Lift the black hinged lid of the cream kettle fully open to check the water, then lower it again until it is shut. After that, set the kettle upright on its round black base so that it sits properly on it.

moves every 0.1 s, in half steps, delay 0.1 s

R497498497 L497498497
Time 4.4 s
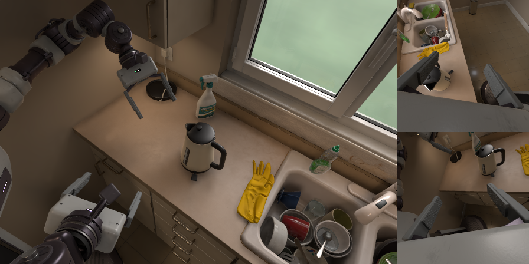C550 R463622306505556583595524478104e452616197 L479631376554561442418522448104e389614439

R497502497 L497502497
R497512497e501514501 L497510497e504514499
R497526500e503528503 L497524500e504526499
R497538500e503540503 L499536499e504538499
R499546499e501548501 L499546499e503544500
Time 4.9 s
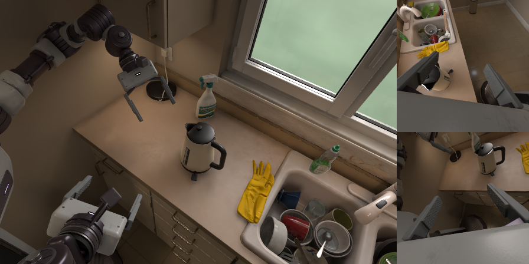C550 R463626306505556583595524478104e452619197 L479634376554561442418522448104e389616439

R497550497e500550500 L499550499e503548500
R497544497e500546500 L497544497e503544500
R496540499e501542501 L496540499e503542500
R496536499e501540501 L496536499e504538499
R497538500e501542501 L496540499e504540499
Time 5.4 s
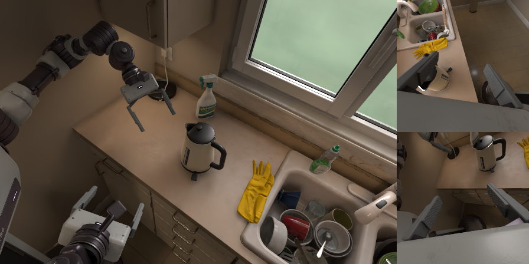C550 R463639306505556583595524478104e452631196 L479647376554561442418522448104e389628439

R499540499e501544501 L499542499e506544497
R499544499e501548501 L499544499e504546499
R497546497e501550501 L499546499e504548499
R497546497e501550501 L497544497e504548499
R497546497e501548501 L497544497e504548499
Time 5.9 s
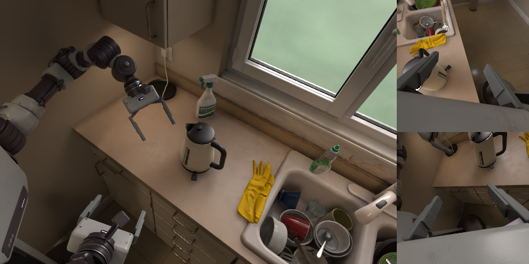C550 R463650306504556583595525478104e452642196 L479659376554561442418522448104e389639439

R499546499e501548501 L497544497e504546499
R497542500e503546503 L497542500e504546499
R497536500e504542504 L497536500e507544499
R496524499e503532506 L499524499e509532497
R497510497 L497510497e504516499
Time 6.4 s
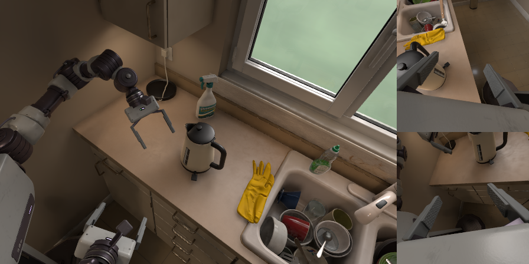C550 R463662306504556583595525478104e452654197 L479670376554561442418522448104e389652439

R497502497
hold
hold
hold
R513508513501504499460 L506500503500494500460
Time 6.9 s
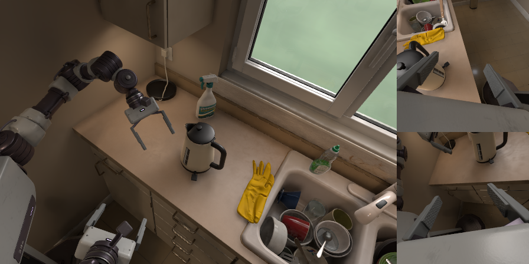C550 R463662306505556583595524478104e452656197 L479670376554561442418522448104e389653439

R528516529503506494460 L511502509497488500460
R543524545504508493460 L517502514496484501460
R553528555506512492460 L521502519494480500460
R563532562506514489465 L524502522494474500460
R570536569507516487500 L525502526493470501500
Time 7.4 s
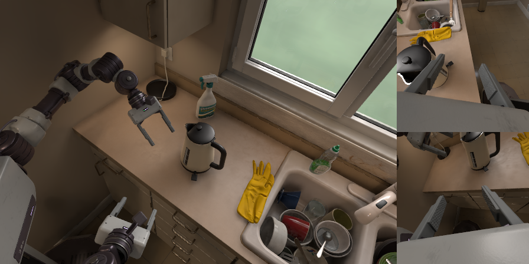C550 R473668316513553584594520472076e457660203 L483671380561559448426520436073e389654439

R574538573507516487500 L528502526493468501500
R574538573507518487500 L529504527493468501500
R575538572507518487500 L529504527494468500500
R575538572507518487500 L529502527493468501500
R574538571507516487500 L529502527493468501500
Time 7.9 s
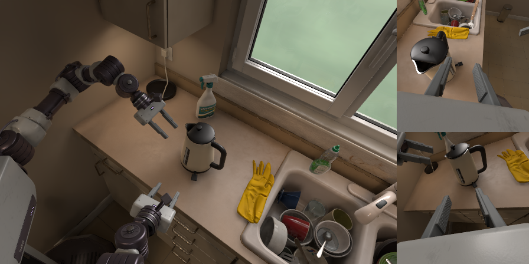C550 R493678336530546584591513460054e465669220 L491672387573557463447514417046e389655439

R574536573509516486500 L529502527493468501500
R574536571510518487500 L526504527494468500500
R574536571509518489500 L526504527494468500500
R574538571507518487500 L526504527493468501500
R574536571509518486500 L526502527493468501500
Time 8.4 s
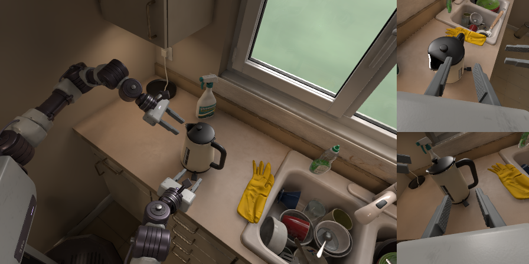C550 R513688356546536581585506448054e468681238 L499674395581556482473508404046e393655438

R574536568509518486500 L525502529493468501500
R571534565507516487500 L524502524494470500500
R564530558507514487500 L519502520496474501500
R553524549507514490500 L514502517496478501500
R542516538506512492500 L510500513497484500500
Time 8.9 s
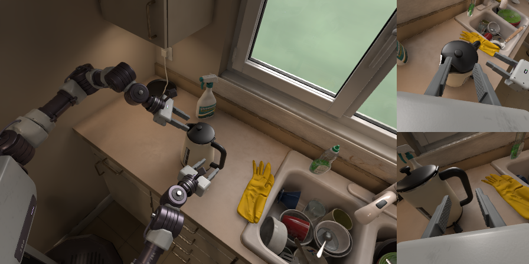C550 R531698374560527575578501438054e467690258 L506675403582557500499502400046e400654435

R529510527504508493500 L508498509497488500500
R515504513
L499498499
R500496497
hold
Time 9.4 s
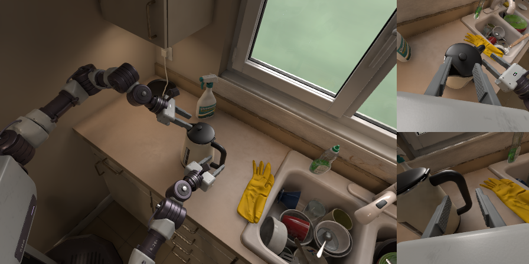C550 R537701379564523573575500434054e465691267 L508675405582557505506500400046e403653433

hold
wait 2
R496496496 L497496494
hold
R497496494
hold
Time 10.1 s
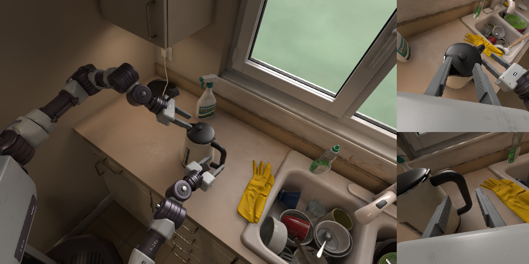C550 R536700379564523573575500434054e465691267 L508675405582557505506500400046e403653433

hold
hold
R507502507 L507504496
R517506517 L520512498
R526510530 L533522499
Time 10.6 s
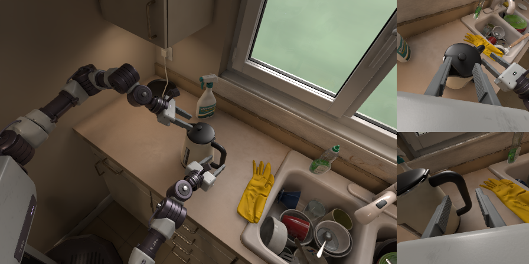C550 R538701380564523573575500434054e465691268 L509676404582557505506500400046e403653433

R533512535 L537526501
R531510534 L535526499
R525508529 L530520499
R517502520 L521514499e514504492
R511500512 L514508497
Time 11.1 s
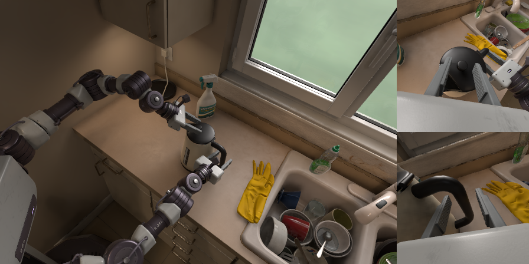C550 R546704389564523573575500434054e461686284 L518683405582558504506500400046e409657431

R503500503
R499498499
L499498496
R496496496500500500460 L499498496500498500460
R496496496500500500460 L497498497500498500460
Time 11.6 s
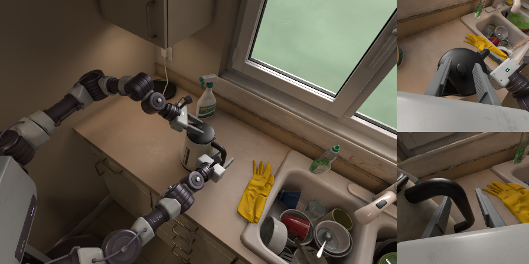C550 R548705391564523573575500434054e459684290 L520684405582557505506500400046e410657430

R496496496501500499460 L499498499500500500460
R496498496501500499460 L499498499500500500462
R496498496500500500460
hold
hold
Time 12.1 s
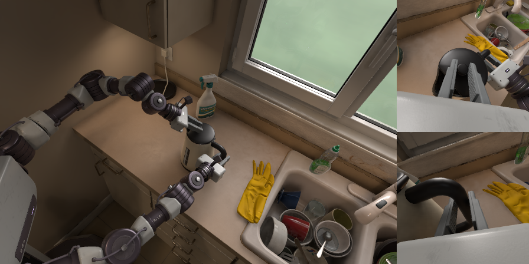C550 R548705391564523573575500434024e459684290 L520684405582557505507500400023e410657430

hold
hold
hold
hold
hold
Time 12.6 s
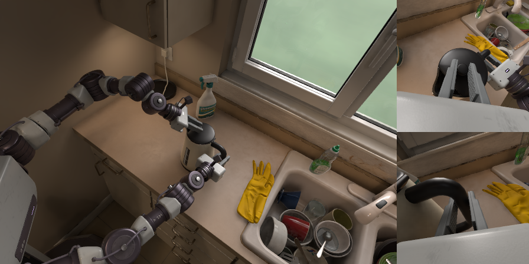C550 R548705391564523573575499434023e459684290 L520684405582557505507500400023e410657430

L496496496
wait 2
L497490494507500502500
L497486494511502503500
L502480493515502505500
L502472493518502507500
L503466492524502507500
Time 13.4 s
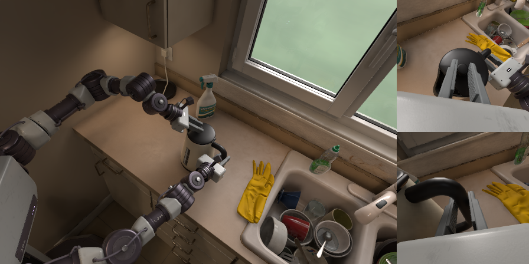C550 R548705391564523573575499434023e459684290 L521683405580559508506506400023e412655428

L506462489528504509500
L507470485531506515500e545452454
L513472482531508518500e542444448
L516474482531510518500e535432444
L517476481532510516500e532434438
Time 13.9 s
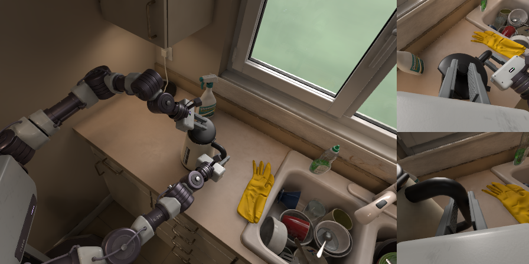C550 R548705391565523573575497434023e459683290 L524676403574564521499531405023e422642418

L519478479534514518500e532438433
L523482478531514520500e530444427
L524486476528516520500e534454423
L524490476527516519500e531468426
L520492478524516516500
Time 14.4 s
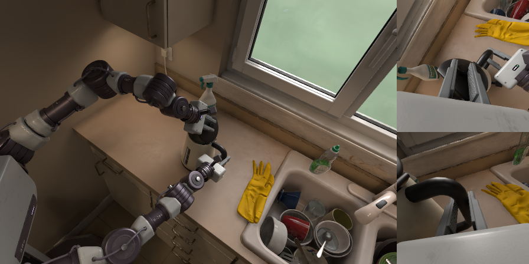C550 R548705391565523573575498434023e459683291 L530672398565570531481554418023e430626400

L517496480520514514500
L514498483515512513500
L512500486513510513500
L507500487508508509500
L504500490506506506500
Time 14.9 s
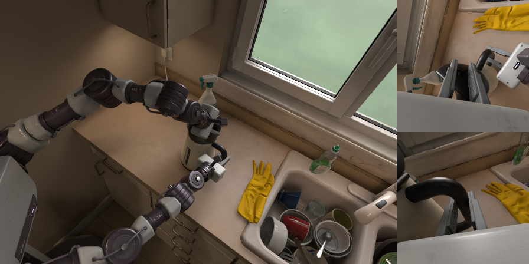C550 R548705391565523572575498434023e459683291 L536671394559573535463563431023e436623385

L502498493
hold
R492494494 L496498496
L496498496501500499500
hold
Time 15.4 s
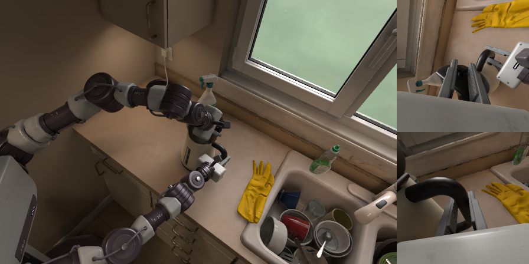C550 R548705391565523573575498434023e459683291 L537671393557574536460563434023e438623382

hold
L492496500496496496500
L486496505492492491500
L481494510487490487500
L479494512486488486500
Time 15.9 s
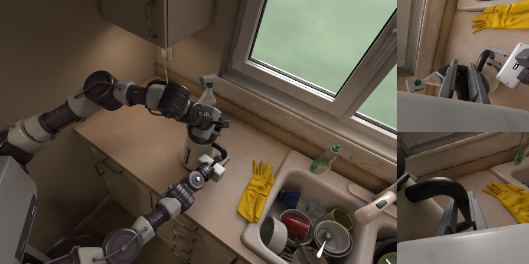C550 R548705391565523573575497434023e459683291 L536671394559573535463563432023e436623385

L474496514485486484500
L474498514480486483500
L471502514478486483500
L469506516475484483500
L469510516472484483500
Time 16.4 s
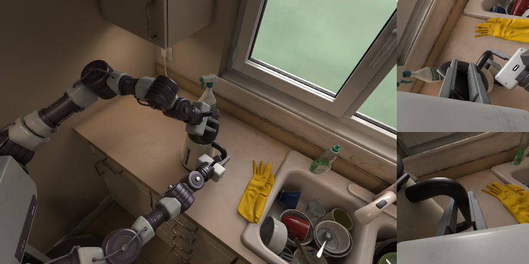C550 R548705391565523573575497434023e459683290 L531671398566569531481555419023e429625400

L470512515472488483500
L473516512471490484500
L474518511471490484500
L477520508471492487500
L480522508472492488500
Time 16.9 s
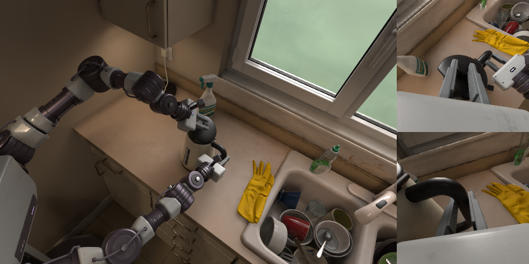C550 R548705391565523573575497434023e459684290 L524675403574564521499533406023e419633417

L483520505475494488500
L486518503476496490500
L487516501479498490500
L490514501482500493500
L492512500487500496500
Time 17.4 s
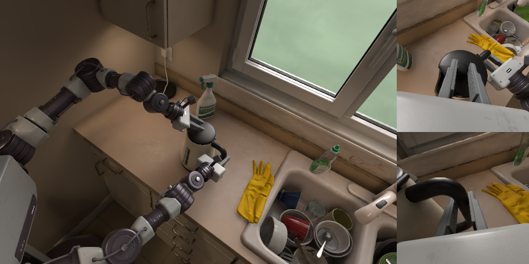C550 R548705391564522573575497434023e459684290 L521681405580559510506509401023e410643427

L493508498490500496500
L494510497494500497500
L496514496
L496516496497500503500
L497520497
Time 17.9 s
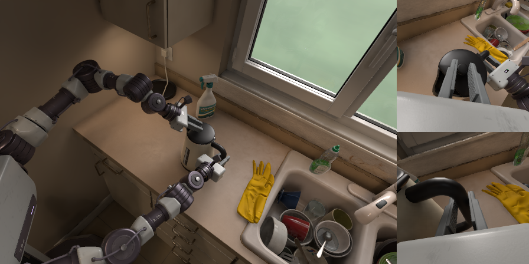C550 R548705391565523573575497434023e459684290 L520683405583556505506500400023e407647430

L497518497501500504500
L497514497
L497508497
R496496496504500504519 L497502497501500504512
L497500497
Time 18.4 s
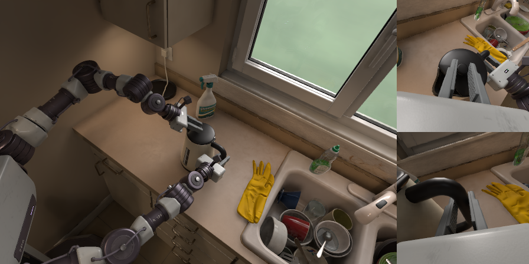C550 R548705391565522573575497434023e459684290 L520683405583556505506499400023e407647431

R496498496
hold
hold
L497496497
hold
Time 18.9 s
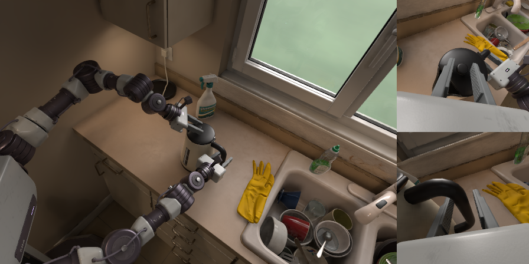C550 R548705391564522573575500434042e459684290 L520684405582557505506499400035e407647430

hold
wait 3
R493496493
hold
R494496491
hold
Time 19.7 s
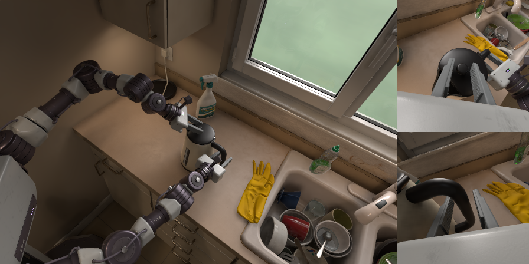C550 R547705391564522573575500434042e459684289 L520684405582557505506500400035e407647430

hold
R486494486500500500512 L492482497500500500503
R474490473 L487468498500500500511e497480497
R463484453 L485458495
R457482438500498500500 L490462493503500500522
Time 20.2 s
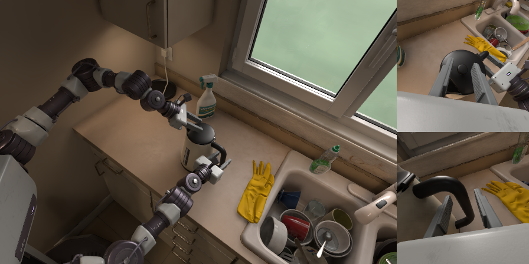C550 R544703387564523573575500434052e462686283 L519680405582557505506499400043e406645430

R469480419499496501500 L510472496506496500500
R485482404500496503500 L535484502511492500500
R503484394499494504500 L558490502516486499500
R513484390499494504500 L571490501518480499500
R516482390499492504500 L572488500520474500500
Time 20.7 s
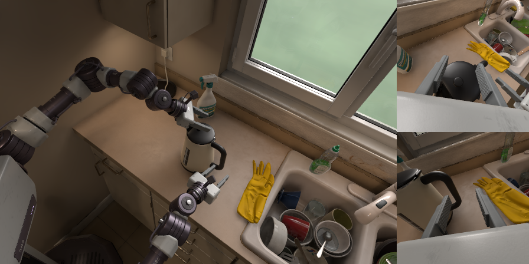C550 R540699364562525575577500436054e467690256 L527675406581556515513508401061e413640425

R515482389497492506500 L568488498520468500500
R513482390497494506500 L557488492516464499500
R513480390497494506500 L545492489511462500500
R515484391497492506500 L531494484508460503500
R515482394497494503500 L522498479507460504500
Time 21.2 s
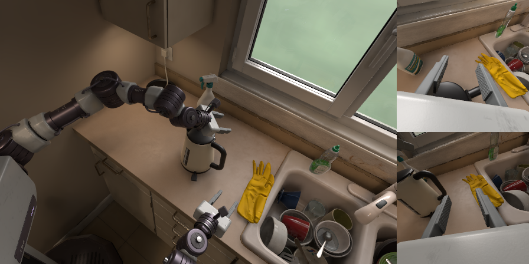C550 R544695336556529577580503441054e466685233 L543673405571553546541521411061e434635401

R510486412497496503500 L510502476504466504500
R505488434497496503500 L502506476501472504500
R505490448500496503500 L499504479500474503500
R503492463 L503494477499480501500e529532355
R502494473499498501500 L496506476497486503500e518532374
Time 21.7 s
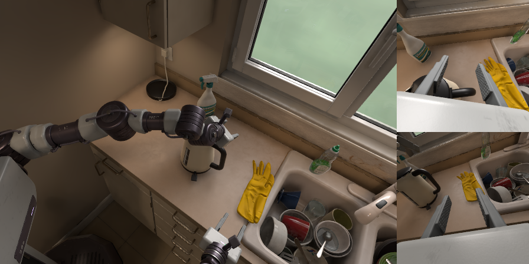C550 R547692316552531579583504444054e463680219 L547673399554555564563524426061e448637367

R500494480 L483524483498486507500e508522439
R499496484 L483518486500486506500e503512492
R499496487 L482512490497484506500e504510504
R499496490 L482516478497484508500e504518493
L482526459497482511500e509536489
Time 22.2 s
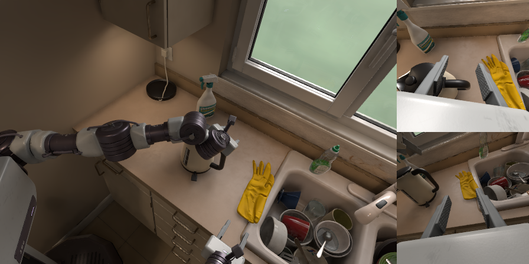C550 R548692311552532579583504444054e462679216 L546676393542559569570527434061e450641352

L481534443497482514500e513556487
L480544442500488517500e512568483
L480554442501498518500e510566473
R496498504500498500500 L484558443505506517500e505570470
L485554459513514513500
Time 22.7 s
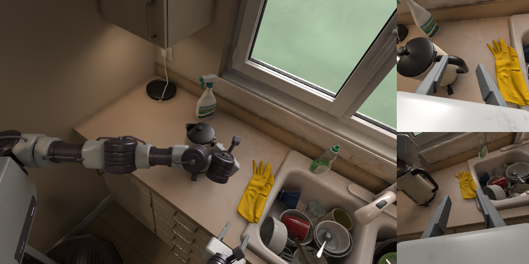C550 R548692310552532579583504444054e462679215 L543688378526565571571537440061e452652347

L488552476518520507500
L490550498521522502500
L493546513524522496500
L493538524526520492500
L491530528524516488500
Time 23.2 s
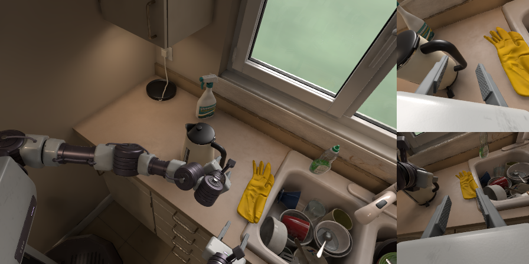C550 R548692310551532580583504445054e462678215 L542701375537552577559551437061e452675359

L490520530520510489500
L491514528516506490500
L493508518510504493500
L496502510
L496498504
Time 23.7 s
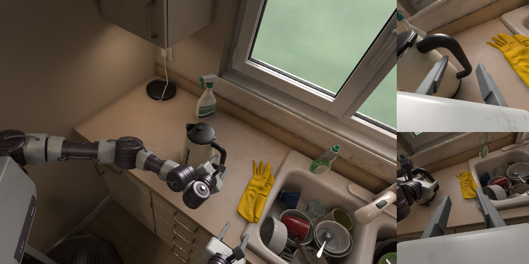C550 R548692310551532580583504445054e462678215 L541706380547537580559555441061e449684372

hold
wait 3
R497498506 L496498504
R500498508 L496498507
R498498507
hold
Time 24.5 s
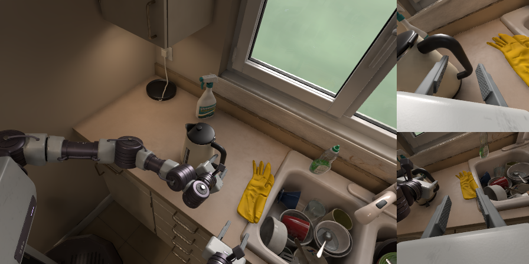C550 R548692311551532580583504445054e462678216 L540706381547537580559555441061e449684373

hold
L496500501497500500500
L498502507494500503500
L503506514490500507500
L508514526487500507500
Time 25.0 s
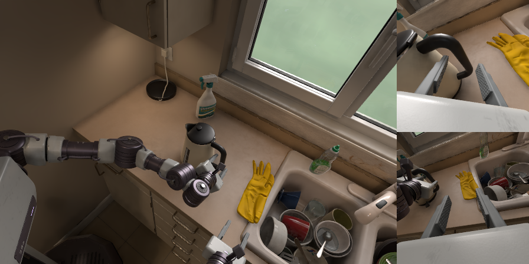C550 R548692311551532580583504445054e462678216 L541706382546539580559554440061e449684373

L515520536489502505500
L518522541
L516518537497500500500
L512514527
L508508520
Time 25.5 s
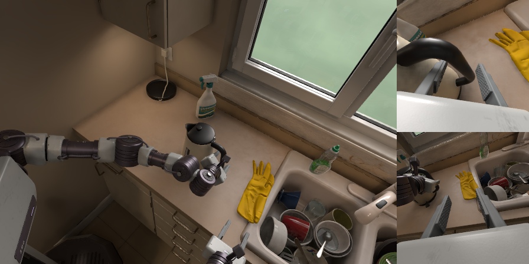C550 R548692311551532580583504445054e462678216 L545711390545547576556552436061e449682373

L501504510
L497500506
hold
L494498503500500500481
hold
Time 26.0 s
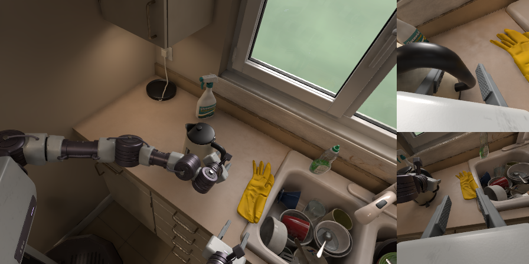C550 R548692311551532580583504445054e462678216 L547713393545547576556552436061e449682373

L496500501
hold
hold
hold
L494498500500500503493
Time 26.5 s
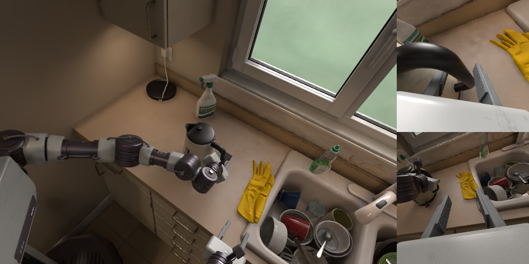C550 R548692311551532580583504445054e462678216 L547713393545547576557551435047e449682373

hold
hold
hold
hold
L493498501
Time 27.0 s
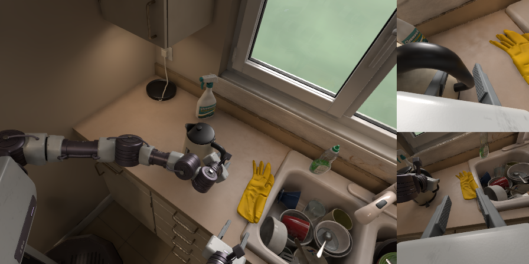C550 R548692311551532580583504445054e462678216 L547713393545547576557550435046e449682373

hold
L493494501
L493488501
L493478501
L493466501
L492456500
L490446496508500509500
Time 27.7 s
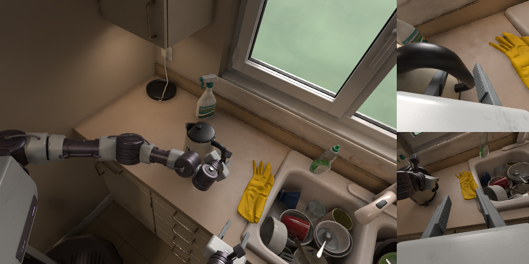C550 R549692311551532580583504445054e462679216 L548710393546548575558548434048e449681374

L490448496510500513500
L490458496510500513500
L490476498
hold
hold
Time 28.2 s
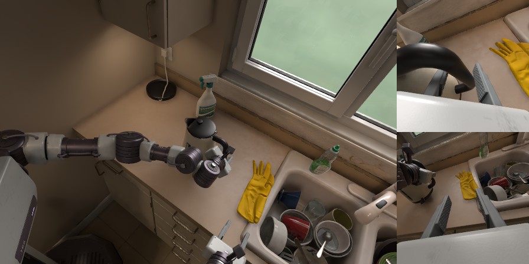C550 R549692311551532580583504445054e462678216 L548702393545547576557551435048e450677373

hold
hold
L489490497505502511500
L484490501
L476490512
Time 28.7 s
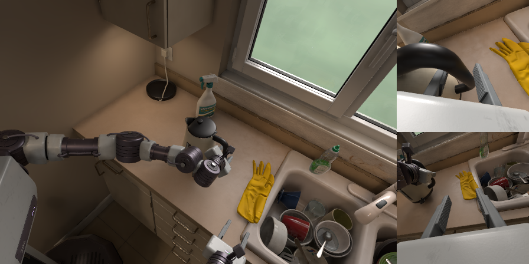C550 R549692311551532580583504445054e462678216 L547702393545547576556552435048e450677373

L467492526
L461490538507500507500
L454488544507502507500
L448486550
L442486561506502509500
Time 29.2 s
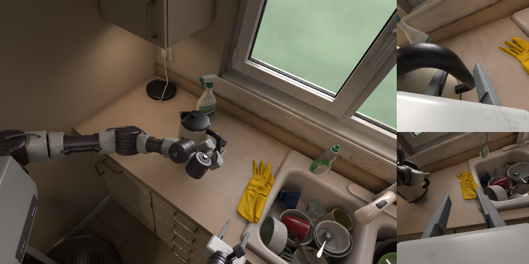C550 R549692311551532580583504445054e462678216 L540701402546546576555552435048e446682384

L438486571507502507500
L435488579507502507500
L433488584507504507500
L435488588
L436488589506502509500
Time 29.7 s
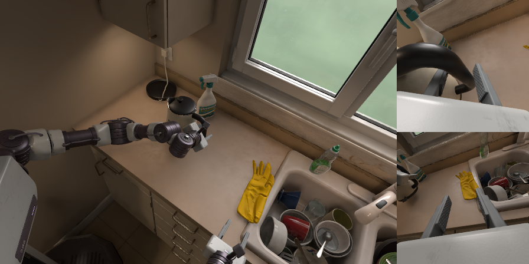C550 R548692312551532580583504445054e462678216 L525699422548545575554552434048e433692402

L440488588506502509500
L442488587506504509500
L443490588507504507500e437514553
L446490591e440504553
L449490591507502507500e448488547
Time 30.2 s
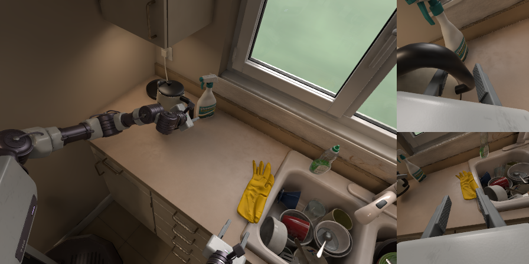C550 R548692312551532580583504445054e462678216 L511699447550546573551552432048e417699417

L450488592506504509500e453478546
L453492593507504510500e453472546
L455492594507504510500e451468547
L459494593e454466544
L462492596507502507500e457464539
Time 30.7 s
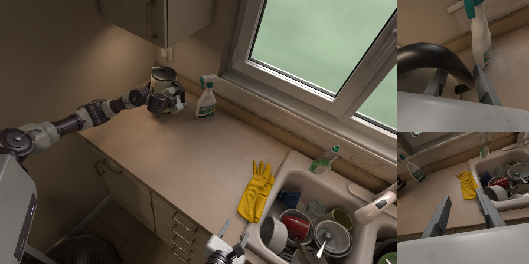C550 R548692312551532580583504445054e462678216 L501699472553546571549552430048e401696428

L464492593507502507500e464466532
L467490590506504509500e471468525
L472490580
L475492572508502509500
L481492560
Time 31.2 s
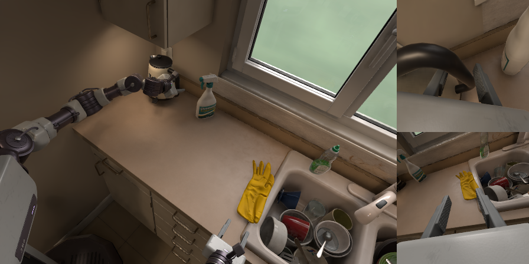C550 R548692312551532580583504445054e462679216 L494701497555547569547552428048e392688435

L482490553
L485488539508502506500
L488488528
L490490515
L493488504
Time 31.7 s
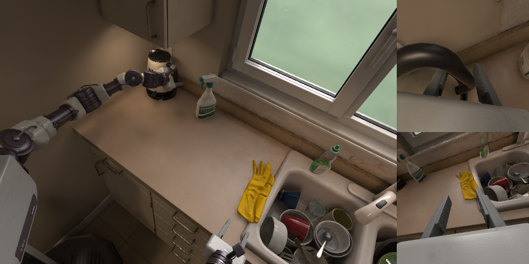C550 R548692312551532580583504445054e462679216 L491701510556546569546552428048e391684437

hold
hold
hold
hold
hold
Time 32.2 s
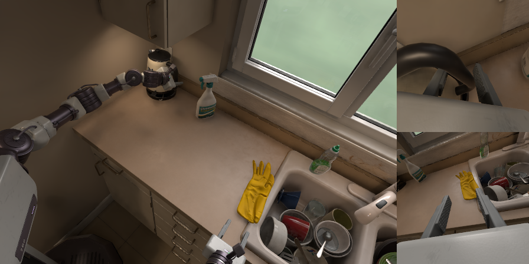C550 R548692312551532580583504445054e462679216 L491701511556545569546552428048e391684437

L493488490
L493488487
hold
L493488493
hold
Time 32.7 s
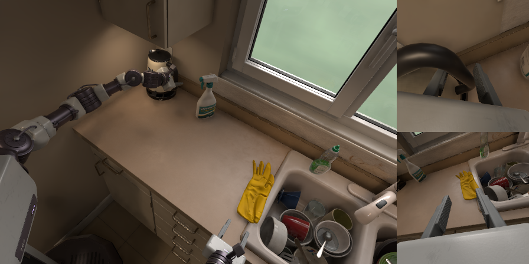C550 R548692312551532580583504445054e462679216 L491701510556545569546552428048e391684437

hold
L496494496508500506500
L497500497511500506500
L497506500
L497510500508502506500
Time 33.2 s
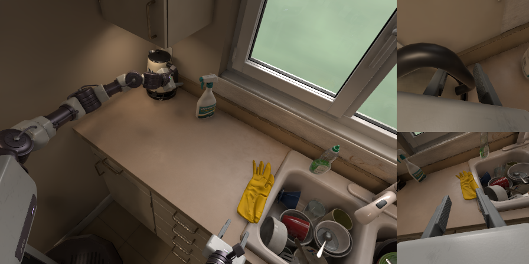C550 R548692312551532580583504445054e462679216 L492702510556544570546554430048e391685437

L497514497
L494514494
L494510494
L493510496504500507500
L494508497
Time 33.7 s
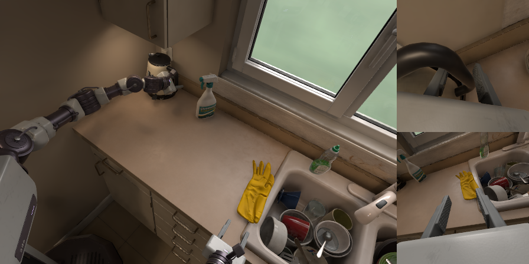C550 R548692312551532580583504445054e462679216 L492707510557542571546555430047e390687436

L494508497
hold
hold
L493504498
hold
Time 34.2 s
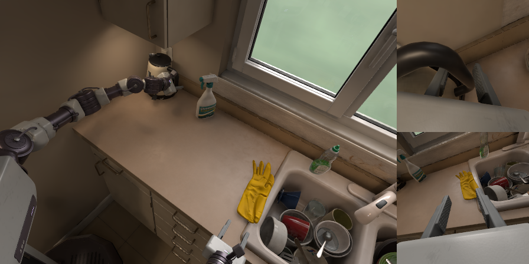C550 R548692311551532580583504445054e462679216 L492707510556543571546555430046e391687436

L493502498
L493494498
L493484498
L490470498
L489458497
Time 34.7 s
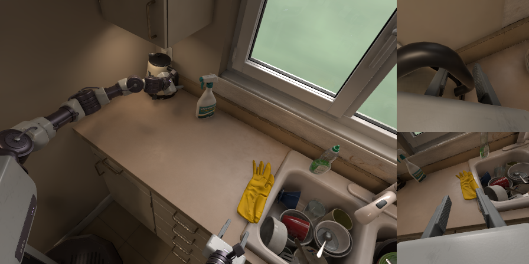C550 R548692312551532580583504445054e462679216 L492707511556543571546554430046e390687436

L486452494
L483452491
R496498493 L483460491
L485470493
hold
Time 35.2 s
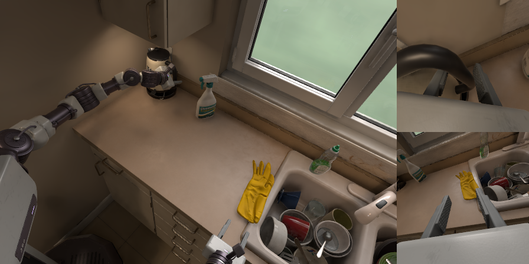C550 R548692312551532580583504445054e462679216 L490699511557543570546553429047e389683438

hold
L494490494
hold
R497496494 L494488494
L497492497
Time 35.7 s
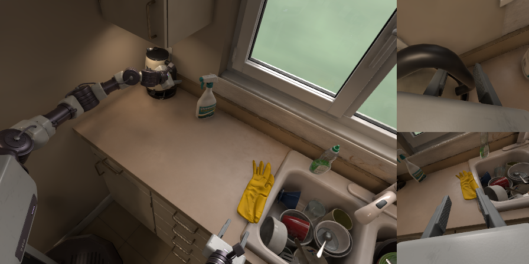C550 R548692312551532580583504445054e462679216 L489698511557543570547553429047e388683438

L500496503
L503500506
L503502506506500506500
L501506501
L499508499
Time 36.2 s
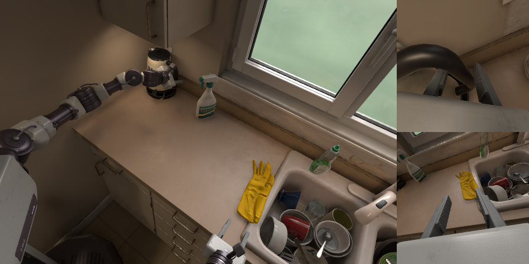C550 R549692312551532580583504445054e462678216 L491700513557543570547553429047e391683437

L494508497
L493508496
L494504494
L494500494
hold
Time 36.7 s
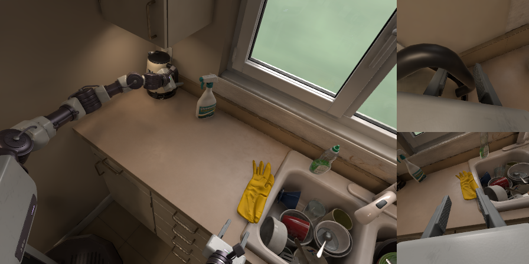C550 R548692312551532580583504445054e462678216 L492704513557542571547554430048e391685436

hold
hold
L489484491503496506500
L480474488504492507500
L468468490504484507500
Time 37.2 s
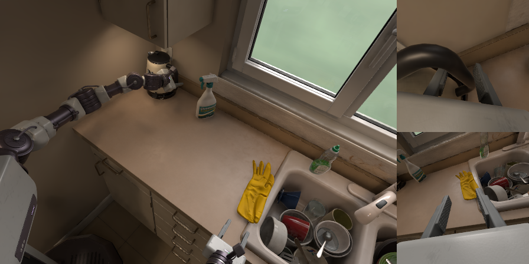C550 R549692312551532580583504445054e462678216 L491704513556543571548553431047e391685436

L455468494507480510500e499506499
L451484498507478513500e499506499
L452500505505480514500
L460506508504484513500
L470502507504490513500
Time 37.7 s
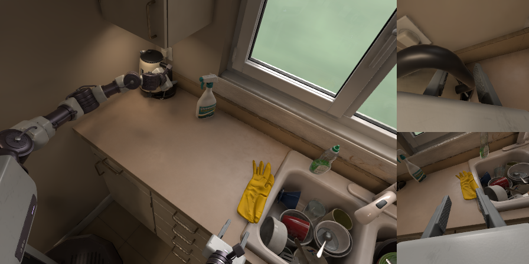C550 R548692312551532580583504445054e462679216 L481702514541544580558555439048e388686437

L482496498505494511500
hold
hold
L494490494
L494492494
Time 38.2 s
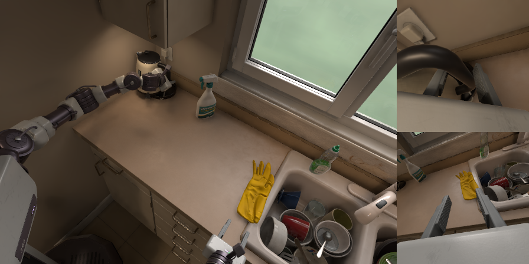C550 R549692312551532580583504445054e462679216 L479703515538545581559556442048e388686437

L493496493
L493500490507500507500
L496504490510502507500
L500506492511502509500
L510500496508504509500
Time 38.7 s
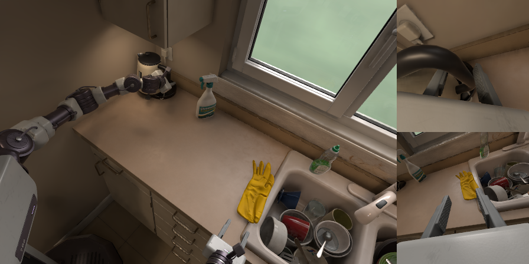C550 R548692312551532580583504445054e462679216 L479706515539543582559556442048e387687437

L518494499506506509500
L524492499504508507500
L527492499504510507500
L525490500503508506500
L524490499504508507500
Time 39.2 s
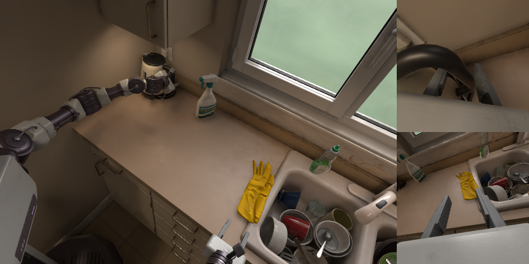C550 R549692312551532580583504445054e462679216 L486707516544543579555557439048e391686436

L523490498506508506500
L521490499506508506500
L520490498504508507500
L514490497504506507500
L511490495506506506500
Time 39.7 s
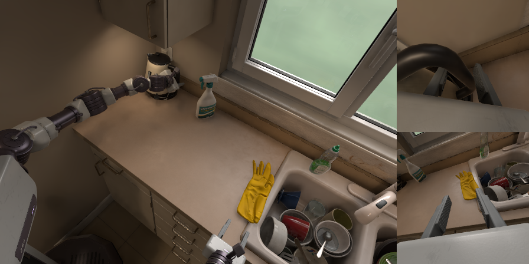C550 R548692312551532580583504445054e462679216 L493707518549543576551557435048e398685434

L507490496
L501490496504502507500
hold
hold
hold
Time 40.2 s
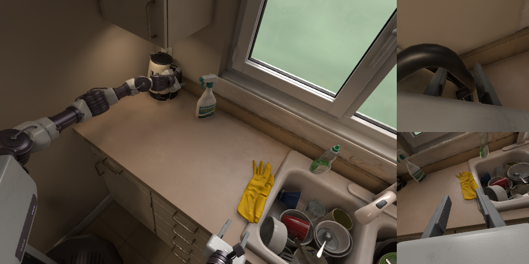C550 R549692312551532580583504445054e462679216 L495707518550543575550557434048e401684433

hold
L492490489504506507500
L492490483504510507500
L489488477506514506500
L488488473506516506500
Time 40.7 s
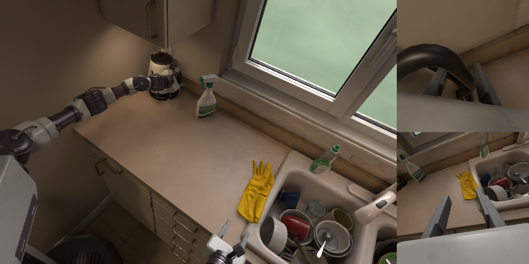C550 R549692312551532580583504445054e462679216 L495707517554543573547556432048e399684434

L485488470504520507500
L484488469504522507500
L484486469504522504500
L485490470504520501500
L489490480503512500500
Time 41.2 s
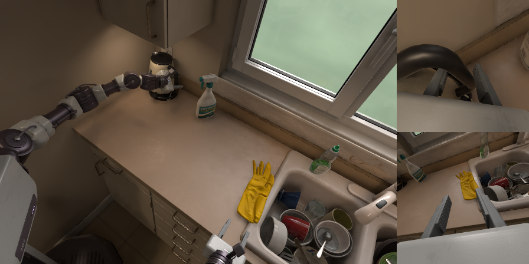C550 R548692312551532580583504445054e462679216 L492707510567542561535555424047e387684438

L492494489500506497504
L496494493500502494500
L496496496500500494500
hold
L496496496
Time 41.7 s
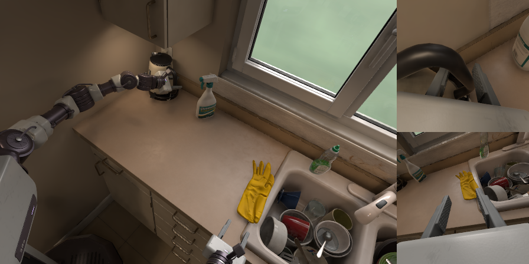C550 R548692312551532580583504445054e462679216 L492707509572540558535551422044e383685439

hold
hold
L499496499500496503500
L501498501499494504500
L507498504497492506500
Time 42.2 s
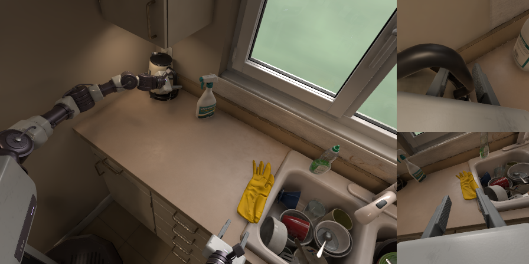C550 R548692312551532580583504445054e462679216 L492707509570540559536551422043e384685439

L510498507496490507500
L514498512497488506500
L514500514501486504500
L514500514503484503500
L514500514503484503500
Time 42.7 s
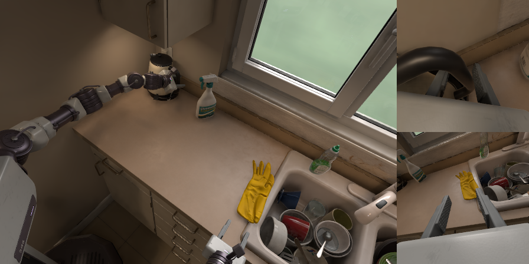C550 R548692311551532580583504445054e462679216 L496707513562543565543550425043e393684436

L513498513501486501500
L511496509501488501500
L510496504501490501500
L508496503501492501500
hold
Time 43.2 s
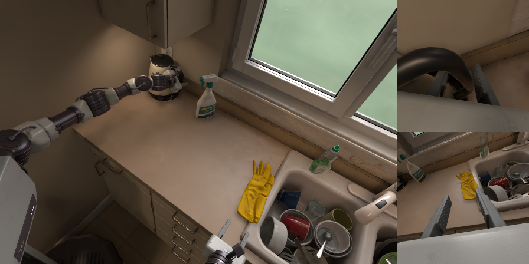C550 R548692312551532580583504445054e462679216 L498707517554543572552550431043e403683432

hold
hold
L499496496503502503500
L497494494506500503500
L496492496510498504500
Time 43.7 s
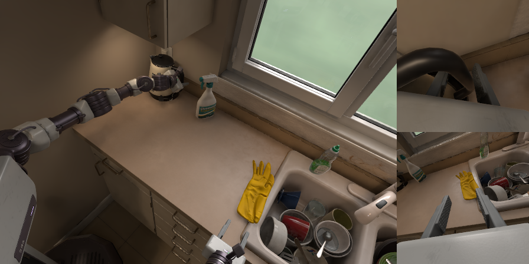C550 R548692312551532580583504445054e462679216 L499707517553543573553551432043e405683431

L493490496513496504500
L493488496514494503500
L492486494514494503500
L492486494511496503500
L492488494511498503500
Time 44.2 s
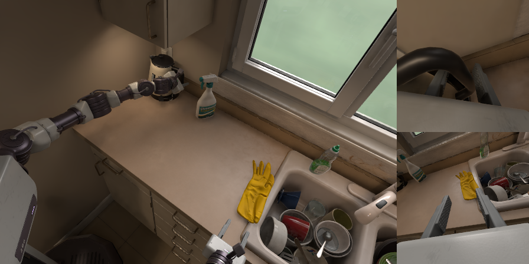C550 R549692312551532580583504445054e462679216 L498706517549537579555557439045e403685431

L493488496508498503500
L494490494
hold
hold
L496492493503502503500
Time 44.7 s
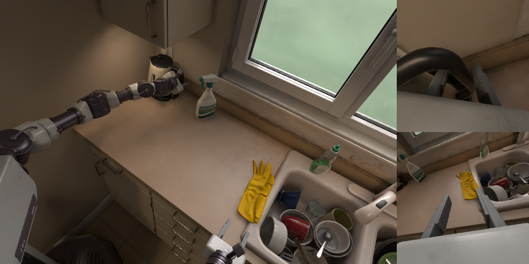C550 R548692312551532580583504445054e462679216 L498706517549536580556558440046e403685432

L496490490503504503500
L495490489504506501500
L496490487504508501500
L496490487501510501500
L496490487501510501500
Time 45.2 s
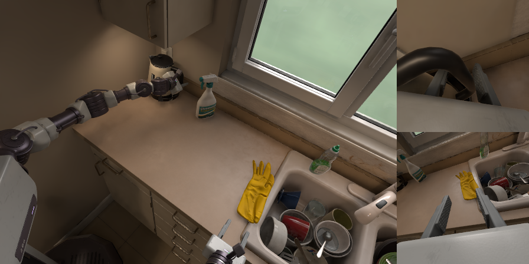C550 R548692312551532580583504445054e462679216 L498706516553535577553557437046e400686433

L496490487503510500500
L497490486503510500500e492514497
L496490487503510500500e494512497
L496492487503508500500e493506498
L496490487503508500500e492500500
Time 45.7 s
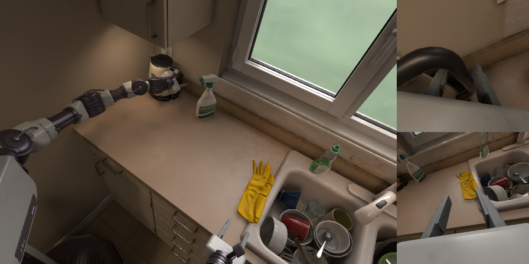C550 R548692312551532580583504445054e462679216 L498705514561534571548555432046e396687434

L495492489503508500500e496500501
L496492490e496498499
L497492491503504503500
hold
hold
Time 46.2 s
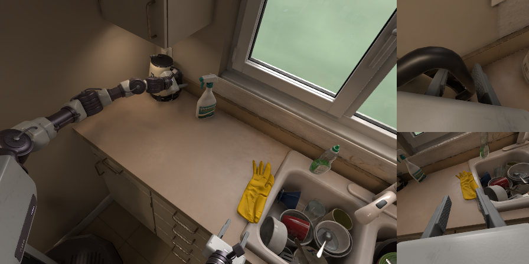C550 R548692312551532580583504445054e462678216 L498705513565534568546554429045e393687435

L496492493
hold
hold
L497492497504500501500
L501492499504502501500
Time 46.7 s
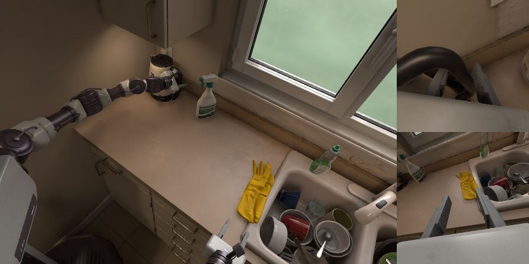C550 R548692312551532580583504445054e462678216 L498705513566534568545554429045e393687435

L504492499
L507490499506504500500
L506490500506504500500
L504490499506506500500
L503490497
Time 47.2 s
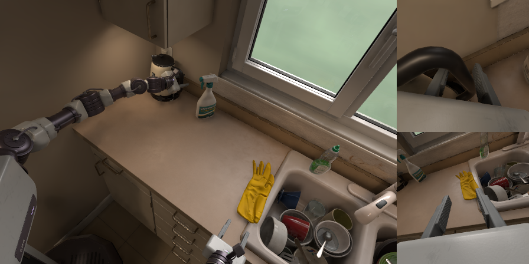C550 R548692312551532580583504445054e462679216 L500705514566533567545554429046e395687435

L501490499
L500492497504504501500
L499492496
hold
hold
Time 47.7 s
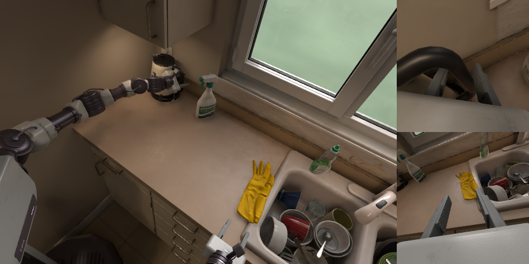C550 R548692312551532580583504445054e462678216 L501705514568532566544555429046e396686434

L492492494503500503500
L486492494501500504500
L479494493501498507500
L476494490500496508500
L473494492500496508500
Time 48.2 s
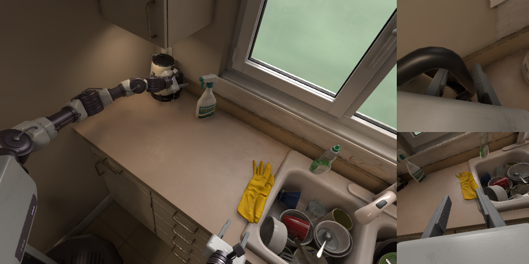C550 R549692312551532580583504445054e462678216 L499705513567534567544555429046e394687435

L475494494500498508500
L477496494500498508500
L482496495
hold
R497498494
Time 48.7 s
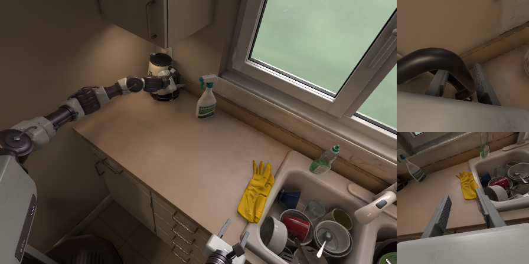C550 R548692312551532580583504445054e462679216 L495705513564537568544554429045e390686437

L496492496
hold
hold
L497492497504498504500
L497492500507496507500
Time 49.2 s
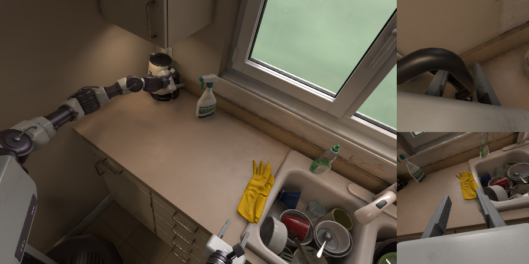C550 R548692312551532580583504445054e462679216 L495705513564537568544554429045e390686437

L500490503510494507500
L501488504511492506500
L503488506513492507504
L501488507514492509500
L498488510513490507500
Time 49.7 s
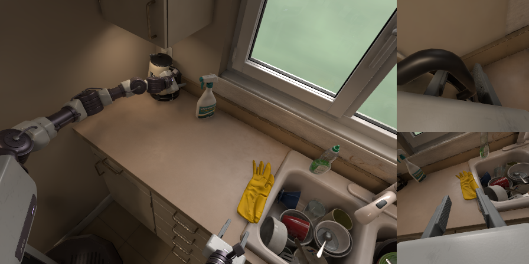C550 R548692312551532580583504445054e462679216 L496705516559535573547559434047e394686435

L500488508513490507500
L500486508511488509500
L498486507511488509504
L498488507510490507500
L497490506508492509500
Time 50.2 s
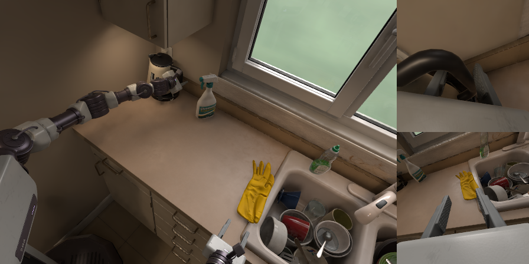C550 R549692312551532580583504445054e462679216 L497705520550530581554562443047e400687432

L496490504507492507500
L494488500507494507500e527488488
L496488496506496509500e520488489
Le517488492
hold
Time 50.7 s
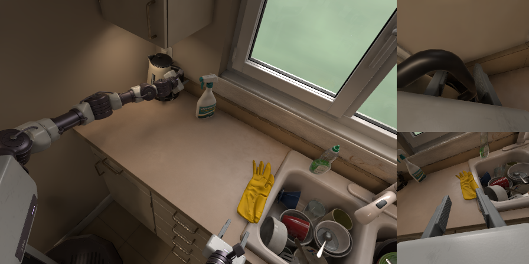C550 R548692312551532580583504445054e462679216 L498704522546528584557563448048e405686430

L493492493
hold
hold
hold
L493492493
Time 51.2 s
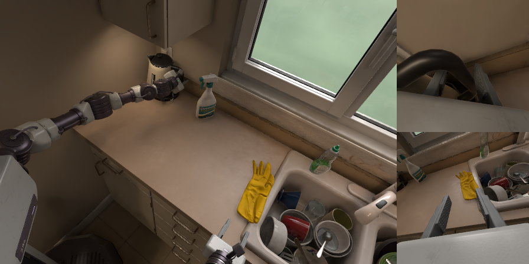C550 R548692312551532580583504445054e462679216 L498704522546528584557563448048e405685430

L493492493503502509500
hold
hold
L494492491
L496492490
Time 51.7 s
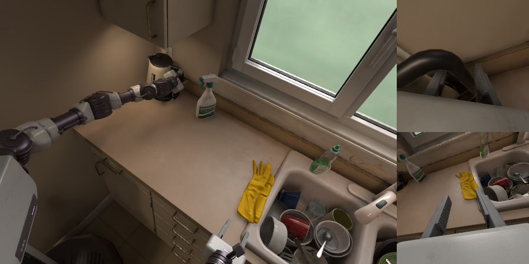C550 R548692312551532580583504445054e462679216 L497704522546528584557563447048e405685431

L496492487503504506500
L497490486503506503500
L496492484501508501500
L499492482501510501500
L499494482501510501500
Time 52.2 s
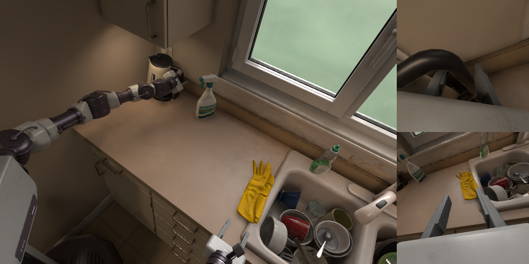C550 R548692312551532580583504445054e462679216 L498704520551528581555562444047e402686432

L500494483501510501500
L499494482501510501500
L499492482503512500500
L500494480503512500500
L499494482501510501500
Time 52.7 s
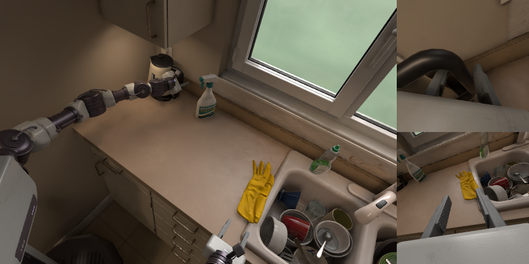C550 R548692312551532580583504445054e462679216 L499704516559529575550560438046e397686434

L497496483501510501500
L497496486501510501500
L500494486503508500500
L500492489504506501500
hold
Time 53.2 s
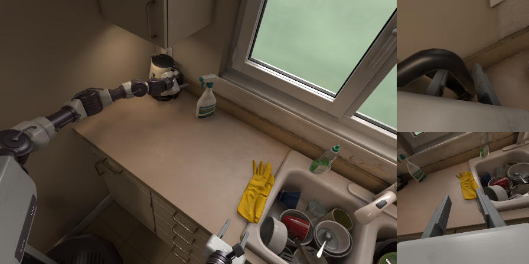C550 R548692312551532580583504445054e462679216 L499705514565529570545559433046e394686435

hold
L497494491501504501500
L499492487501508501500
L500494486501510501500
L502494484501512501500
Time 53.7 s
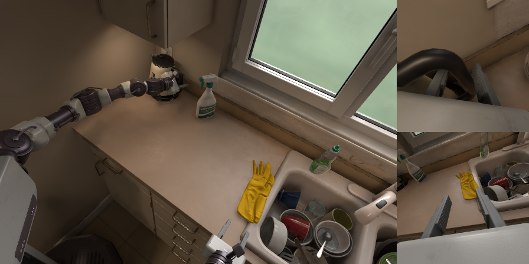C550 R548692312551532580583504445054e462679216 L500705513568529567543559431045e392686436

L500494483503514503500
L500494483501514501500
L502494484501512501500
L503494483501512501500
L503494483501514501500
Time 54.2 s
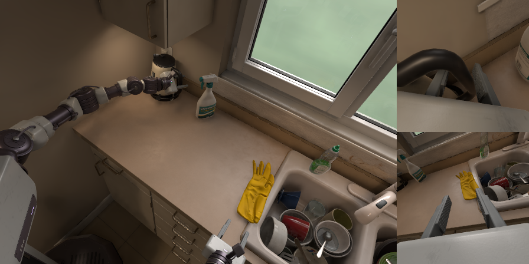C550 R548692312551532580583504445054e462679216 L500704510575529560536558427045e389685437

L502492484500514500500
L500492486500510500500
L502494487501508501500
hold
hold
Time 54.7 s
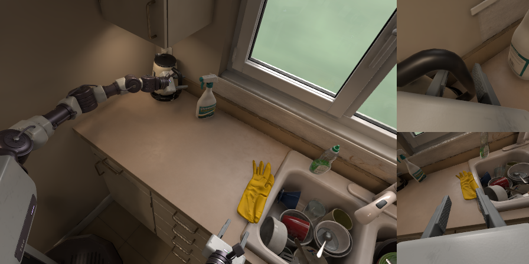C550 R548692312551532580583504445054e462679216 L500704508580529553531556423045e388684438

L500494492501502499500
L500492492500502497500
L500492494497502497500
L502494493496502496500
L502494493496504496500
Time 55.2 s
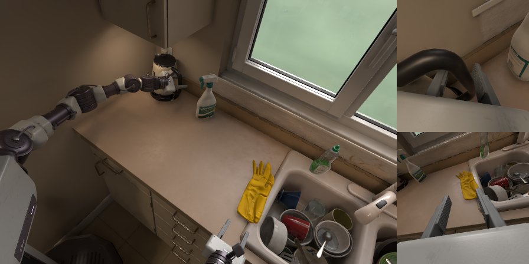C550 R548692312551532580583504445054e462679216 L500704509581528552532554422044e387684438

L503496492497504497500
L503500492497502489500
L503496492497502489500
L502504493
hold
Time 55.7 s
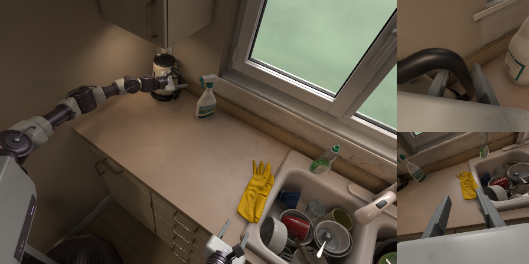C550 R548692311551532580583504445054e462679216 L500703508582524551535549420042e387686438

hold
L502506493
hold
L497498497500500500500
hold
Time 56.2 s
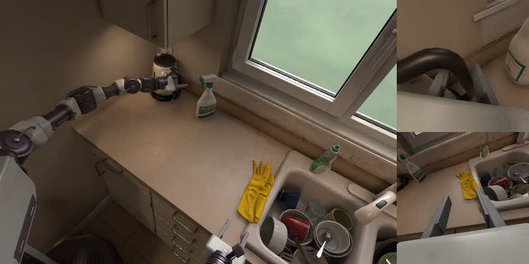C550 R548692312551532580583504445054e462679216 L500703509582524551535550421042e387686438

hold
hold
hold
hold
R497496497
R497490497e503490506 Le510496496
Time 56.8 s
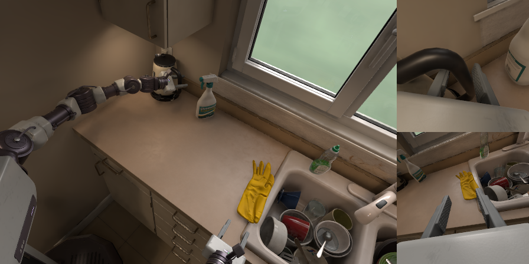C550 R548692312551532580583504445054e462679216 L500703509582524552536549421042e387686438

R497482497e503482506 Le511492495
R499476499e503478506 L497500497e513488493
R497474497e504476507 Le513486493
R499468499e503470506 Le513484493
R499464499e503466506 Le514482492
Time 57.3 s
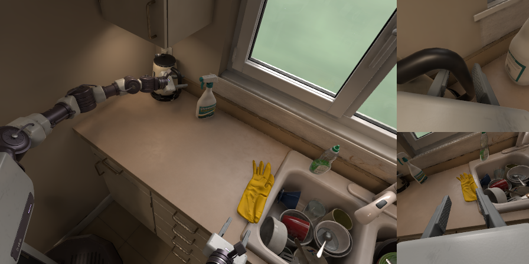C550 R548686311551532580583504445054e462674216 L500703509582524552536549421042e387683437

R499460499e503462506 Le516480490
R497458497e503460506 Le517480489
R497456497e503458506 Le519480488
R499454499e503456506 Le520478486
R497454500e503456506 Le521476485
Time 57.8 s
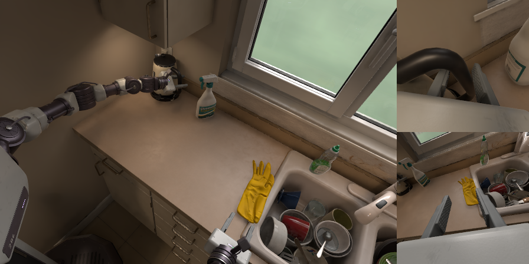C550 R548676311551532580583504445054e462664216 L500703509582524552536549421042e389678435

R497456500e503456506 Le524476485
R497458497e503456506 Le526476483
R499458499e503458506 Le527474482
R499460499e503460506 Le530474482
R499464499e503464506 Le529476484
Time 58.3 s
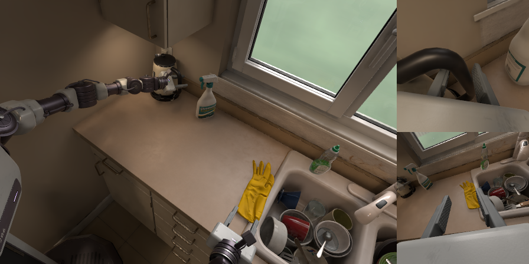C550 R548664311551532580583504445054e462653216 L500703509582524552536549421042e393671432

R497470497e503470506 L497498497e527480485
R497472500e503474506 Le526484483
R497478500e501478504
R497482500
Re503492506 Le517492492
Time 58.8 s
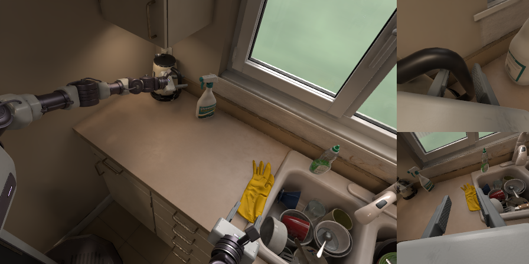C550 R548658311551532580583504445054e462645216 L500703509582524552536549421042e397666429

R499494499
hold
hold
hold
L499498499501498501500
L500498500503496503500
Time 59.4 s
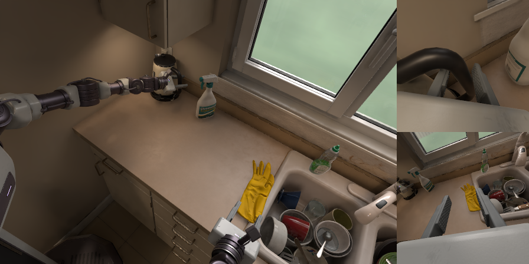C550 R548657311551532580583504445054e462644216 L500703509582524552536549421042e398666428

L500498500504494504500
L500498500503496506500
L501498499503496506500
R497498497 L499498499503496506500
L494498497501502504500
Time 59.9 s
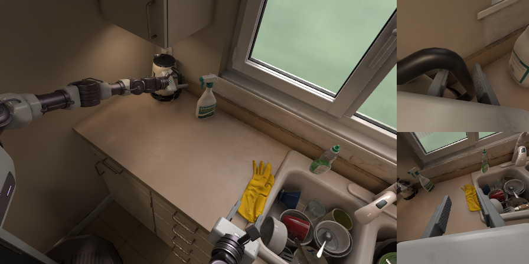C550 R548657312551532580583504445054e462644216 L500703510579525556539551423043e399666427

L489496494500506503500
L486496494503508503500
L486496494503510503500
L483496494501510501500
R497498497 L482496495501510501500
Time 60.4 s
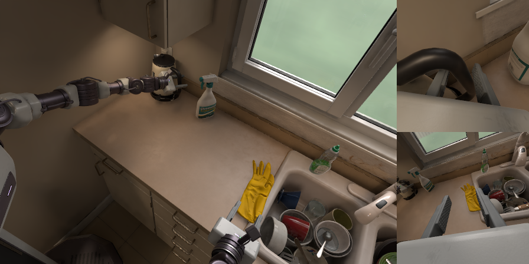C550 R548657311551532580583504445054e462644216 L499703509580526553536551422044e396665429

L483496497501510501500
L484496498503508500500
L487496498501506499500
hold
hold
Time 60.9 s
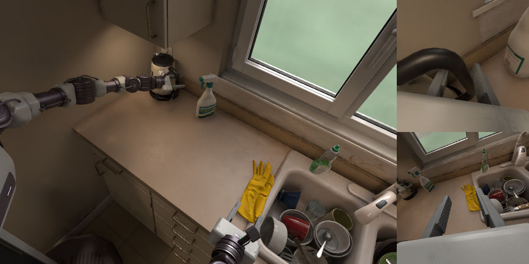C550 R548657311551532580583504445054e462644216 L497703508583526549531552420044e393665431

L493494501
L493494501500502500508
L494494500
L499494499
L500494497
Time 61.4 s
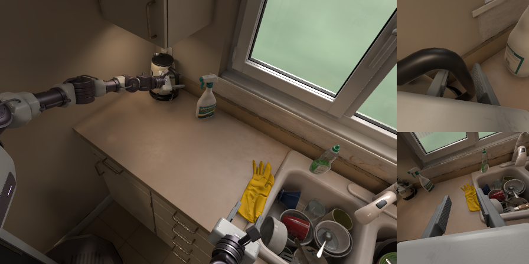C550 R548657311551532580583504445054e462644216 L497704508583526548530552420043e393665431

R497498500 L501494496500500500500
L503494494499500499500
L504492493
L503492492499502499500
L503492492497502497500
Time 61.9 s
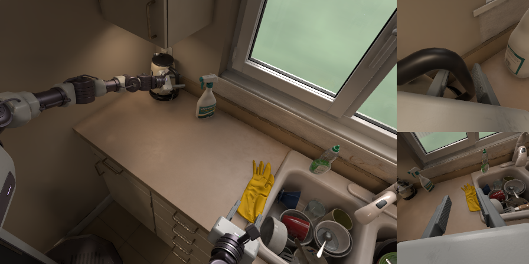C550 R548657312551532580583504445054e462644216 L497704508583527549531551420043e393665431

L503492492
hold
hold
hold
L504492490
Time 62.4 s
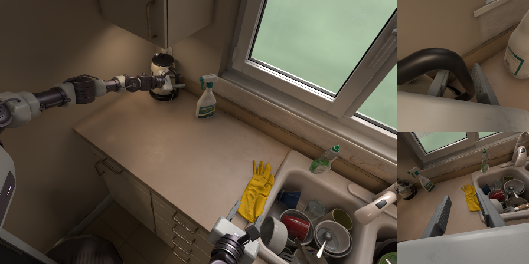C550 R548657312551532580583504445054e462644216 L497703508583527549532550419043e393665431

L504492490500504500500
hold
hold
L497496494500500500500
hold
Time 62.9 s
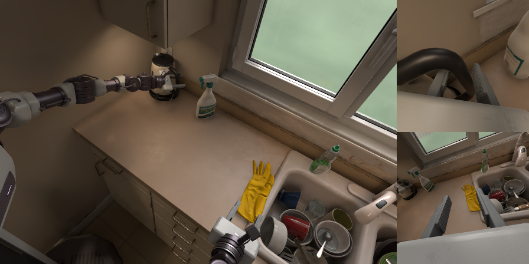C550 R548657312551532580583504445054e462644216 L497703508583527549531549419043e393665431

hold
hold
R497498497 L500496494
hold
L502496493
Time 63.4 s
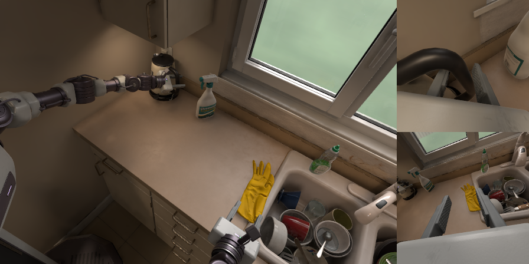C550 R548657312551532580583504445054e462644216 L497703508583527549532549419043e393665431

L503496489
L504494487
L504494487
L506494486
R499500496
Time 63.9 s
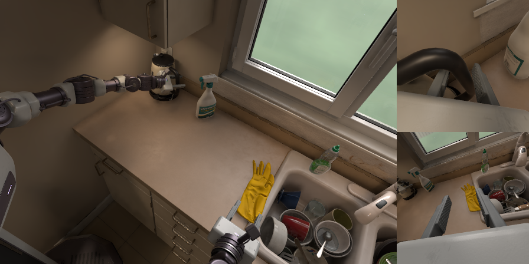C550 R548657312551532580583504445054e462644216 L497703508583527549532549419042e393665431

L506492486
hold
L504492490501500499500
hold
hold
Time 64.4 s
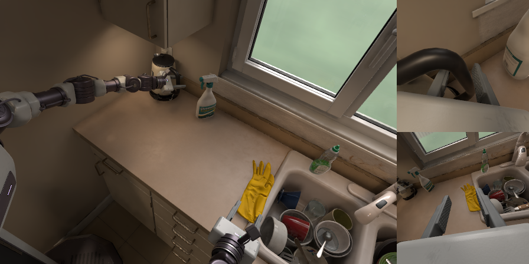C550 R548657312551532580583504445054e462644216 L498704508582527550532549419043e393665431

hold
L503492489
R499498496 L504492487
L506490486
L506490486
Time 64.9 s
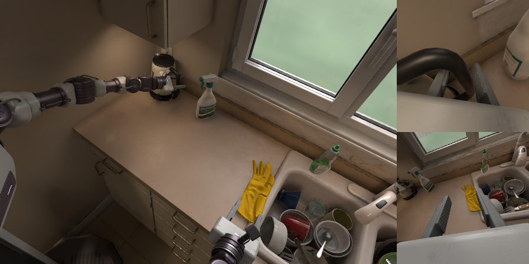C550 R548657312551532580583504445054e462644216 L498704507582527550533549419042e393665431

L504490487
L503490489500502500510
L499490490500500500508
L494490494501498499514
L489490500503496500500
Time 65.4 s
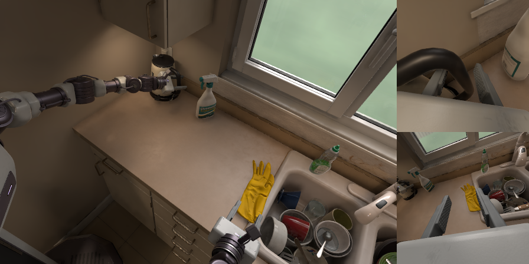C550 R548657312551532580583504445054e462644216 L499703506582528550533549419052e392665431

R496498496 L486492500
L487494498500498500500
L492496500
hold
hold
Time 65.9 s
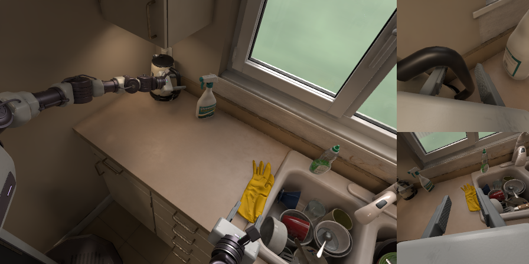C550 R548657311551532580583504445054e462644216 L497703507581527552534549420059e390665431

R499498496
hold
L496496496
hold
hold
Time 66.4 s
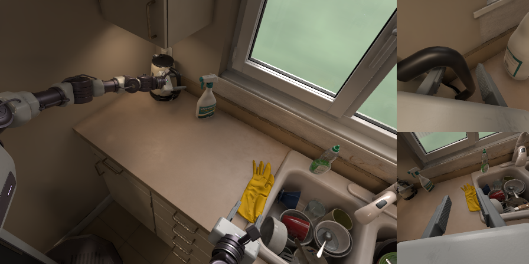C550 R548657312551532580583504445054e462644216 L497703507581527552534549420060e390665431

hold
hold
L500496497
hold
hold
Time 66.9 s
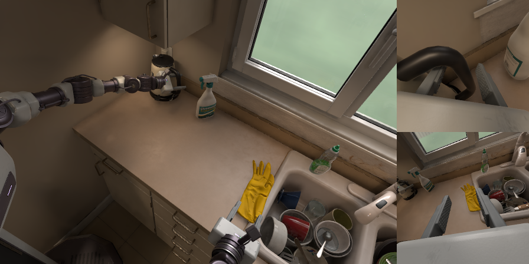C550 R548657311551532580583504445054e462644216 L497703507581527552534549420060e391665431

hold
L497496497500496500500
L496496499499490499500
R497498497 L493496498499486499500
L493496498499484499500
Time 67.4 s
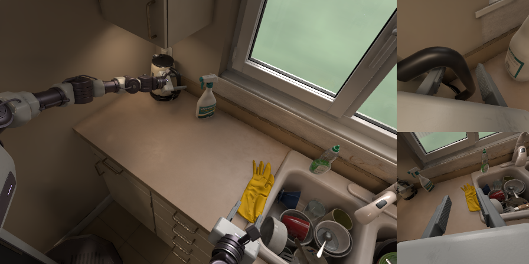C550 R548657312551532580583504445054e462644216 L497703508579527554537549421060e391666431

L493496498497480497500
L492496500497476497500
L489496500497472497500
L489494500497468494500
L489496500497466494500
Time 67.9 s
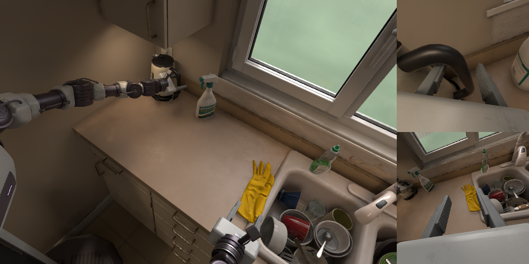C550 R548657312551532580583504445054e462644216 L495703508568527568553546429060e391668430

L487496498496466496500
L483492488496466499500
L481488474494466500500
L474486459491468503500
L464488451489468503460
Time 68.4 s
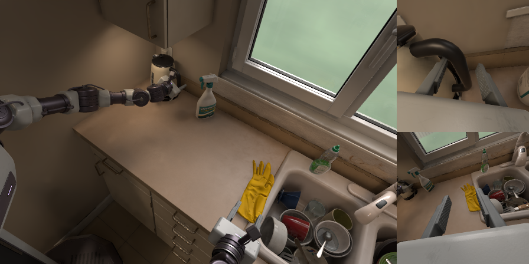C550 R548657312551532580583504445054e462644216 L492702507545529584573542446060e397672425

L446506458484472498460
L430528468480474494460e475526494
L418542482478478491460e462532495
L417548489478480491460e453532495
L414550491476482490466e451536492
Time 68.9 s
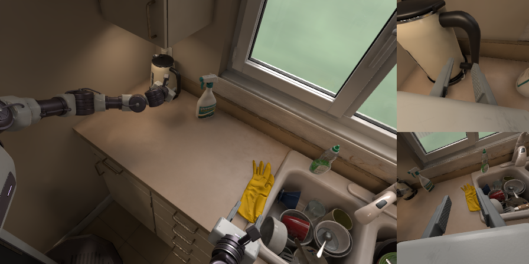C550 R548657311551532580583504445054e462643216 L478706497525542587586532460034e391677425

L415550490476482490500e452540485
L420552492475482488500
L424554496475482488500
L438554507478482488500
L452554519479482490500
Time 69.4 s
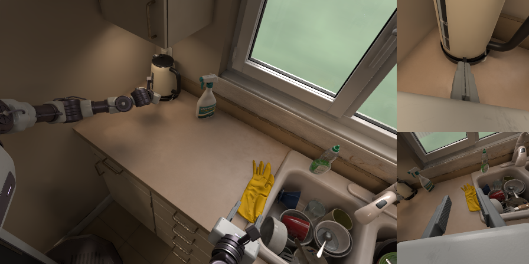C550 R548657311551532580583504445054e462644216 L457720496517558579594515469000e377687421

L471552528480484491500
L487546532485488493500
L494538528486490494500
L495528524489492494500
L495518518493494496500
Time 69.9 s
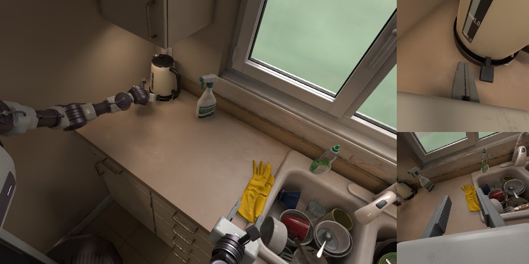C550 R549657312551532580583504445054e462644216 L450734503512570570598503480000e382691416

L497512511494496497500
L497506503
hold
hold
hold
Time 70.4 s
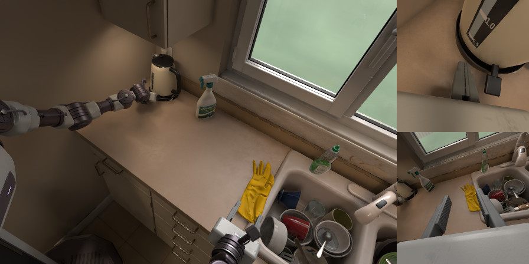C550 R548657312551532580583504445054e462644216 L450738507511573567599500483000e386689417

L499496499
L503496506
L508496511
L508496511
L508496511
hold
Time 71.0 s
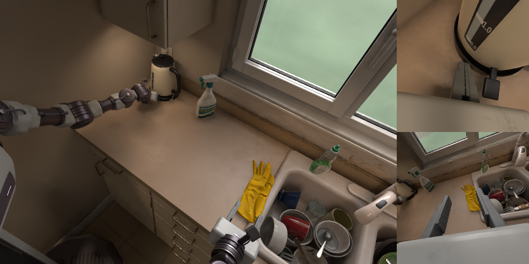C550 R548657311551532580583504445054e462644216 L451738508511573567599501483000e388687418

hold
L503496511
L500496514
R499500501 L495496518
L491496522
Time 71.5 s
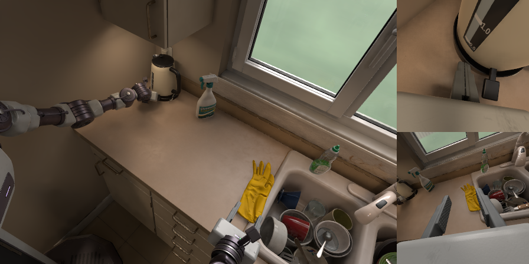C550 R548657311551532580583504445054e462644217 L451738508511573567599501483000e389686418

L490496524
L490496524
L491496522
L491496522
L491496520
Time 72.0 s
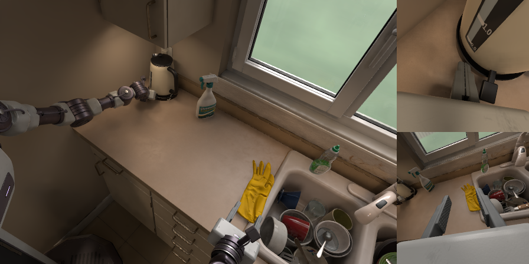C550 R548657311551532580583504445054e462644217 L448738511511574567599501483000e388686419

L491496520
L493496518
L494496517
L497496514
hold
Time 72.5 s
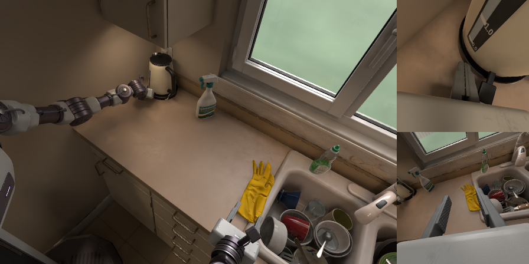C550 R548657311551532580583504445054e462644216 L445738514511573567599501483000e387685420

L501496513
hold
L501494510
L496492510
L487490510
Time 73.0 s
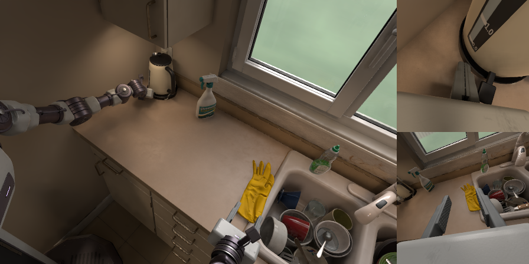C550 R548657311551532580583504445054e462644216 L445738514511574567599501483000e386685420

L481484515504502496500
L481478521507508496500
L487472529510512496500
R497498497 L492472532511514495500
L497470534511514495500
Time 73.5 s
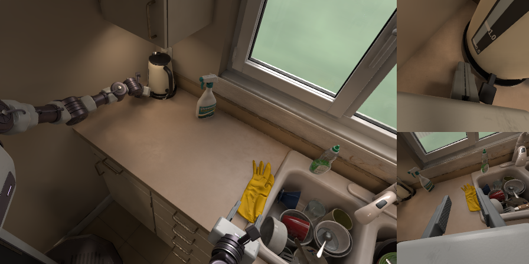C550 R548657312551532580583504445054e462644216 L441736517515571568598501478000e381686421

L495482527509512497500
L495486518507510499500
L496486513506508497500
hold
L496494499
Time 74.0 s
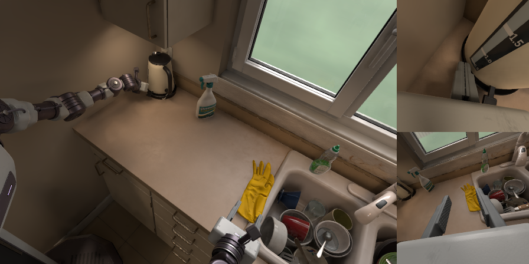C550 R548657312551532580583504445054e462644216 L441731525524565572595500468000e378683424

hold
hold
L501498496
L504498496
L507498496
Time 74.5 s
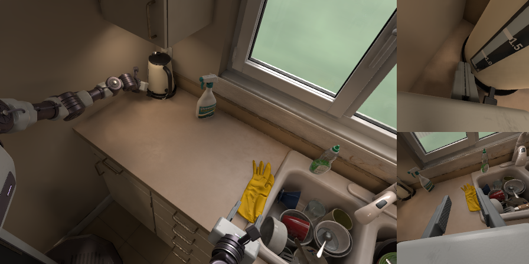C550 R548657312551532580583504445054e462644216 L441731525525565572595499468000e378683424

L506496497
L507496496
L509498497
hold
L506498494
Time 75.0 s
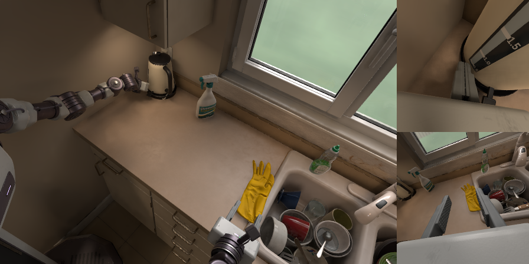C550 R548657312551532580583504445054e462644216 L442731525524565572595499468000e379682424

hold
hold
hold
L506500497
L509500497
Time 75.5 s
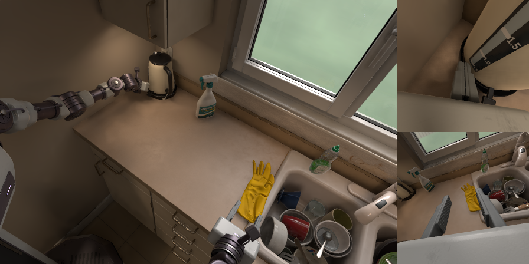C550 R548657312551532580583504445054e462644216 L442731525524565572595499468000e380682424

L509502497
L510502496
L509502497
L510502496
hold
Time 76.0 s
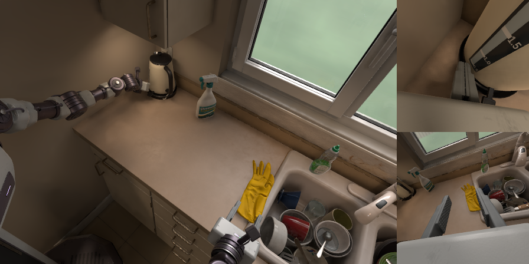C550 R548657312551532580583504445054e462644217 L443731526525565572595499469000e381681425

hold
L499496490500500500500
L493490484
L489482474496496501500e485518490
L489476463493496501500
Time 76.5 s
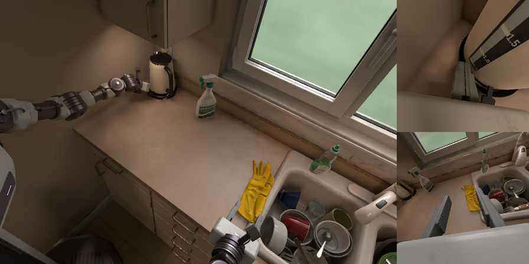C550 R549657312551532580583504445054e462644216 L443731525524565572595499469000e380683424

R494496494 L497478450491496503500
R494496497 L505478442489498503500
L514470437491506503500
R500500497 L518456435497512500540
L520446434506516497540e485530473
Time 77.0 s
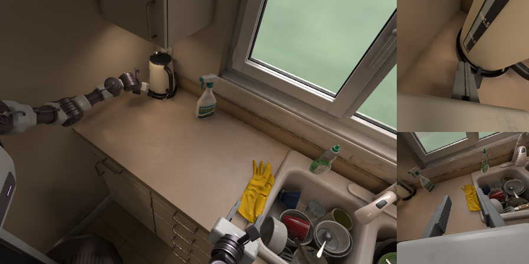C550 R548657312551532580583504445054e462644216 L443725512522571567595499470000e375688420

R497498497 L517438437511520495540
L514440442511522495540
L511446448511520495540
L512454455510516496536
L512460461509514497500
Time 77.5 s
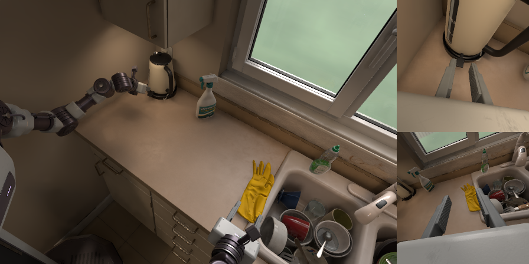C550 R548657311551532580583504445054e462644216 L448711497536564568589499455033e370696413

L509466469507512496500
L506476475506508497500
L502484484
hold
L499496499500502500500
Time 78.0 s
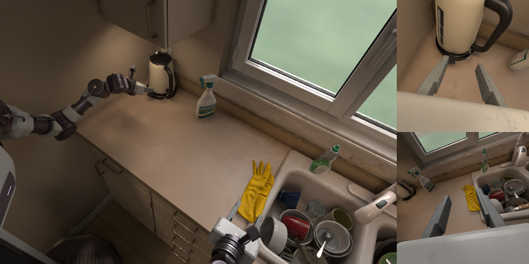C550 R548657312551532580583504445054e462644216 L450704490542559568585500447060e369699410

hold
hold
hold
hold
hold
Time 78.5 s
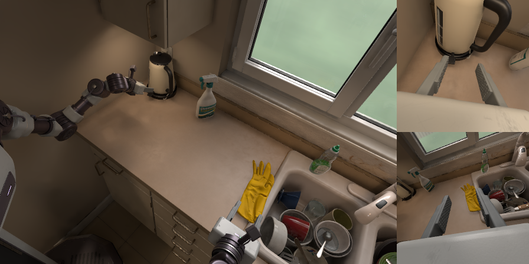C550 R548657312551532580583504445054e462644216 L450704490543560568585500447060e370699410

hold
hold
hold
hold
hold
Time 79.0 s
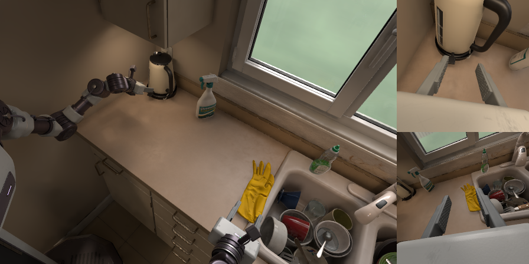C550 R548657312551532580583504445054e462644216 L450704490543560568585500447060e370699410

done
